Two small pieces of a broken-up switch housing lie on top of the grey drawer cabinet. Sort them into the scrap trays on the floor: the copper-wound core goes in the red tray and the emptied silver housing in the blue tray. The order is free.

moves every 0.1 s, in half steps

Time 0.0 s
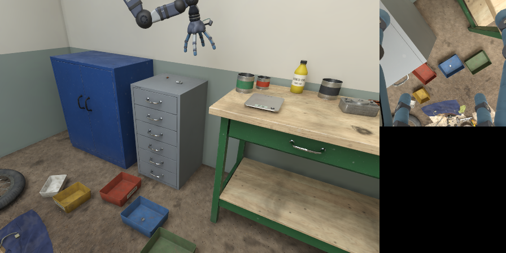C527 R516545586521597510470516406150t500414647i586500647m500586647r414500647e441510577

hold
R500500503493496498500t500504500i496500500m500496500r504500500
R498500507485490494500t500507500i493500500m500493500r507500500
R496500511483482491500t500510500i491500500m500491500r509500500
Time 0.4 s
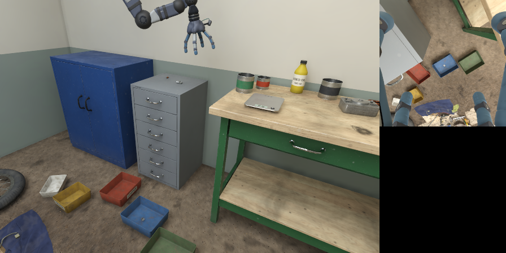C527 R516545586523597504475510404144t500420647i580500647m500580647r420500647e440510577

R494500512488474491500t500510500i490500500m500490500r510500500
R494500512493468491500t500508500i490500500m500490500r510500500
R494500512493466491500t500506500i490500500m500490500r510500500
R493502513493464491500t500505500i489500500m500489500r511500500
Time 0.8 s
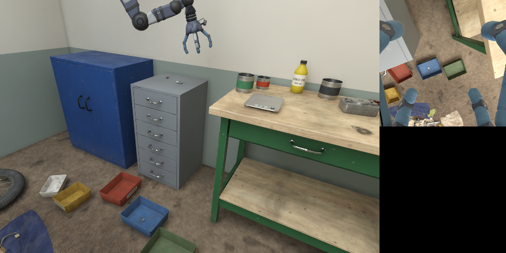C527 R514545589529596504495505400123t500430647i569500647m500569647r431500647e436512578

R494500515491464492500t500506500i489500500m500489500r511500500
R493500513491466492500t500507500i489500500m500489500r511500500
R493500513490466490500t500507500i489500500m500489500r511500500
R493500513490466490500t500508500i489500500m500489500r511500500
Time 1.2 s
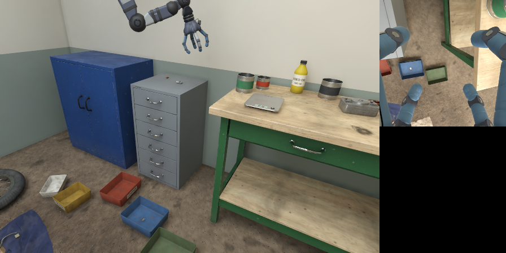C527 R513545592535594506525497403098t500439647i554500647m500554647r446500647e432514578

R494500515489464493500t500508500i489500500m500489500r511500500
R494500515489464493500t500509500i489500500m500489500r511500500
R494500515488466491500t500508500i495500500m500495500r505500500
R491500515488466491500t500509500i494500500m500494500r506500500
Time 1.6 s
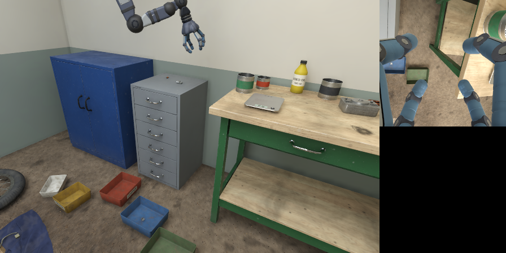C527 R512545595538592507546488412079t500449647i544500647m500544647r456500647e429516578

R492500516489466493500t500510500
R492502516489466493500t500501499i498500499m500498499r502500499
R492500516488466491500t500511497i483500495m500483495r517500495
R491500517488466491500t500503500i499500500m500499500r501500500
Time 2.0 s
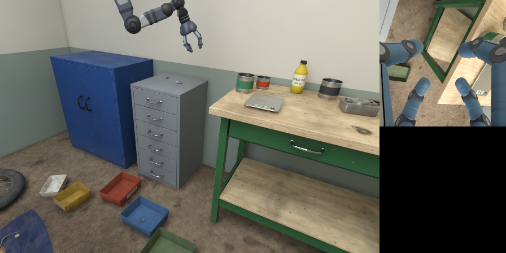C527 R510545599542590510568476431057t500460645i533500645m500533645r467500645e425517579

R492500519488466491500t500504501i502500501m500502501r498500501
R490500520487466493500t500500501
R490500520487466493500
R490500520487466493500
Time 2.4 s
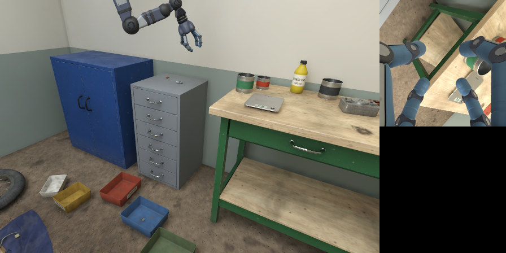C527 R508545602544589512580467450061t500461647i538500647m500538647r462500647e422518579

R490502520487466493500
R492500522487466493500
R490500523488466494500
R489500524488466494500
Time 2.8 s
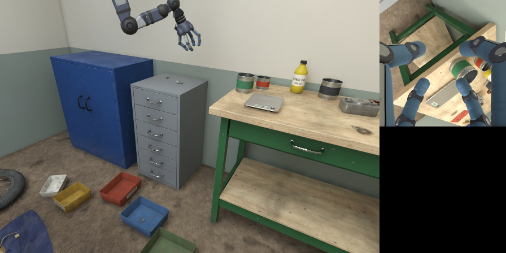C527 R506545608545588515588458478061t500461647i538500647m500538647r462500647e420518579

R487500523487466493500
R489500521487468493500
R490500520488470494500
R492500519491474495500
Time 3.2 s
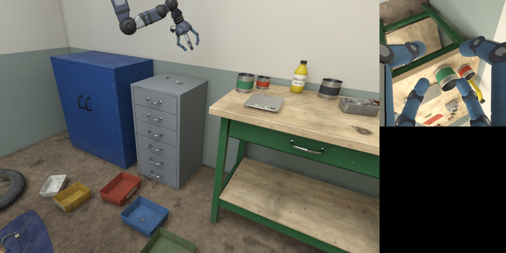C527 R504545612546587517588453501061t500461647i538500647m500538647r462500647e418519580

R492500516493480495500
R495500509495488497500
R500500503497494500500
hold
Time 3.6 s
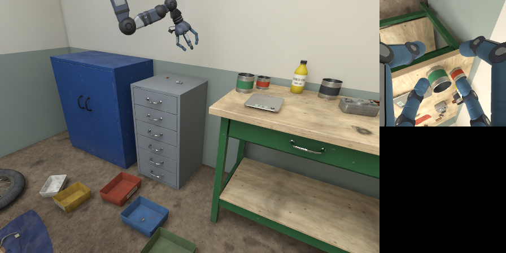C527 R503545614546587518587452512061t500461647i538500647m500538647r462500647e417519580

hold
hold
R500502500
R500510500e500512500
R500524500e500524500
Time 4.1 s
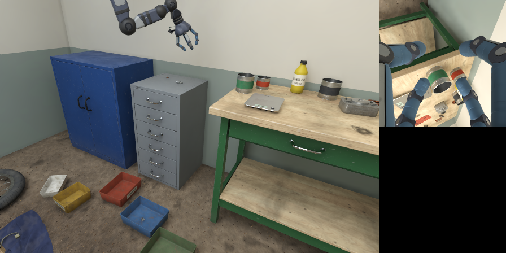C527 R503546614546587518587452512061t500461647i538500647m500538647r462500647e418520580

R500534500e500536500
R500542500e499540498
R500550500e496544498
R500550500e496544498
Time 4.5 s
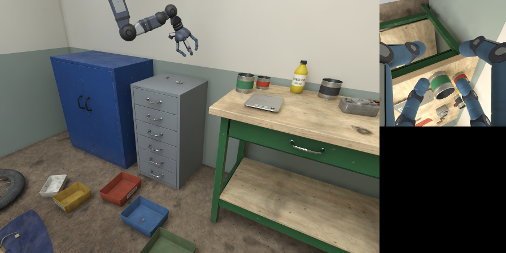C527 R503554614546587518587452512061t500461647i538500647m500538647r462500647e417528580

R500548500e497544500
R500544500e499542498
R498540501e500542500
R500540500e500542500
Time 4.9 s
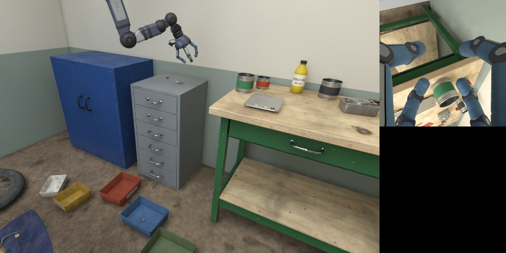C527 R503565614546587518587452512061t500461647i538500647m500538647r462500647e417537580

R500542500e500542500
R500540500e500542500
R500540500e500542500
R500540500e500542500
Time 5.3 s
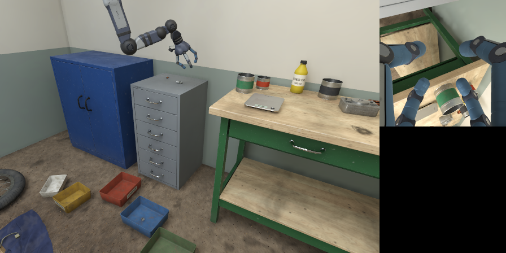C527 R503573614546587518587452512061t500461647i538500647m500538647r462500647e417546580

R500542500e500542500
R500540500e500542500
R500542500e500542500
R500542500e500542500
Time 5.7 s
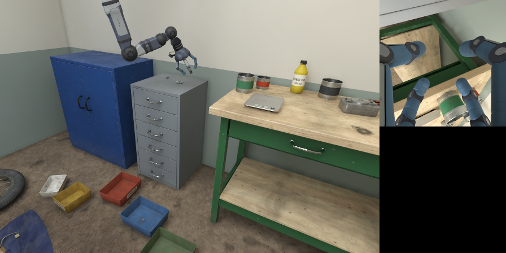C527 R503582614546587518587452512061t500461647i538500647m500538647r462500647e417555580

R500542500e500542500
R500542500e500542500
R500538500e500542500
R500530500e504540502
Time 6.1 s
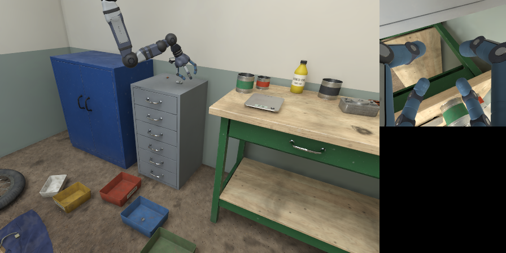C527 R503592614546587518587452512061t500461647i538500647m500538647r462500647e417564580

R500518500e504528502
hold
hold
hold
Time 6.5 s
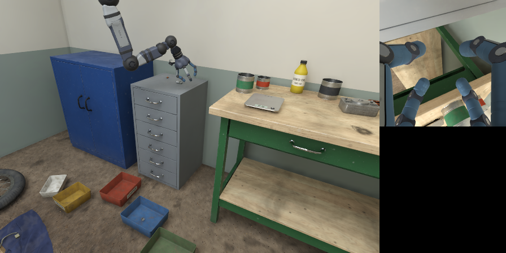C527 R503594614546587518587452512061t500461647i538500647m500538647r462500647e418568580

R500502500
hold
R500500503500498500500
R494500515497492500500
R488502527494484499500
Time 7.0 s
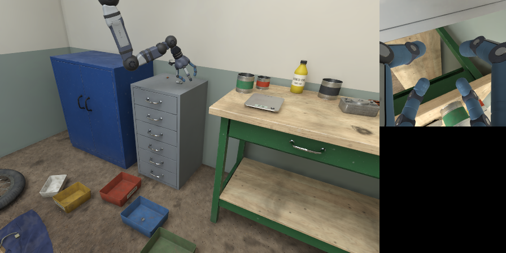C527 R502594615545587519586452515061t500461647i538500647m500538647r462500647e418568580

R483502536491476502500
R479502542490472503500
R479502547488470501500
R477504546487468503500
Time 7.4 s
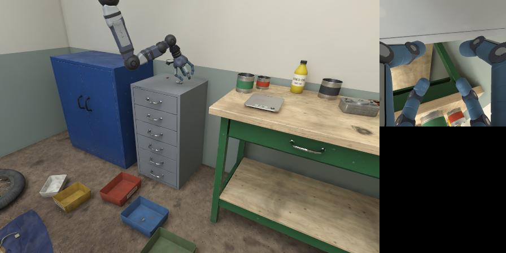C527 R498595624541589521582454535061t500461647i538500647m500538647r462500647e419567583

R479504544488466504500
R481504543488466504500
R481506540488468504500
R481506538487468505500
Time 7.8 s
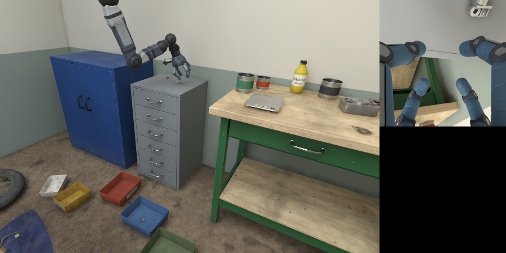C527 R494596632534592521573460555061t500461647i538500647m500538647r462500647e421566587

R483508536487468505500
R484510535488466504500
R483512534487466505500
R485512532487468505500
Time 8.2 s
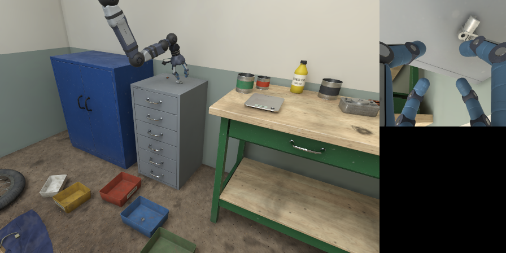C527 R489598640525595519556470577061t500461647i538500647m500538647r462500647e424564592

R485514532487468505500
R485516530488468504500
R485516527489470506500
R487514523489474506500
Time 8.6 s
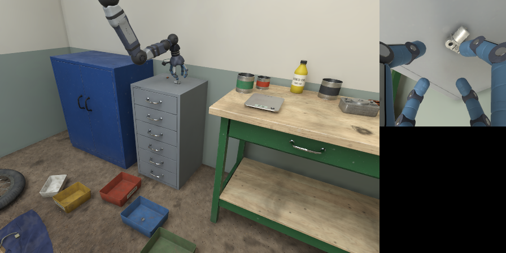C527 R486601647517597515537480591061t500461647i538500647m500538647r462500647e427562596

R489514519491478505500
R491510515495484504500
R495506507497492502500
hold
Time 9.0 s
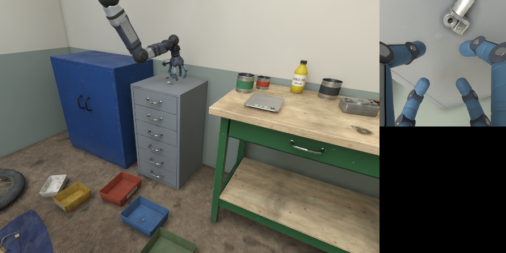C527 R484603650513598512526485595061t500461647i538500647m500538647r462500647e428560599

R500500500
hold
R496500501500498500500
R476502496498492501500
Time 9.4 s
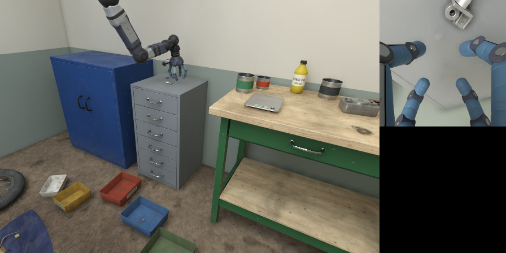C527 R484603650513598511526486596061t500461647i538500647m500538647r462500647e428560599

R456506489497486502500
R440510486494480505500
R438508485494478505500
R446506489495480504500
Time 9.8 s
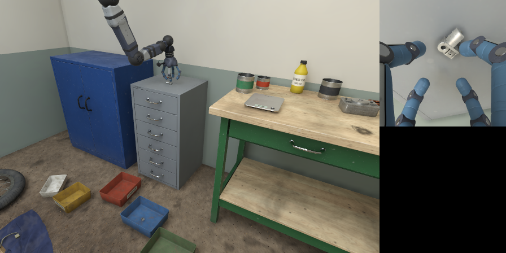C527 R472605647509599509513490599061t500461647i538500647m500538647r462500647e422563596

R457506491495486504500
R478504494497492502500
hold
R500500500
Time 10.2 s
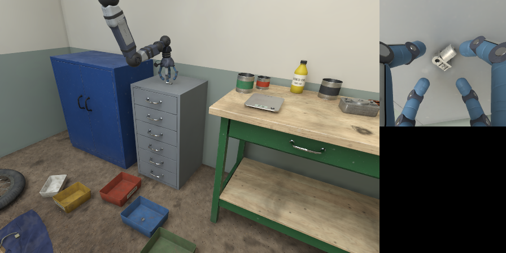C527 R466606645507599508506492599061t500461647i539500647m500538647r462500647e419565594

hold
R501502502498500501500
R506506508494500505500
R510512513491500507500
R509516511492500509500
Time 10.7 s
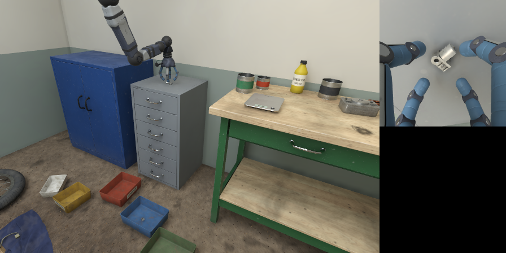C527 R467606646505600505506495600061t500461647i539500647m500538647r462500647e421563597

R504520505492500509500
R501524502
R501526502t500502500i498500500m500498500r502500500
R499524498t500505500i495500500m500495500r505500500
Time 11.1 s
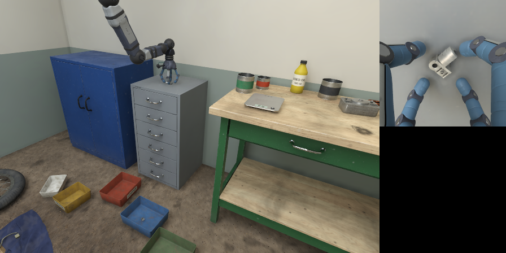C527 R468611648500600500506500600061t500461647i538500647m500538647r462500647e423562599

R499516498r505500500
R500508500t500505500i495500500m500495500r505500500
R500506500t500505500i495500500m500495500r505500500
Rt500505500m500495500r505500500
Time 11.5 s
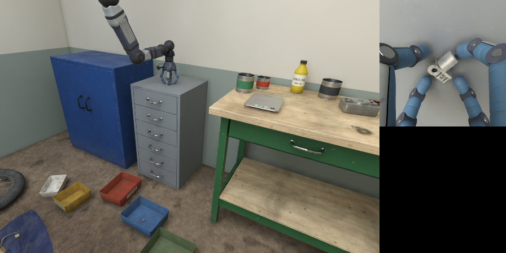C527 R468614648500600500506500600050t500467647i534500647m500533647r466500647e423562599

Rt500505500i495500500m500495500r505500500
Rt500505500i495500500m500495500r505500500
Rt500505500i495500500m500495500r505500500
Rt500505500i495500500m500495500r505500500
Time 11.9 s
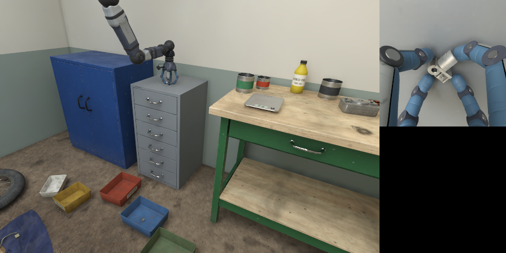C527 R468614648500600500506500600037t500474647i529500646m500527647r472500647e423562599

Rt500505500i495500500m500495500r505500500
Rt500505500i495500500m500495500r505500500
Rt500505500i495500500m500498500r500501500
Rt500501500i494501500m500500499
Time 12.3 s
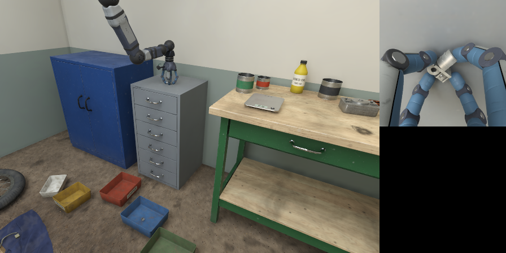C527 R468613648500600501506499600029t500479647i526500647m500524647r474499647e423562599

R498508497t500502499i498500499m500496499r504501499
Rt500505497i493500497m500490496r510500496
Rt500509496i488500495m500485494r516500494
Rt500510496i485500494m500484493r517500493
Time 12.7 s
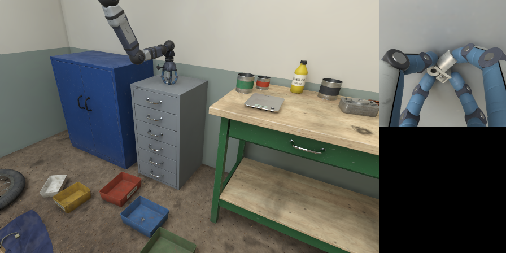C527 R468614648500600501506499600026t500480646i526500646m500523646r475499646e423562599

hold
hold
R498494497t500508496i486500494m499486494r514501494
R496482495500500497500i487500495m499487495r513501495
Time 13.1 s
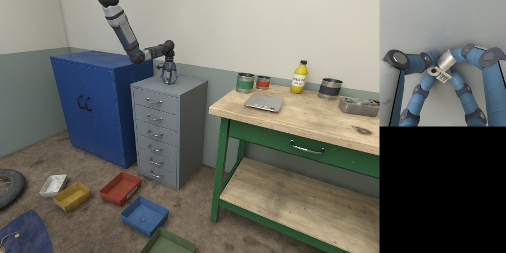C527 R468613648500600500506500600026t500481646i526500646m501523646r476499646e423562599

R494466492510500490500t500507497i488500495
R491454489521500481500t500506497m499488495r512500496
R485448484526500475500r511500496
R486446485527500473500i489500496m499489495
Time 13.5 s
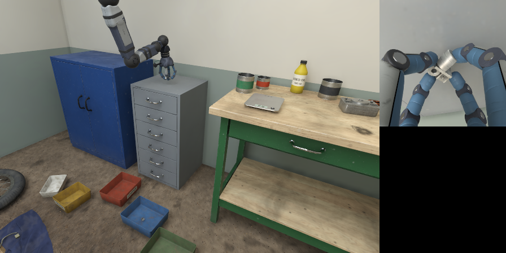C527 R466604646512598513505486599026t500480646i526500646m501523647r476499646e416566592

R487452487527500473500
R487462487527500476500
R491480492516500485500t500506498i489501496m498489496r510500496
R498494497
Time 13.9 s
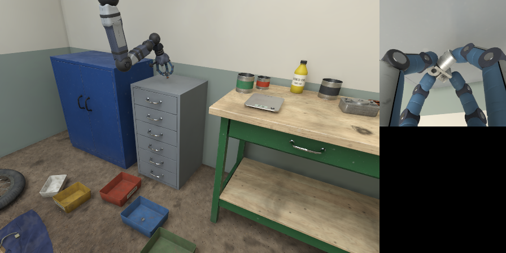C527 R464596643528591530502469595027t500480646i526500647m501523647r476499646e407569581

hold
hold
R500500500
hold
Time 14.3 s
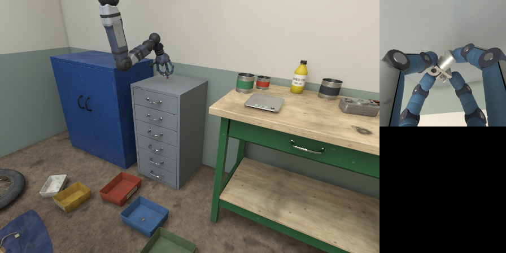C527 R464596644528591530502469595027t500480647i526500647m500523647r475499646e407569581

hold
R501500502
hold
hold
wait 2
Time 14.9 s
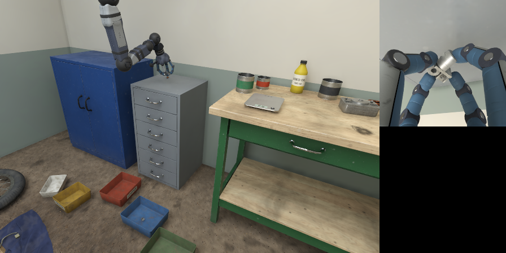C527 R465596644528591530502469595027t500480647i526500647m500523647r475499646e407569582

B498495500
B494485500
B490474500
B487464500
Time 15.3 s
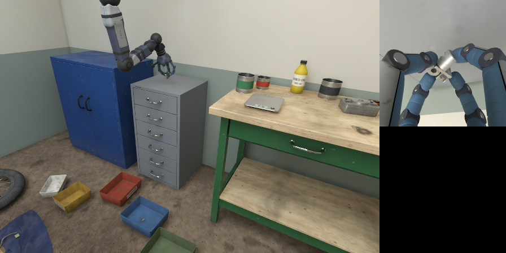C527 R468596639528591530502469595027t500480647i526500647m500523647r475499646e411569577

B484455501
B481448501
B478443501
Rr510501496 B477439500
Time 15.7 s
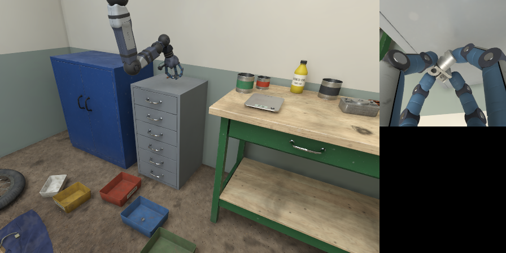C527 R483596622528591530502469595027t500480647i526500647m500523647r475499646e425569559

B477437500
B477437500
B477439501
B478443501
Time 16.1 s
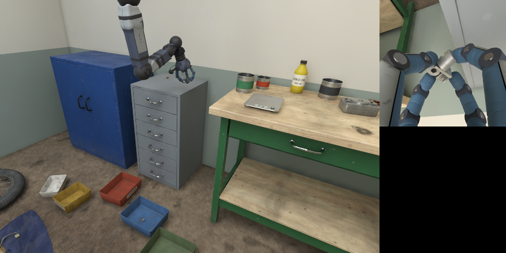C527 R502596600528591530502469595027t500480647i526500647m500523647r475499646e444569537

B481448501
B484456500
B486464500
B490473500
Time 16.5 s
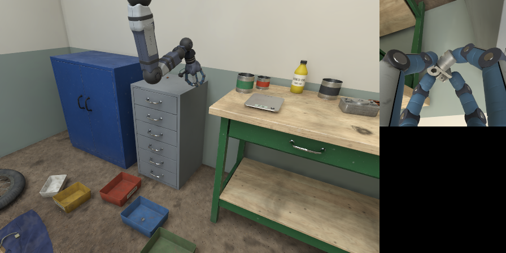C527 R515596584528591530501469595027t500480647i526500647m500523647r475499646e458569521

B494484500
B498494500
hold
hold
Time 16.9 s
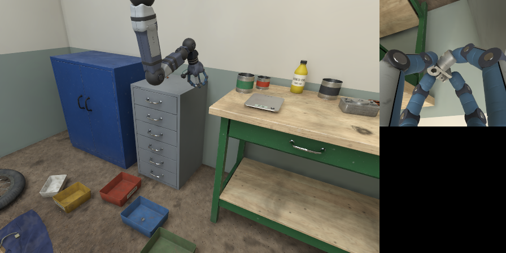C527 R518596580527591530501469595027t500480647i526500647m500523647r475499646e461569518

hold
hold
hold
R500504500
R500510500e500510500
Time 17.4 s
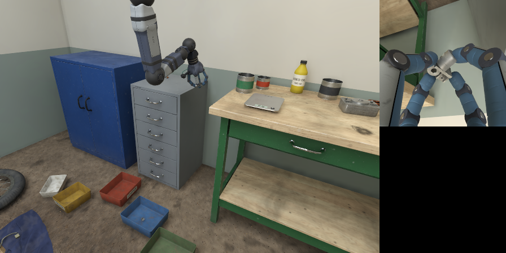C527 R518596580528591530501469595027t500480647i526500647m500523647r475499646e460569518

R500518500e501520502
R500522500e501526502
R500528500i489500495r509501497e500530500
R500536500e500536500
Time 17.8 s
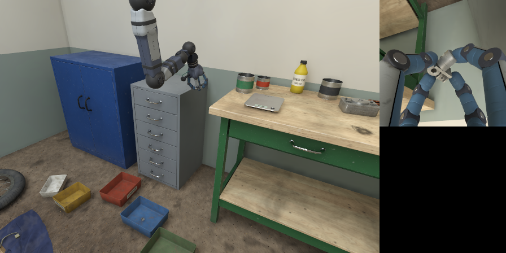C527 R518601580528591530501469595027t500480647i526500647m500523647r475499647e460574518

R500542500e500542500
R500546500e499544498
R500552500e498544497
R500550500e498542497
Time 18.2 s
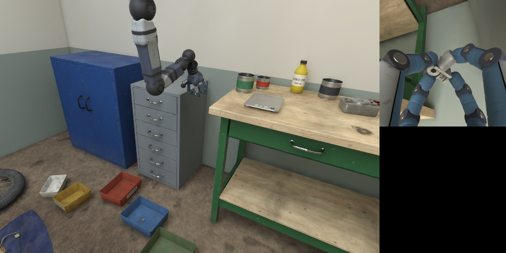C527 R518611580528591530501469595026t500480647i525500647m500523647r475499647e460584517

R500544500e499540498
R500538500e500540500
R499540498e500542500
R500544500e499544498
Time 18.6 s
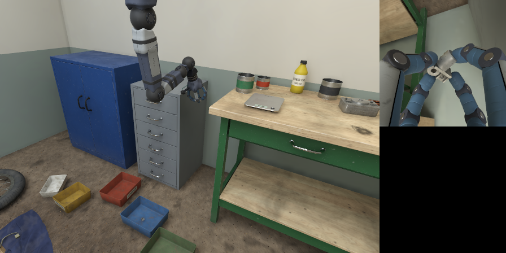C527 R518619580527591530501469595026t500480647i525500647m500523647r475499647e460592517

R500542500e500542500
R500540500e500542500
R500542500e500542500
R500542500e500542500
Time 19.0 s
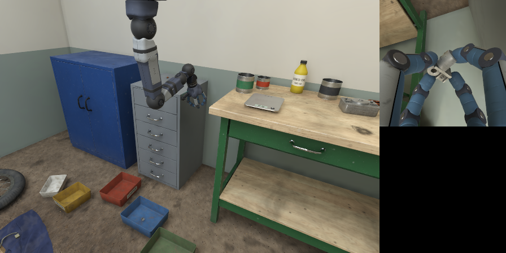C527 R518630580528591530501469595026t500480647i525500647m500523647r475499647e460602517

R500540500e500542500
R500542500e500542500
R500542500e500542500
R500540500e500542500
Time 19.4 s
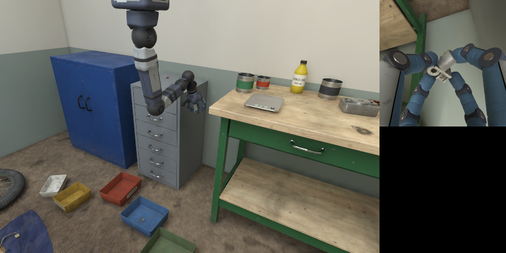C527 R518638580527591530501469595026t500480647i525500647m500523647r475499647e460611517

R500538500e501542502
R500542500e500542500
R500544500e500542500
R500542500e500542500
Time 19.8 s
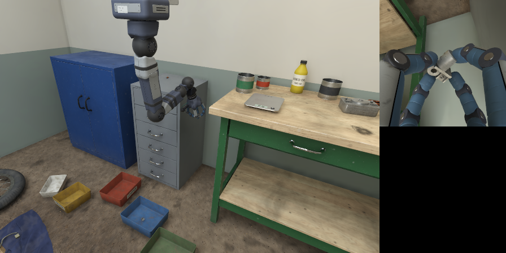C527 R518648580527591530501469595026t500480647i525500647m500523647r475499647e460620517

R500542500e500542500
R500542500e500542500
R500540500e500542500
R500542500e500542500
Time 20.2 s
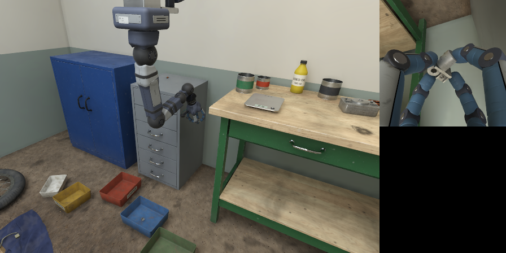C527 R518657580527591530501469595026t500480647i525500647m500523647r475499647e460629517

R500540500e500542500
R500542500e500542500
R500542500e500542500
R500544500e500542500
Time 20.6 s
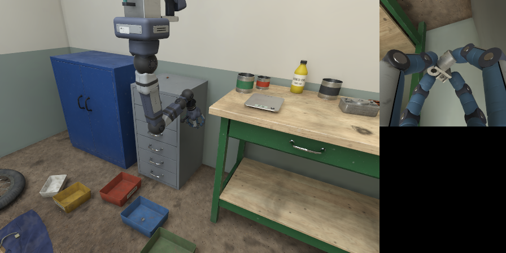C527 R518666580527591530501469595026t500480647i525500646m500523647r475499647e460638517

R500542500e500542500
R500540500e500542500
R500538500e501542502
R500540500e500542500
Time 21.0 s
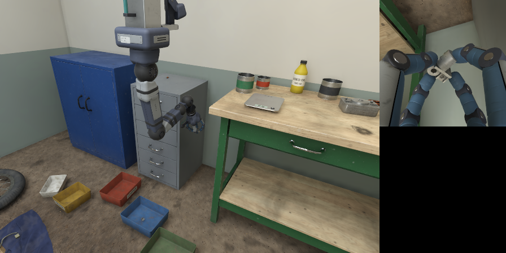C527 R518675580528591530501469595026t500480647i525500646m500523647r475499647e460647517

R500542500e500542500
R500544500e500542500
R500544500e500542500
R500542500e500542500
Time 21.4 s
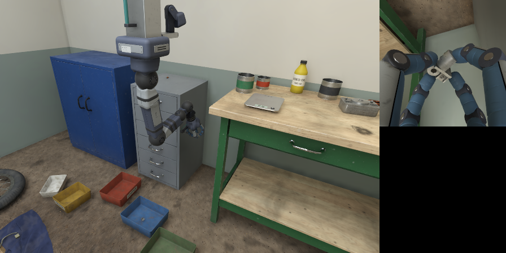C527 R518684580527591530501469595026t500480647i525500647m500523647r475499647e460656517

R500540500e500542500
R500536500e501542502
R500530500e504542505
R500524500e502532503
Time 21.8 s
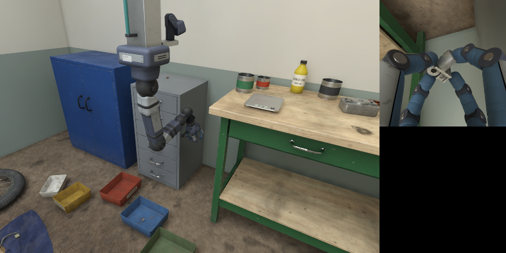C527 R518692580528591530501469595026t500480647i525500646m500523647r475499647e460665518

R500516500e501520502
R500510500e500510500
hold
hold
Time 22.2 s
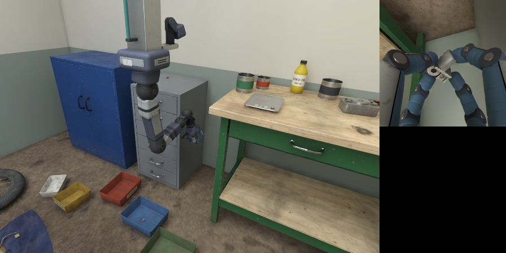C527 R518694580527591530501469595026t500480647i525500646m500523647r475499647e461668518

R493520488502500499500
R482544474503502498500
R468566456505502496500
R462580451505502493500
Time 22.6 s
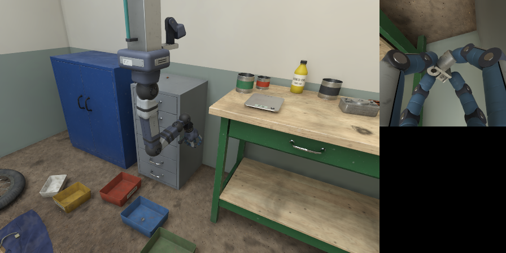C527 R515702575529590531502467594026t500480647i525500646m500523647r475499647e453669510

R457588452505502493500
R453590453505500496500
R450590453
R447590452502498499500
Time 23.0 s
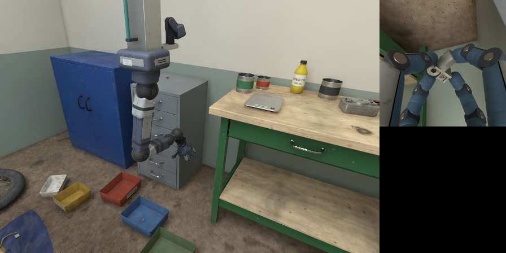C527 R506719566532589534501464593026t500480647i525500646m500523647r475499647e439667495

R446588454502496499500
R446586454500496500500
R443584453497496502500
R443584453495494504500
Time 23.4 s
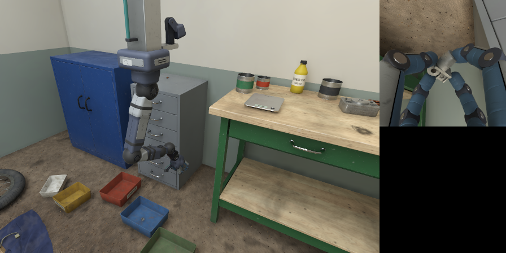C527 R493740555530589534499464593026t500480647i525500646m500523647r475499647e432663486

R442582452495494504500
R441580450494492505500
R441580450491492507500
R443582450489492509500
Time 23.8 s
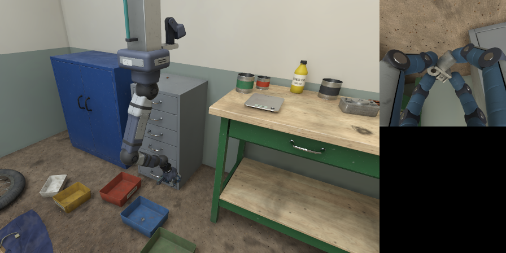C527 R482756545526591532495468595026t500480647i525500646m500523647r475499647e430662482

R449584451489492509500
R449584451487490510500
R449584451486490511500
R453584453484490512500
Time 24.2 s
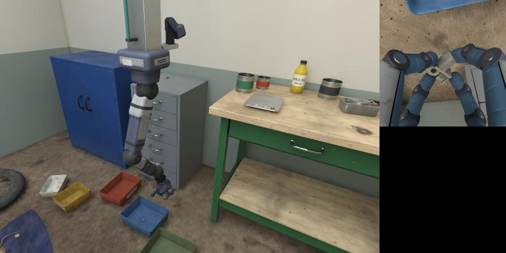C527 R469776533517595524490477597026t500480647i525500646m500523647r475499647e434663485

R460578455483490511500
R465570459483492511500
R469558461485492510500
R473548465485492510500
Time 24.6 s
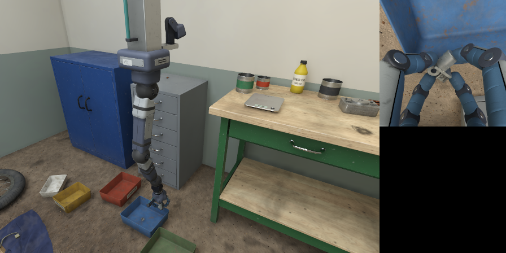C527 R462790524510598515485486598026t500480647i525500646m500523647r475499647e443667494

R477536470486494508500
R483526475488494507500
R487516480489496506500
R490508487491498505500
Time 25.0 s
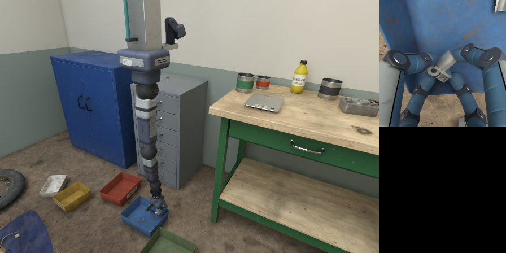C527 R457798518504600506481495598026t500480647i525500646m500523647r475499647e451669506

R494502492495498504500
hold
hold
hold
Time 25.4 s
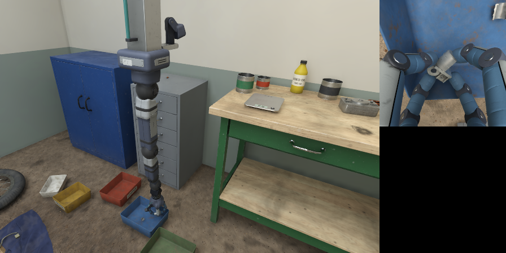C527 R456798517502600504480497598026t500480647i525500646m500523647r475499647e451669507

R501500502t500504498i491500497m498492497r508500498
R501500502t500501499i497500499m499497499r503500499
R501500502t500499500i501500500m500501500r500500499
Rr499500500
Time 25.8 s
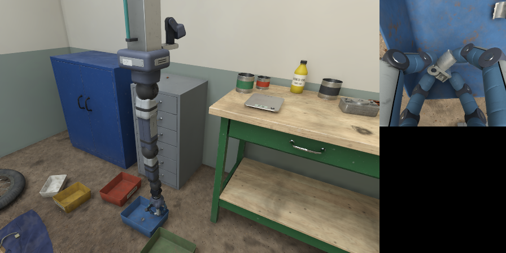C527 R457798517502600504480497598029t500479647i526500647m500524647r474499647e451669507

Ri501500500m500501500
Rt500499500i502500500m500501500r499500500
Rt500497500i504500500m500503500r497500500
Ri501500500m500501500r499500500
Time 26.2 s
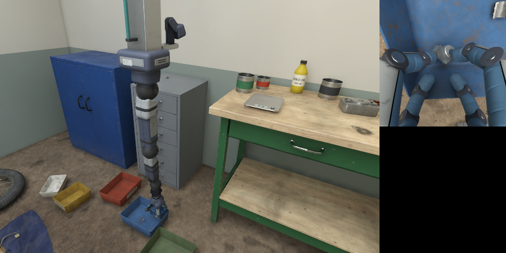C527 R457798517502600504480497598032t500477647i528500647m500525647r473499647e451669507

R502498503502500499500t500494500i504500500m500503500r496501500
R505496509503500498500t500492500i507500500m500506500r494501500
R508488514506502495500i506500500
R512480521511502494500i502500500r498500500
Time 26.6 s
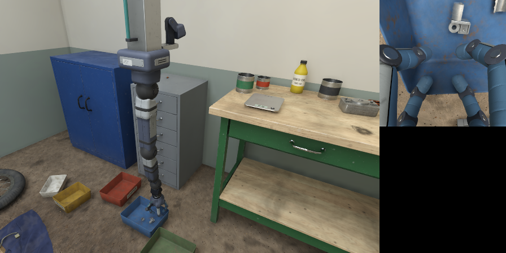C527 R458797519504600506480494598045t500469647i534500647m500531647r468500647e449669503

R513468523512502493500i499500500
R517458528512502493500i498500500
R520448532514502492500
R522440538517502492500
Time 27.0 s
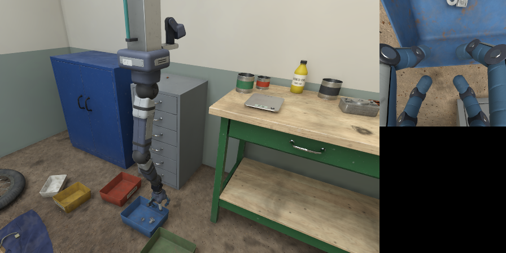C527 R461788525509598515481487597048t500468647i533500647m500532647r467500647e442666490

R525428541518502491500
R527420545518502491500
R530414545517502489500
R531410547517502489500
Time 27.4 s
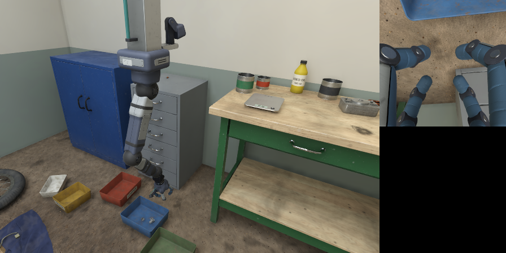C527 R467771535515595527482476595048t500468647i532500647m500532647r467500647e434662480

R530408545515502490500
R529406543512504493500
R528404542511504494500
R529404541509502495500
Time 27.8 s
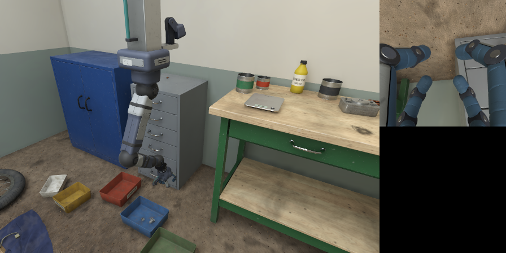C527 R473751544521591535482468593048t500468647i532500647m500532647r467500647e431658473

R527404537506502495500
R526402536505502496500
R529402533503502498500
R526402533503502498500
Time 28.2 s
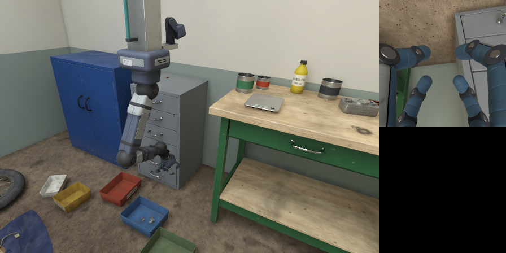C527 R479730551524590538483466592048t500468647i532500647m500532647r467500647e430657472

R524402534503502498500
R527402532e509516531
R526408530502502499500e509518541
R522418528502502499500
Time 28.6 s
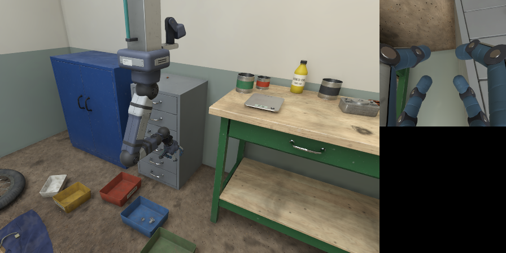C527 R484709558525589539484464592048t500468647i532500647m500532647r467500647e432660478

R517432522502502499500
R515448516
R507472509
hold
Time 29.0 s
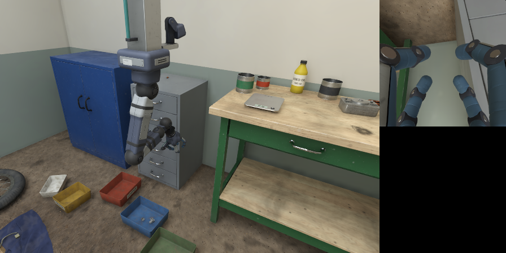C527 R487697562526588539485464592048t500468647i532500647m500532647r467500647e436663484

R500500500
hold
hold
hold
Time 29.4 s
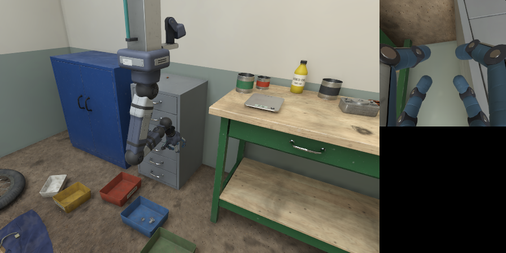C527 R487697562526588539485464592048t500468647i532500647m500532647r467500647e436663484

R500496500
R500490500e499490498
R500484500e499482498
R500478500e499474498
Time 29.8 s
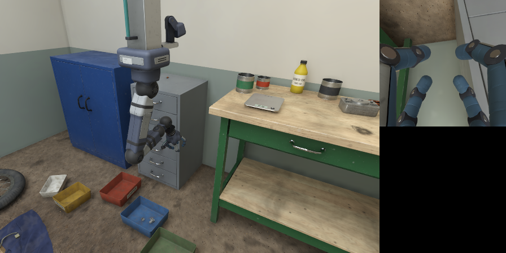C527 R487696562526588539485464592048t500468647i532500647m500532647r467500647e436661484

R500470500e499470498
R500464500e499462498
R500458500e499458498
R500454500e500456500
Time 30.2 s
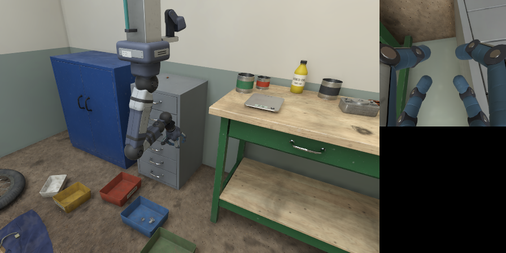C527 R487688562526588539485464592048t500468647i532500647m500532647r467500647e436654484

R500448500e501458502
R500448500e502460503
R500454500e501460502
R500456500e500458500
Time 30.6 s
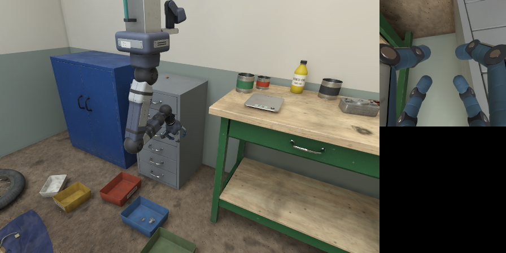C527 R487678562526588539485464592048t500468647i532500647m500532647r467500647e436645485

R500458500e499456498
R500458500e499456498
R500458500e499456498
R500456500e499456498
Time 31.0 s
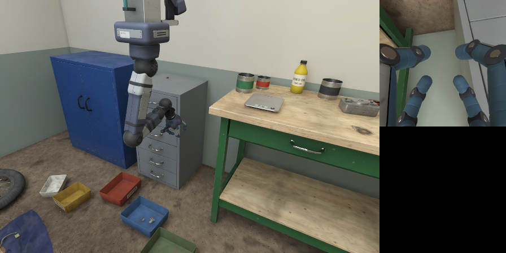C527 R487667562526588539485464592048t500468647i532500647m500532647r467500647e436635485

R500456500e500456500
R500458500e499456498
R500458500e499456498
R500456500e500456500
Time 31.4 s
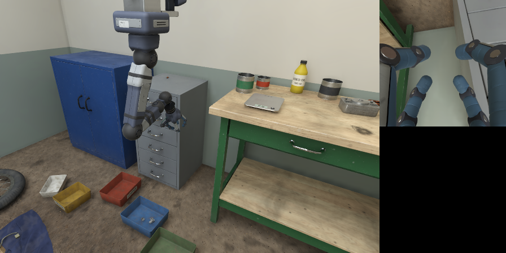C527 R487658562526588539485464592048t500468647i532500647m500532647r467500647e436626485

R500456500e499456498
R500454500e500456500
R500458500e499456498
R500456500e500456500
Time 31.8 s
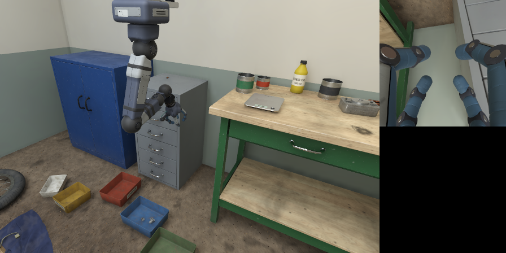C527 R487649562526588539485464592048t500468647i532500647m500532647r467500647e436616485

R500458500e499456498
R500456500e500456500
R500454500e500456500
R500456500e499456498
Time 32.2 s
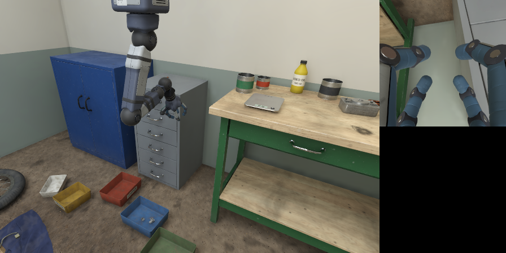C527 R487639562526588539485464592048t500468647i532500647m500532647r467500647e436607485

R500458500e499456498
R500456500e500458500
R500454500e500458500
R501456502e500458500
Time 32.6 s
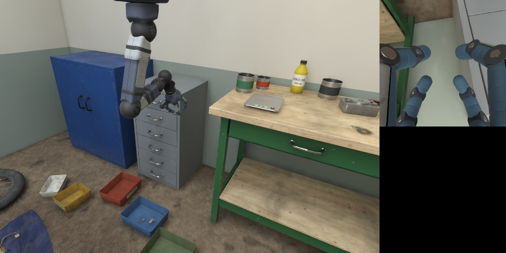C527 R487630562526588539485464592048t500468647i532500647m500532647r467500647e436597485

R500458500e499456498
R500460500e499456498
R500458500e499456498
R500456500e499456498
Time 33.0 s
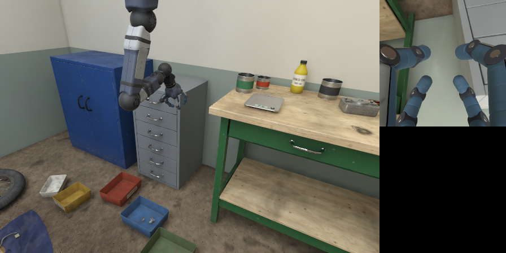C527 R487620562526588539485464592048t500468647i532500647m500532647r467500647e436588485

R500454500e500456500
R500456500e499456498
R500456500e499456498
R500456500e499456498
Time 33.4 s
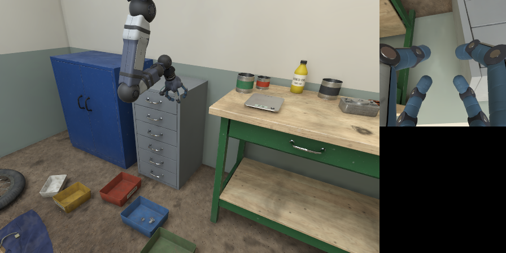C527 R487612562526588539485464592048t500468647i532500647m500532647r467500647e436578485

R500458500e499456498
R500464500e498456497
R500470500e496458495
R500478500e498468497
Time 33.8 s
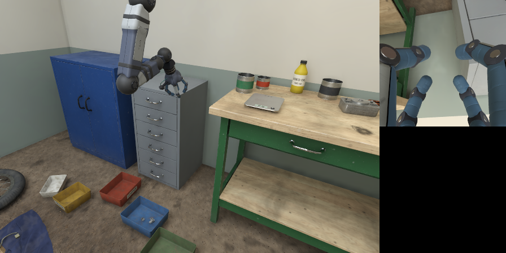C527 R487603562526588539485464592048t500468647i532500647m500532647r467500647e436569484

R500484500e499482498
R500490500e500494500
hold
hold
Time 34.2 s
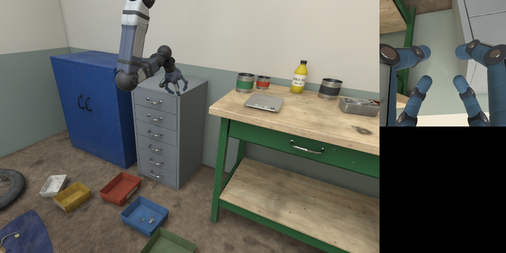C527 R487601562526588539485464592048t500468647i532500647m500532647r467500647e436566484

hold
B501502500
B502509500
B505518500
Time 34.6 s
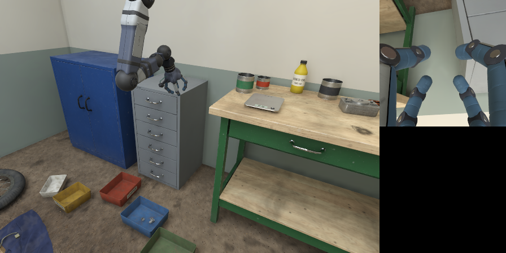C527 R486600562526588539485464592048t500468647i532500647m500532647r467500647e435567485

B508529500
B511538500
B513546500
B515553501
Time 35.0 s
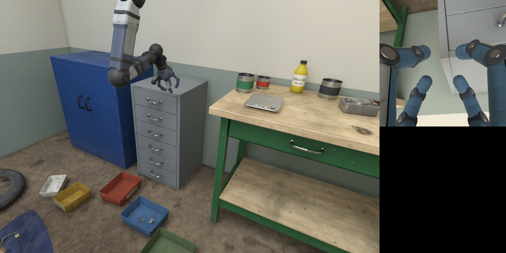C527 R473600576526588539485464592048t500468647i532500647m500532647r467500647e424567496

B516559501
B517563500
B518565500
B519566500
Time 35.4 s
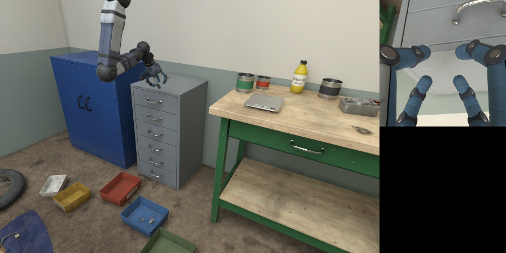C527 R453600596526588539484464592048t500468647i532500647m500532647r467500647e404567516

B519565500
B518562500
B516558501
B514553501
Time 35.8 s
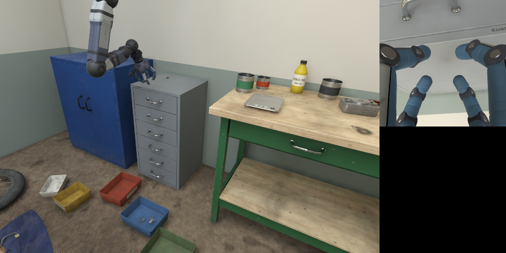C527 R435600613526588539484464592048t500468647i532500647m500532647r467500647e384567536

B513546500
B511537500
B508528500
B505519500
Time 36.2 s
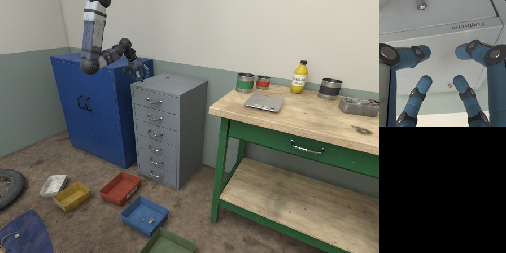C527 R422600627526588539484464592048t500468647i532500647m500532647r467500647e372567548

B502509500
hold
hold
hold
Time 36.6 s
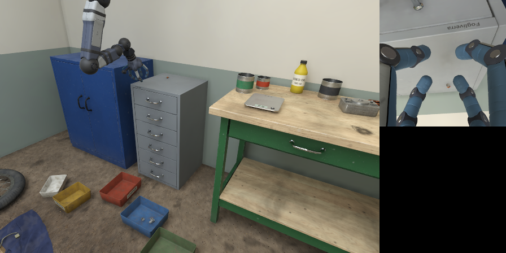C527 R421600627526588539484464592048t500468647i532500647m500532647r467500647e370567549

hold
hold
R513490520501502502500
R528480542502506503500
R545476564504512505500
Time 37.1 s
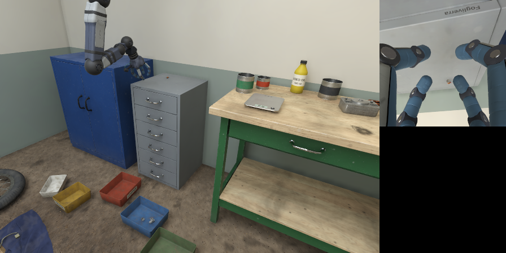C527 R425598633526588540488462592048t500468647i532500647m500532647r467500647e374569555

R552480576502516506500
R561486587502518509500
R564492592504522512500
R564498592501526514500
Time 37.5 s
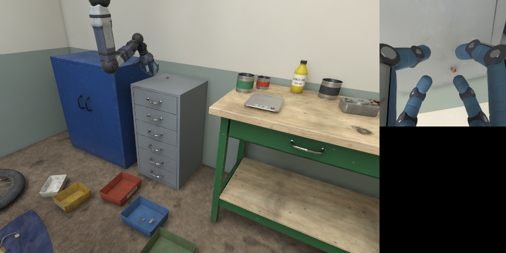C527 R436595649525589538502460592048t500468647i532500647m500532647r467500647e388572576

R563504593498528517500
R563508590495528519500
R557512582492530522500
R552514576488528520500
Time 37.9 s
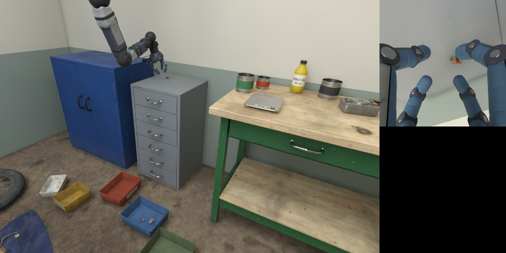C527 R450598671519594528530468590048t500468647i532500647m500532647r467500647e403566599

R546518568488526517500
R538518554490522516500
R531518542490516513500
R522516531490512510500
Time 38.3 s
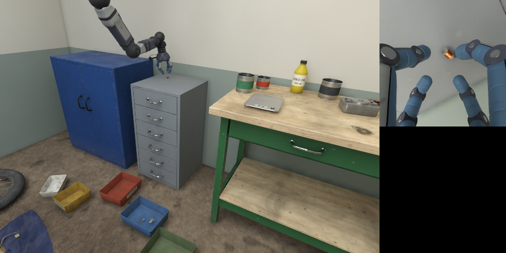C527 R458601682512598517546480587048t500468647i532500647m500532647r467500647e414556615

R516512520492508506500
R507506509495504504500
hold
hold
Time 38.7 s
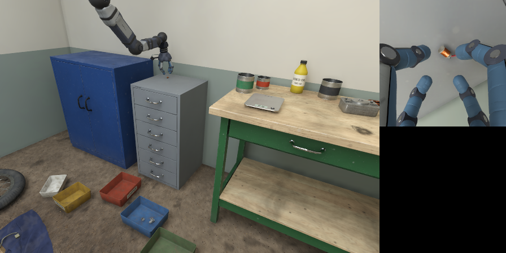C527 R459603684509599514549484586048t500468647i532500647m500532647r467500647e417551620

hold
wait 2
R499502498
hold
hold
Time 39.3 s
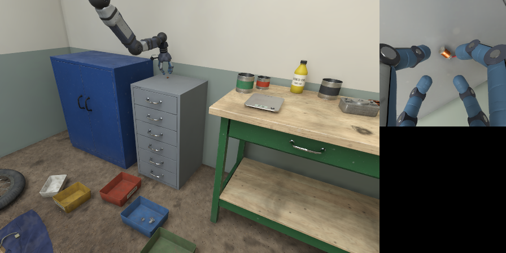C527 R459603683510599514549483586048t500468647i532500647m500532647r467500647e417552620

R502500499
hold
hold
R505508509495500504500
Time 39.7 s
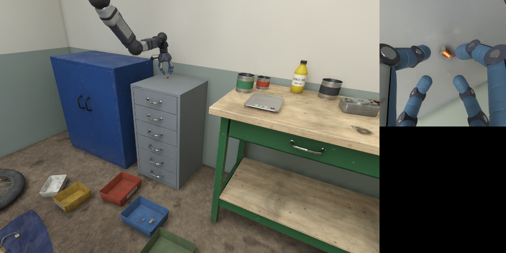C527 R459603683510599514549483586048t500468647i532500647m500532647r467500647e417552619

R508514517489500509500
R510518520485500510500
R507522515485500510500
R505520509487500510500
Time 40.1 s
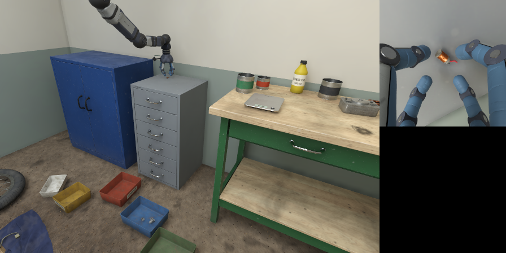C527 R461608686502600503549497587048t500468647i532500647m500532647r467500647e423542628

R501516504491500507500e512458534
R500522500e502474522
R499528498t500502500i498500500m500497500r503500500e503486510
R500526500t500505500i495500500m500493500r506500500e504492505
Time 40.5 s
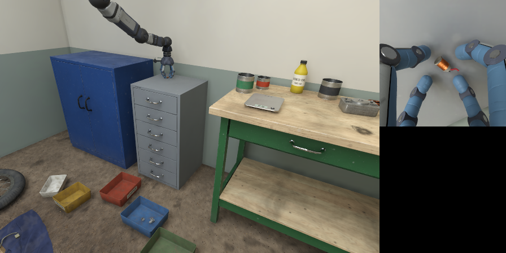C527 R461612687500600499549501587047t500469647i532500647m500532647r468500647e425535632

R500516500t500505500i495500500
R500508500t500505500i495500500m500493499r506500500
Rt500505500i495500500m500493500r506500500
R498506497t500505500i495500500m500494500r506500500
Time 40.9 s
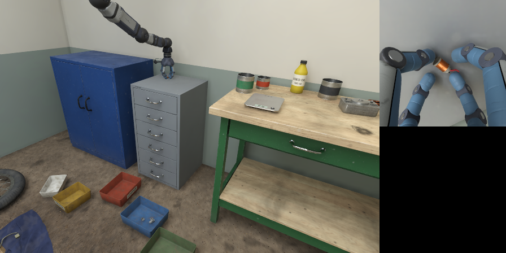C527 R461613687500600500550500587030t500476647i525500647m500523647r475500647e425535633

Rt500505500i495500500m500494500r506500500
Rt500505500i495500500m500494500r506500500
Rt500505500i495500500m500494500r506500500
Rt500500499i495500500m500499500r506500500
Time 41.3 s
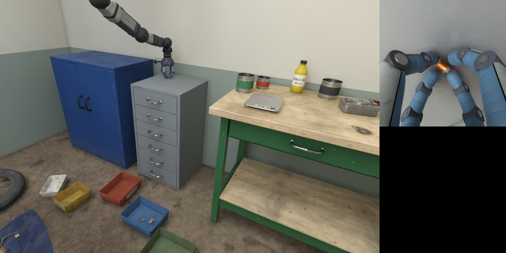C527 R461613687500600500550500587023t500480647i520500647m500519648r481500647e425534633

R495508494t500499499i494500500m500500499r506500499
Ri494500500r506500499
Ri494500500r506500500
Ri495500500
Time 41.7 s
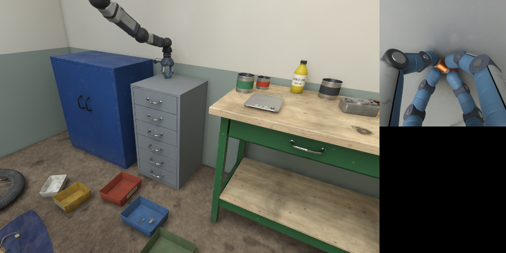C527 R461613687500600500549500587025t500479646i515500647m499520647r488500647e425535633

Rt500502499i496499498m501496498r503500498
Rt500506498i491500495m501491496r508500495
Rt500509496i486499492m500486494r513500492
Rt500509496m500487494r514500492
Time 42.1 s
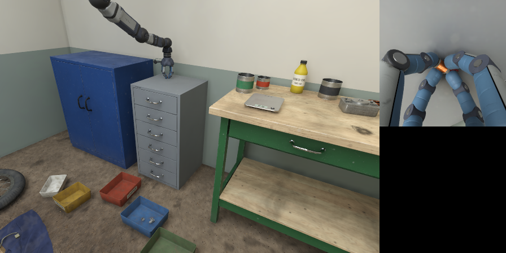C527 R461614687500600500549500587020t500481646i514500646m500517645r489500646e425535633

hold
hold
R499494496t500506497i489500494m500490495r511500494
R498482494500500500500i490500495m500491496r510500495
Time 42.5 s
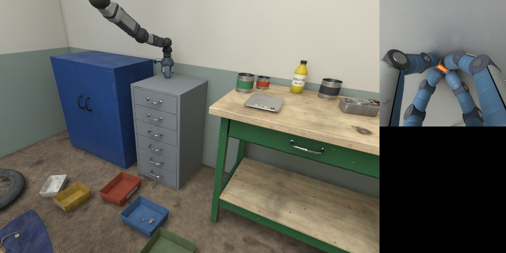C527 R461613687500600500549500587020t500481646i514501646m499517645r489500646e425535633

R496470495508500494500t500505498i491500495m500492496r509500495
R494466492516500488500t500504498i491499496m500492497r508500496
R490462485522500486500i492499496m501493497r507500496
R492452483526500482500m501494498r508500496
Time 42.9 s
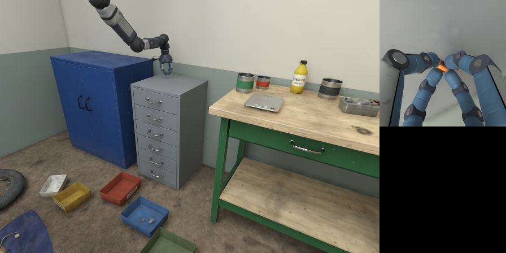C527 R460605685509599513549485586018t500481645i514501646m499516645r488500646e419548623

R488450484530500479500t500504499m501496499
R488456481531500478500m501496498r507499496
R490464485528500481500
R494480492517500489500
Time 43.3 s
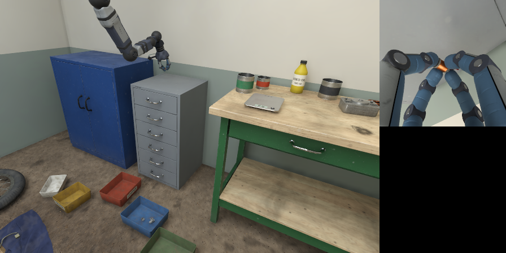C527 R458596682522592533545461580018t500481646i514501646m499516645r489500646e410560610

hold
hold
R500500500
R493500495
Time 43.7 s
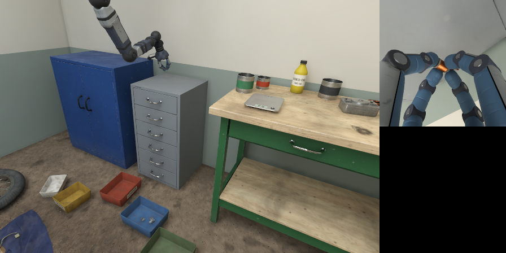C527 R458595682522592534545460580018t500481646i514501646m499516645r489500646e409561609

R476498483502498499500
R456498466502496499500t500504498r506499497
R439498451502494499500
R427498443503492498500m501497499r506498497
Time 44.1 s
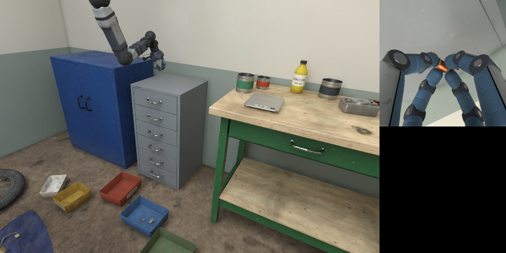C527 R448595674522591536542458581018t500481646i514501646m499516645r489500646e404565602

R421500435503490498500
R419500432504490499500
R419500432504490499500i492498496
R420502430502488499500
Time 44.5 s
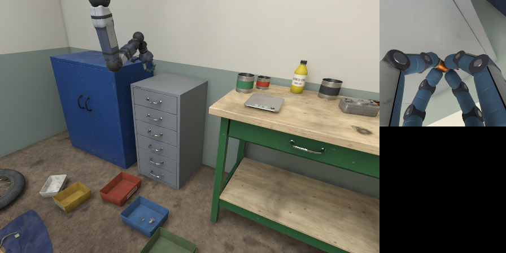C527 R430594660521589540535455582018t500481646i514500646m499516645r489500646e392571585

R422504429502488499500
R422508429503488500500
R422512426503486500500
R425518427500484500500
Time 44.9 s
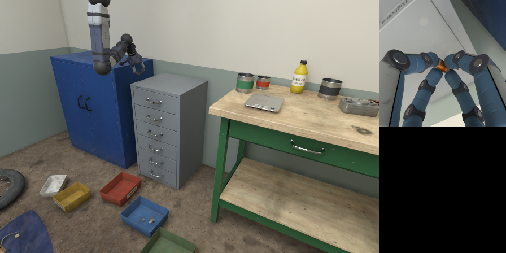C527 R414596644517588544526453584018t500481646i514500646m499516645r489500646e382571564

R429526426500482500500
R433536428498482501500
R436546428498480501500
R441554434498480501500
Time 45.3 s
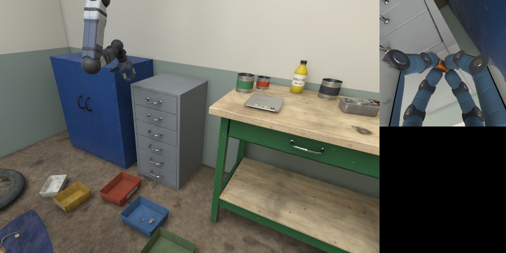C527 R400605628511589545514454588018t500481646i514500646m500516645r489500646e377564539

R447566435498480501500t500505498r505498498
R454572442498480501500e543458425
R465574452498482501500e558468447
R472572464498484501500e551478471
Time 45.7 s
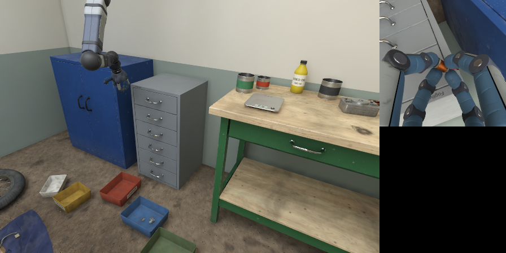C527 R391620616505590544502456590018t500481646i514500646m499516645r489499646e385555523

R476562476498488501500e535488486
R482546484500492500500e521496494
R491524492500496500500e510500497
R496508498500498500500
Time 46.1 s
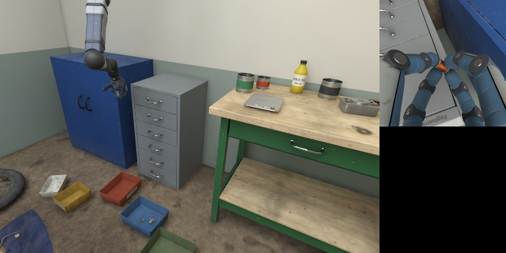C527 R388628613502590544497456590018t500481646i514500646m499516645r489499646e390554521

R498500501
hold
hold
hold
R500504500
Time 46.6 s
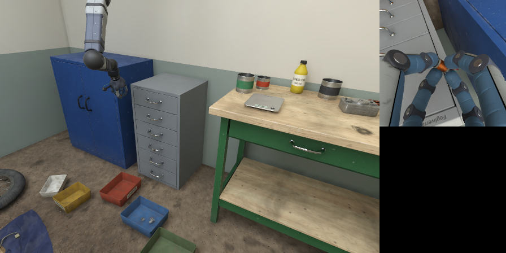C527 R388628614502590544497456590018t500481646i514500646m499516645r489499646e389554521

R500512500e507510499
R500518500e507520499
R500524500e503526500
R500530500e500530500
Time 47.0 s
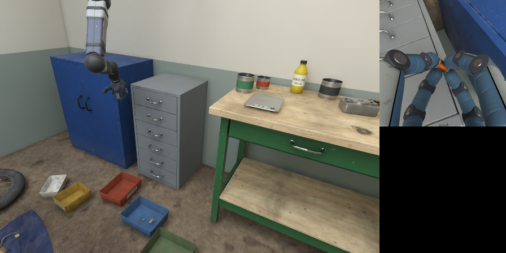C527 R388633613502590544497456590018t500481646i514500646m499516645r489499646e390557521

R500536500e500536500
R500542500e500542500
R500548500e498544501
R500552500e500544503
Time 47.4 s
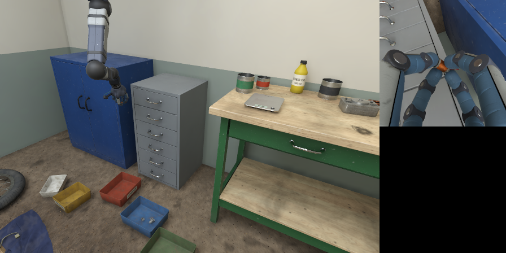C527 R388643613502590544497456590018t500481646i514500646m499516645r489499646e390566522

R500548500e501542502
R500542500e500542500
R500542500e500542500
R500538500e500540500
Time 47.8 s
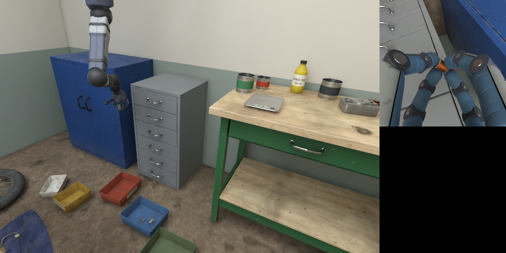C527 R388652614502590544497456590018t500481646i514500646m499516645r489499646e390575522

R500538500e500540500
R500542500e500540500
R500542500t500506497i492498496m501498499e500540500
R500538500e502540499
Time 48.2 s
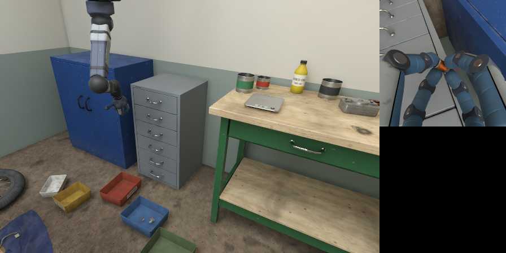C527 R388661614502590544497456590018t500481646i514500646m499516645r489500646e390584522

R500540500e502542499
R500540500e500542500
R500540500e499540498
R500538500e499540498
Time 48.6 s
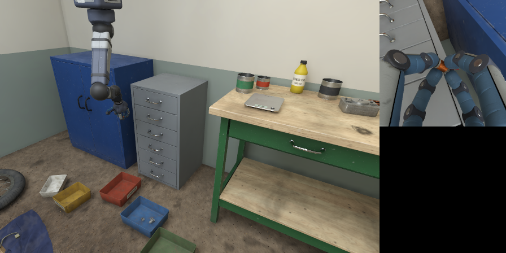C527 R388670614502590544497456590018t500482646i514500646m499516645r489500646e390592522

R500542500e500542500
R500542500e500542500
R500542500e500542500
R500540500e500542500
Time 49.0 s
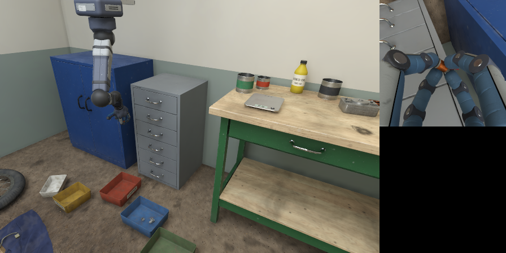C527 R388679614502590544497456590018t500482646i514500646m499516645r489500646e390601522

R500542500e500542500
R500542500e500542500
R500540500e500542500
R500542500e500542500
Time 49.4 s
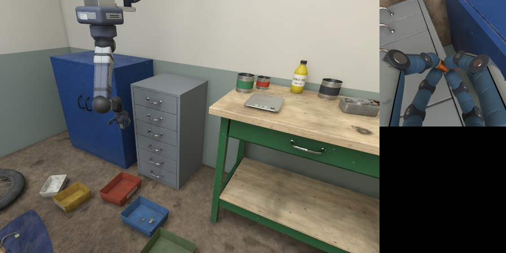C527 R388687614502590544497456590018t500482646i514500646m499516645r489500646e390611522

R500542500e500542500
R500542500e500542500
R500540500e500542500
R500542500e500542500
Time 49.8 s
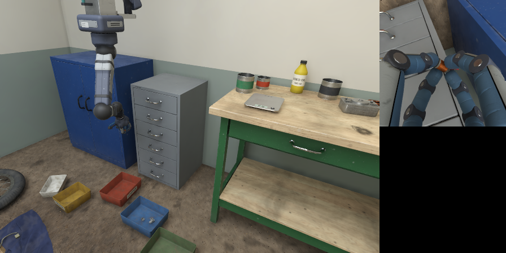C527 R388697614502590544497456590018t500482646i514500646m499516645r489500646e390620522

R500542500e500542500
R500542500e500542500
R500542500e500542500
R500540500e500542500
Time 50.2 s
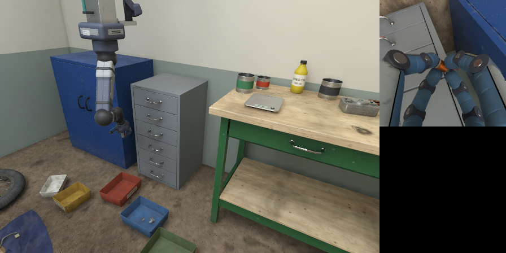C527 R388706614502590544497456590018t500482646i514500646m499516645r489500646e390629522

R500540500e500542500
R500542500e500542500
R500544500e500542500
R500544500e500542500
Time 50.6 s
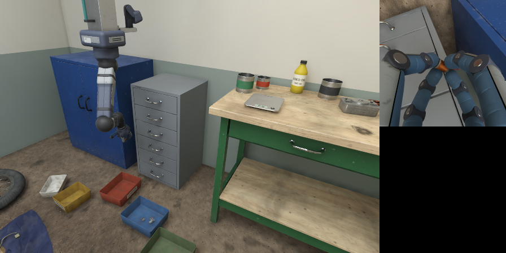C527 R388715614502590544497456590018t500482646i514500646m499516645r489500646e390638522

R500542500e500542500
R500538500e500542500
R500534500e500540497
R500526500e500536497
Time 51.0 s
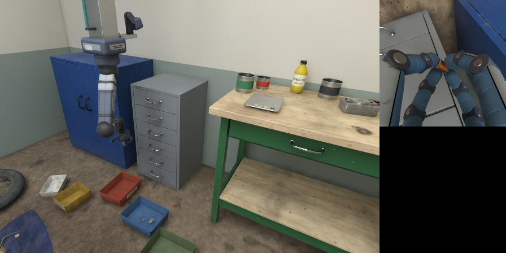C527 R388723614502590544497456590018t500482646i514500646m499516645r489500646e390647522

R500520500e499526498
R500514500e499514498
hold
hold
hold
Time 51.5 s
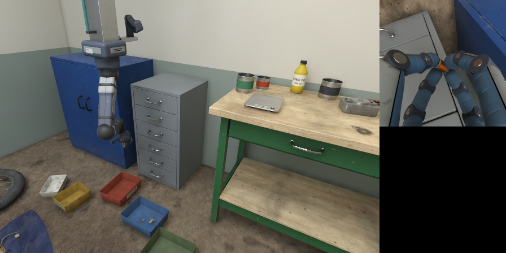C527 R388725614502590544497456590018t500482646i514500646m499516645r489500646e390650521

hold
R498526497e491506505
R495552494497496500500e486510511
R491574489496494501500e482514519
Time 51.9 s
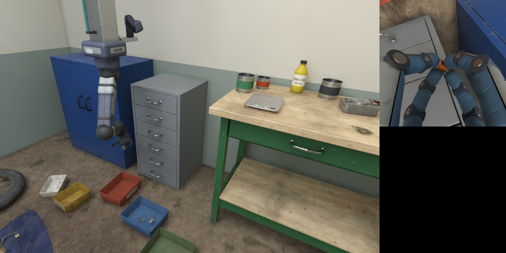C527 R388730613502590544496456590018t500482646i514500646m499516645r489500646e388651523

R490590487494494499500e483518526
R492600483493494501500e456522535
R492604481493494501500e458524541
R489604476491494502500e495526542
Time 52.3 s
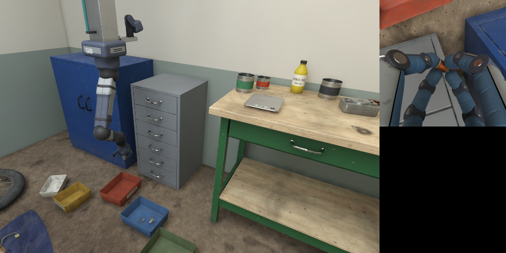C527 R385754609499592539492461592018t500482646i514500646m499516645r489500646e381656530

R493602472488494501500e526528546
R498600466486494498500e529526551
R495596461484492500500e523526556
R493590455482494499500e516526559
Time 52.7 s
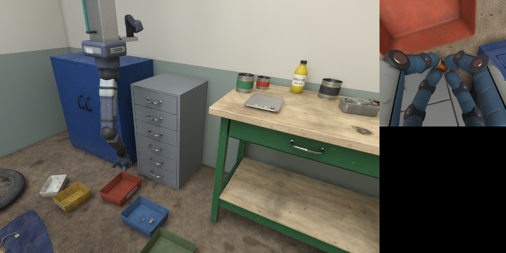C527 R385775601498596530487470595018t500482646i514500646m499516645r488500646e386662540

R496584452482494499500e510524561
R500574452480494498500e507522563
R500564452479494499500
R500554454482496499500
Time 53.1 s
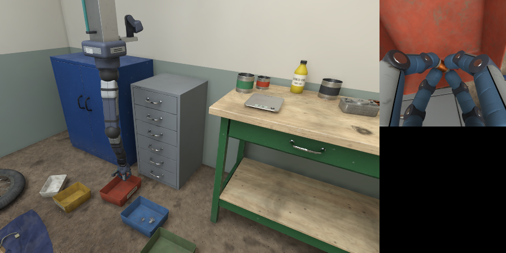C527 R385789592498598518483482597018t500482646i514500646m499516645r488500646e387666554

R499544460483496498500
R501532466483496498500
R503522472486496498500
R501514479489498499500
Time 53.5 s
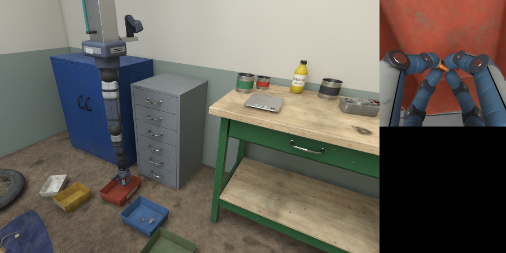C527 R385797584499600506480494598018t500482646i514500646m499516645r488500646e387668567

R500508484
hold
R500500497497500500500
hold
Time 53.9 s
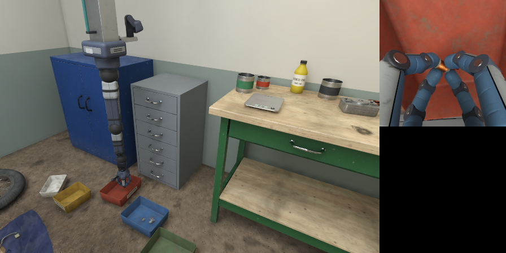C527 R385798582499600503480497598018t500482646i514500646m499516645r488500646e387669571

hold
Rt500504498i494498497m501499500r504498498
R500500503t500501499i498499499r501499499
Rt500499500i501500500m500501500r499500500
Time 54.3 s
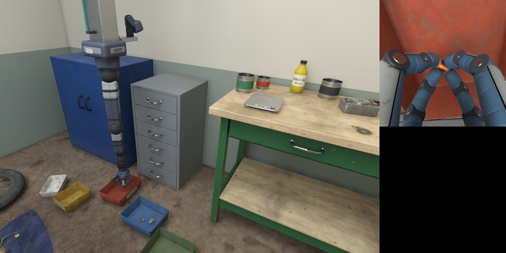C527 R385798583499600503480497598019t500481646i514500647m500516646r488500646e387669571

hold
Rt500499500i501500500m500501500r499500500
Rt500499500m500502500r499500500
Rt500497500i503500500m500503500r497500500
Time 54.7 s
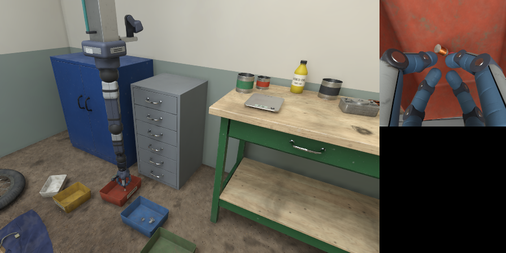C527 R385798583499600503480497598022t500479646i516500647m500518646r487500646e387669571

Rt500493500i510500500m500508500r490500500
R500498503t500490501i513500500m500511501r485500500
R501494507503500500500t500489501i513500500m500512501r484500500
R498488514t500494501
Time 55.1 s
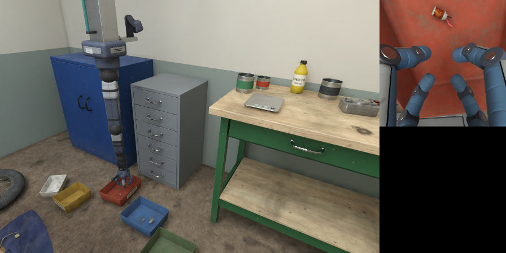C527 R385797584499600504480496598045t500468647i529500647m500529646r472500646e387669569

R496482521506500501500t500498500
R496470531508500501500t500501500
R496460537512500503500i501500500
R495448542517500502500
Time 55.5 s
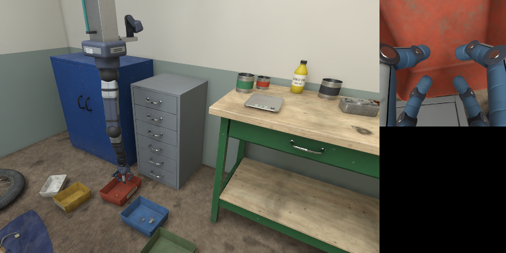C527 R384791590498600510480490597048t500468647i531500647m500532647r468500646e388667557

R493438546520500502500
R494428553522500503500
R492420555525500503500
R492420552525500503500
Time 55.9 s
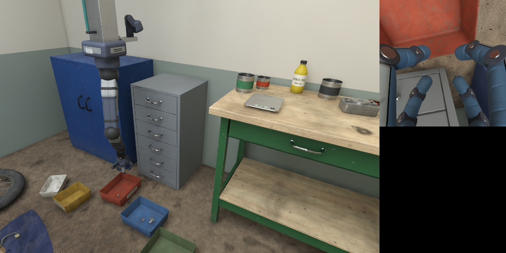C527 R382774602496596527480473594048t500468647i532500647m500532647r468500646e390663544

R495424545522500503500
R496434537520500502500
R497450528517500502500e491486472
R498472517e486492485
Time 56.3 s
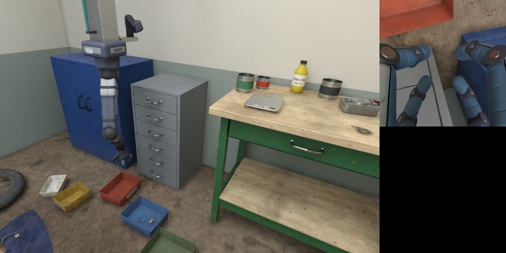C527 R381761609494592539481461590048t500468647i532500647m500532647r468500646e390659535

hold
hold
hold
hold
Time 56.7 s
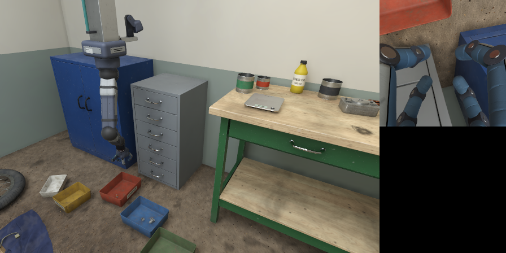C527 R381760610494592539481460590048t500468647i532500647m500532647r468500646e390659535

hold
hold
hold
hold
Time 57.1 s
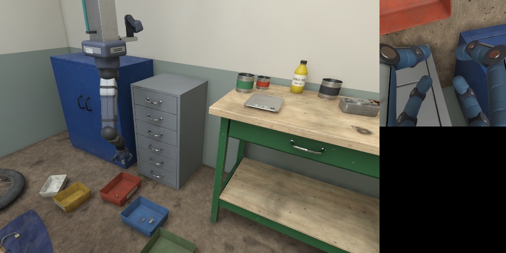C527 R381760610494592539481460590048t500468647i532500647m500532647r468500646e390659535

hold
hold
hold
hold
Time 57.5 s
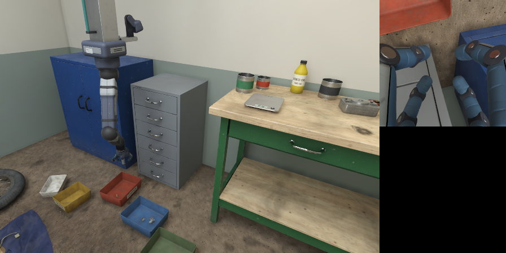C527 R381760610494592539481460590048t500468647i532500647m500532647r468500646e390659535

hold
hold
hold
hold
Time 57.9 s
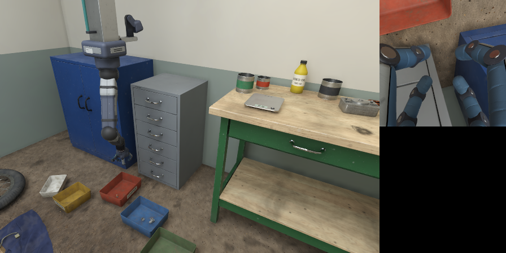C527 R381760610494592539481460590048t500468647i532500647m500532647r468500646e390659535

hold
hold
hold
hold
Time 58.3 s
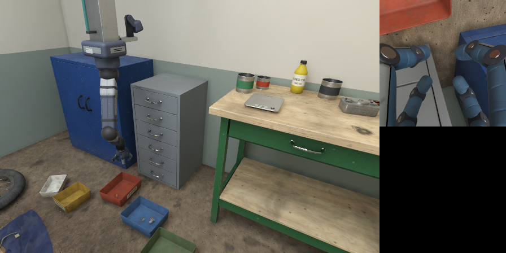C527 R381760610494592539481460590048t500468647i532500647m500532647r468500646e390659535

done
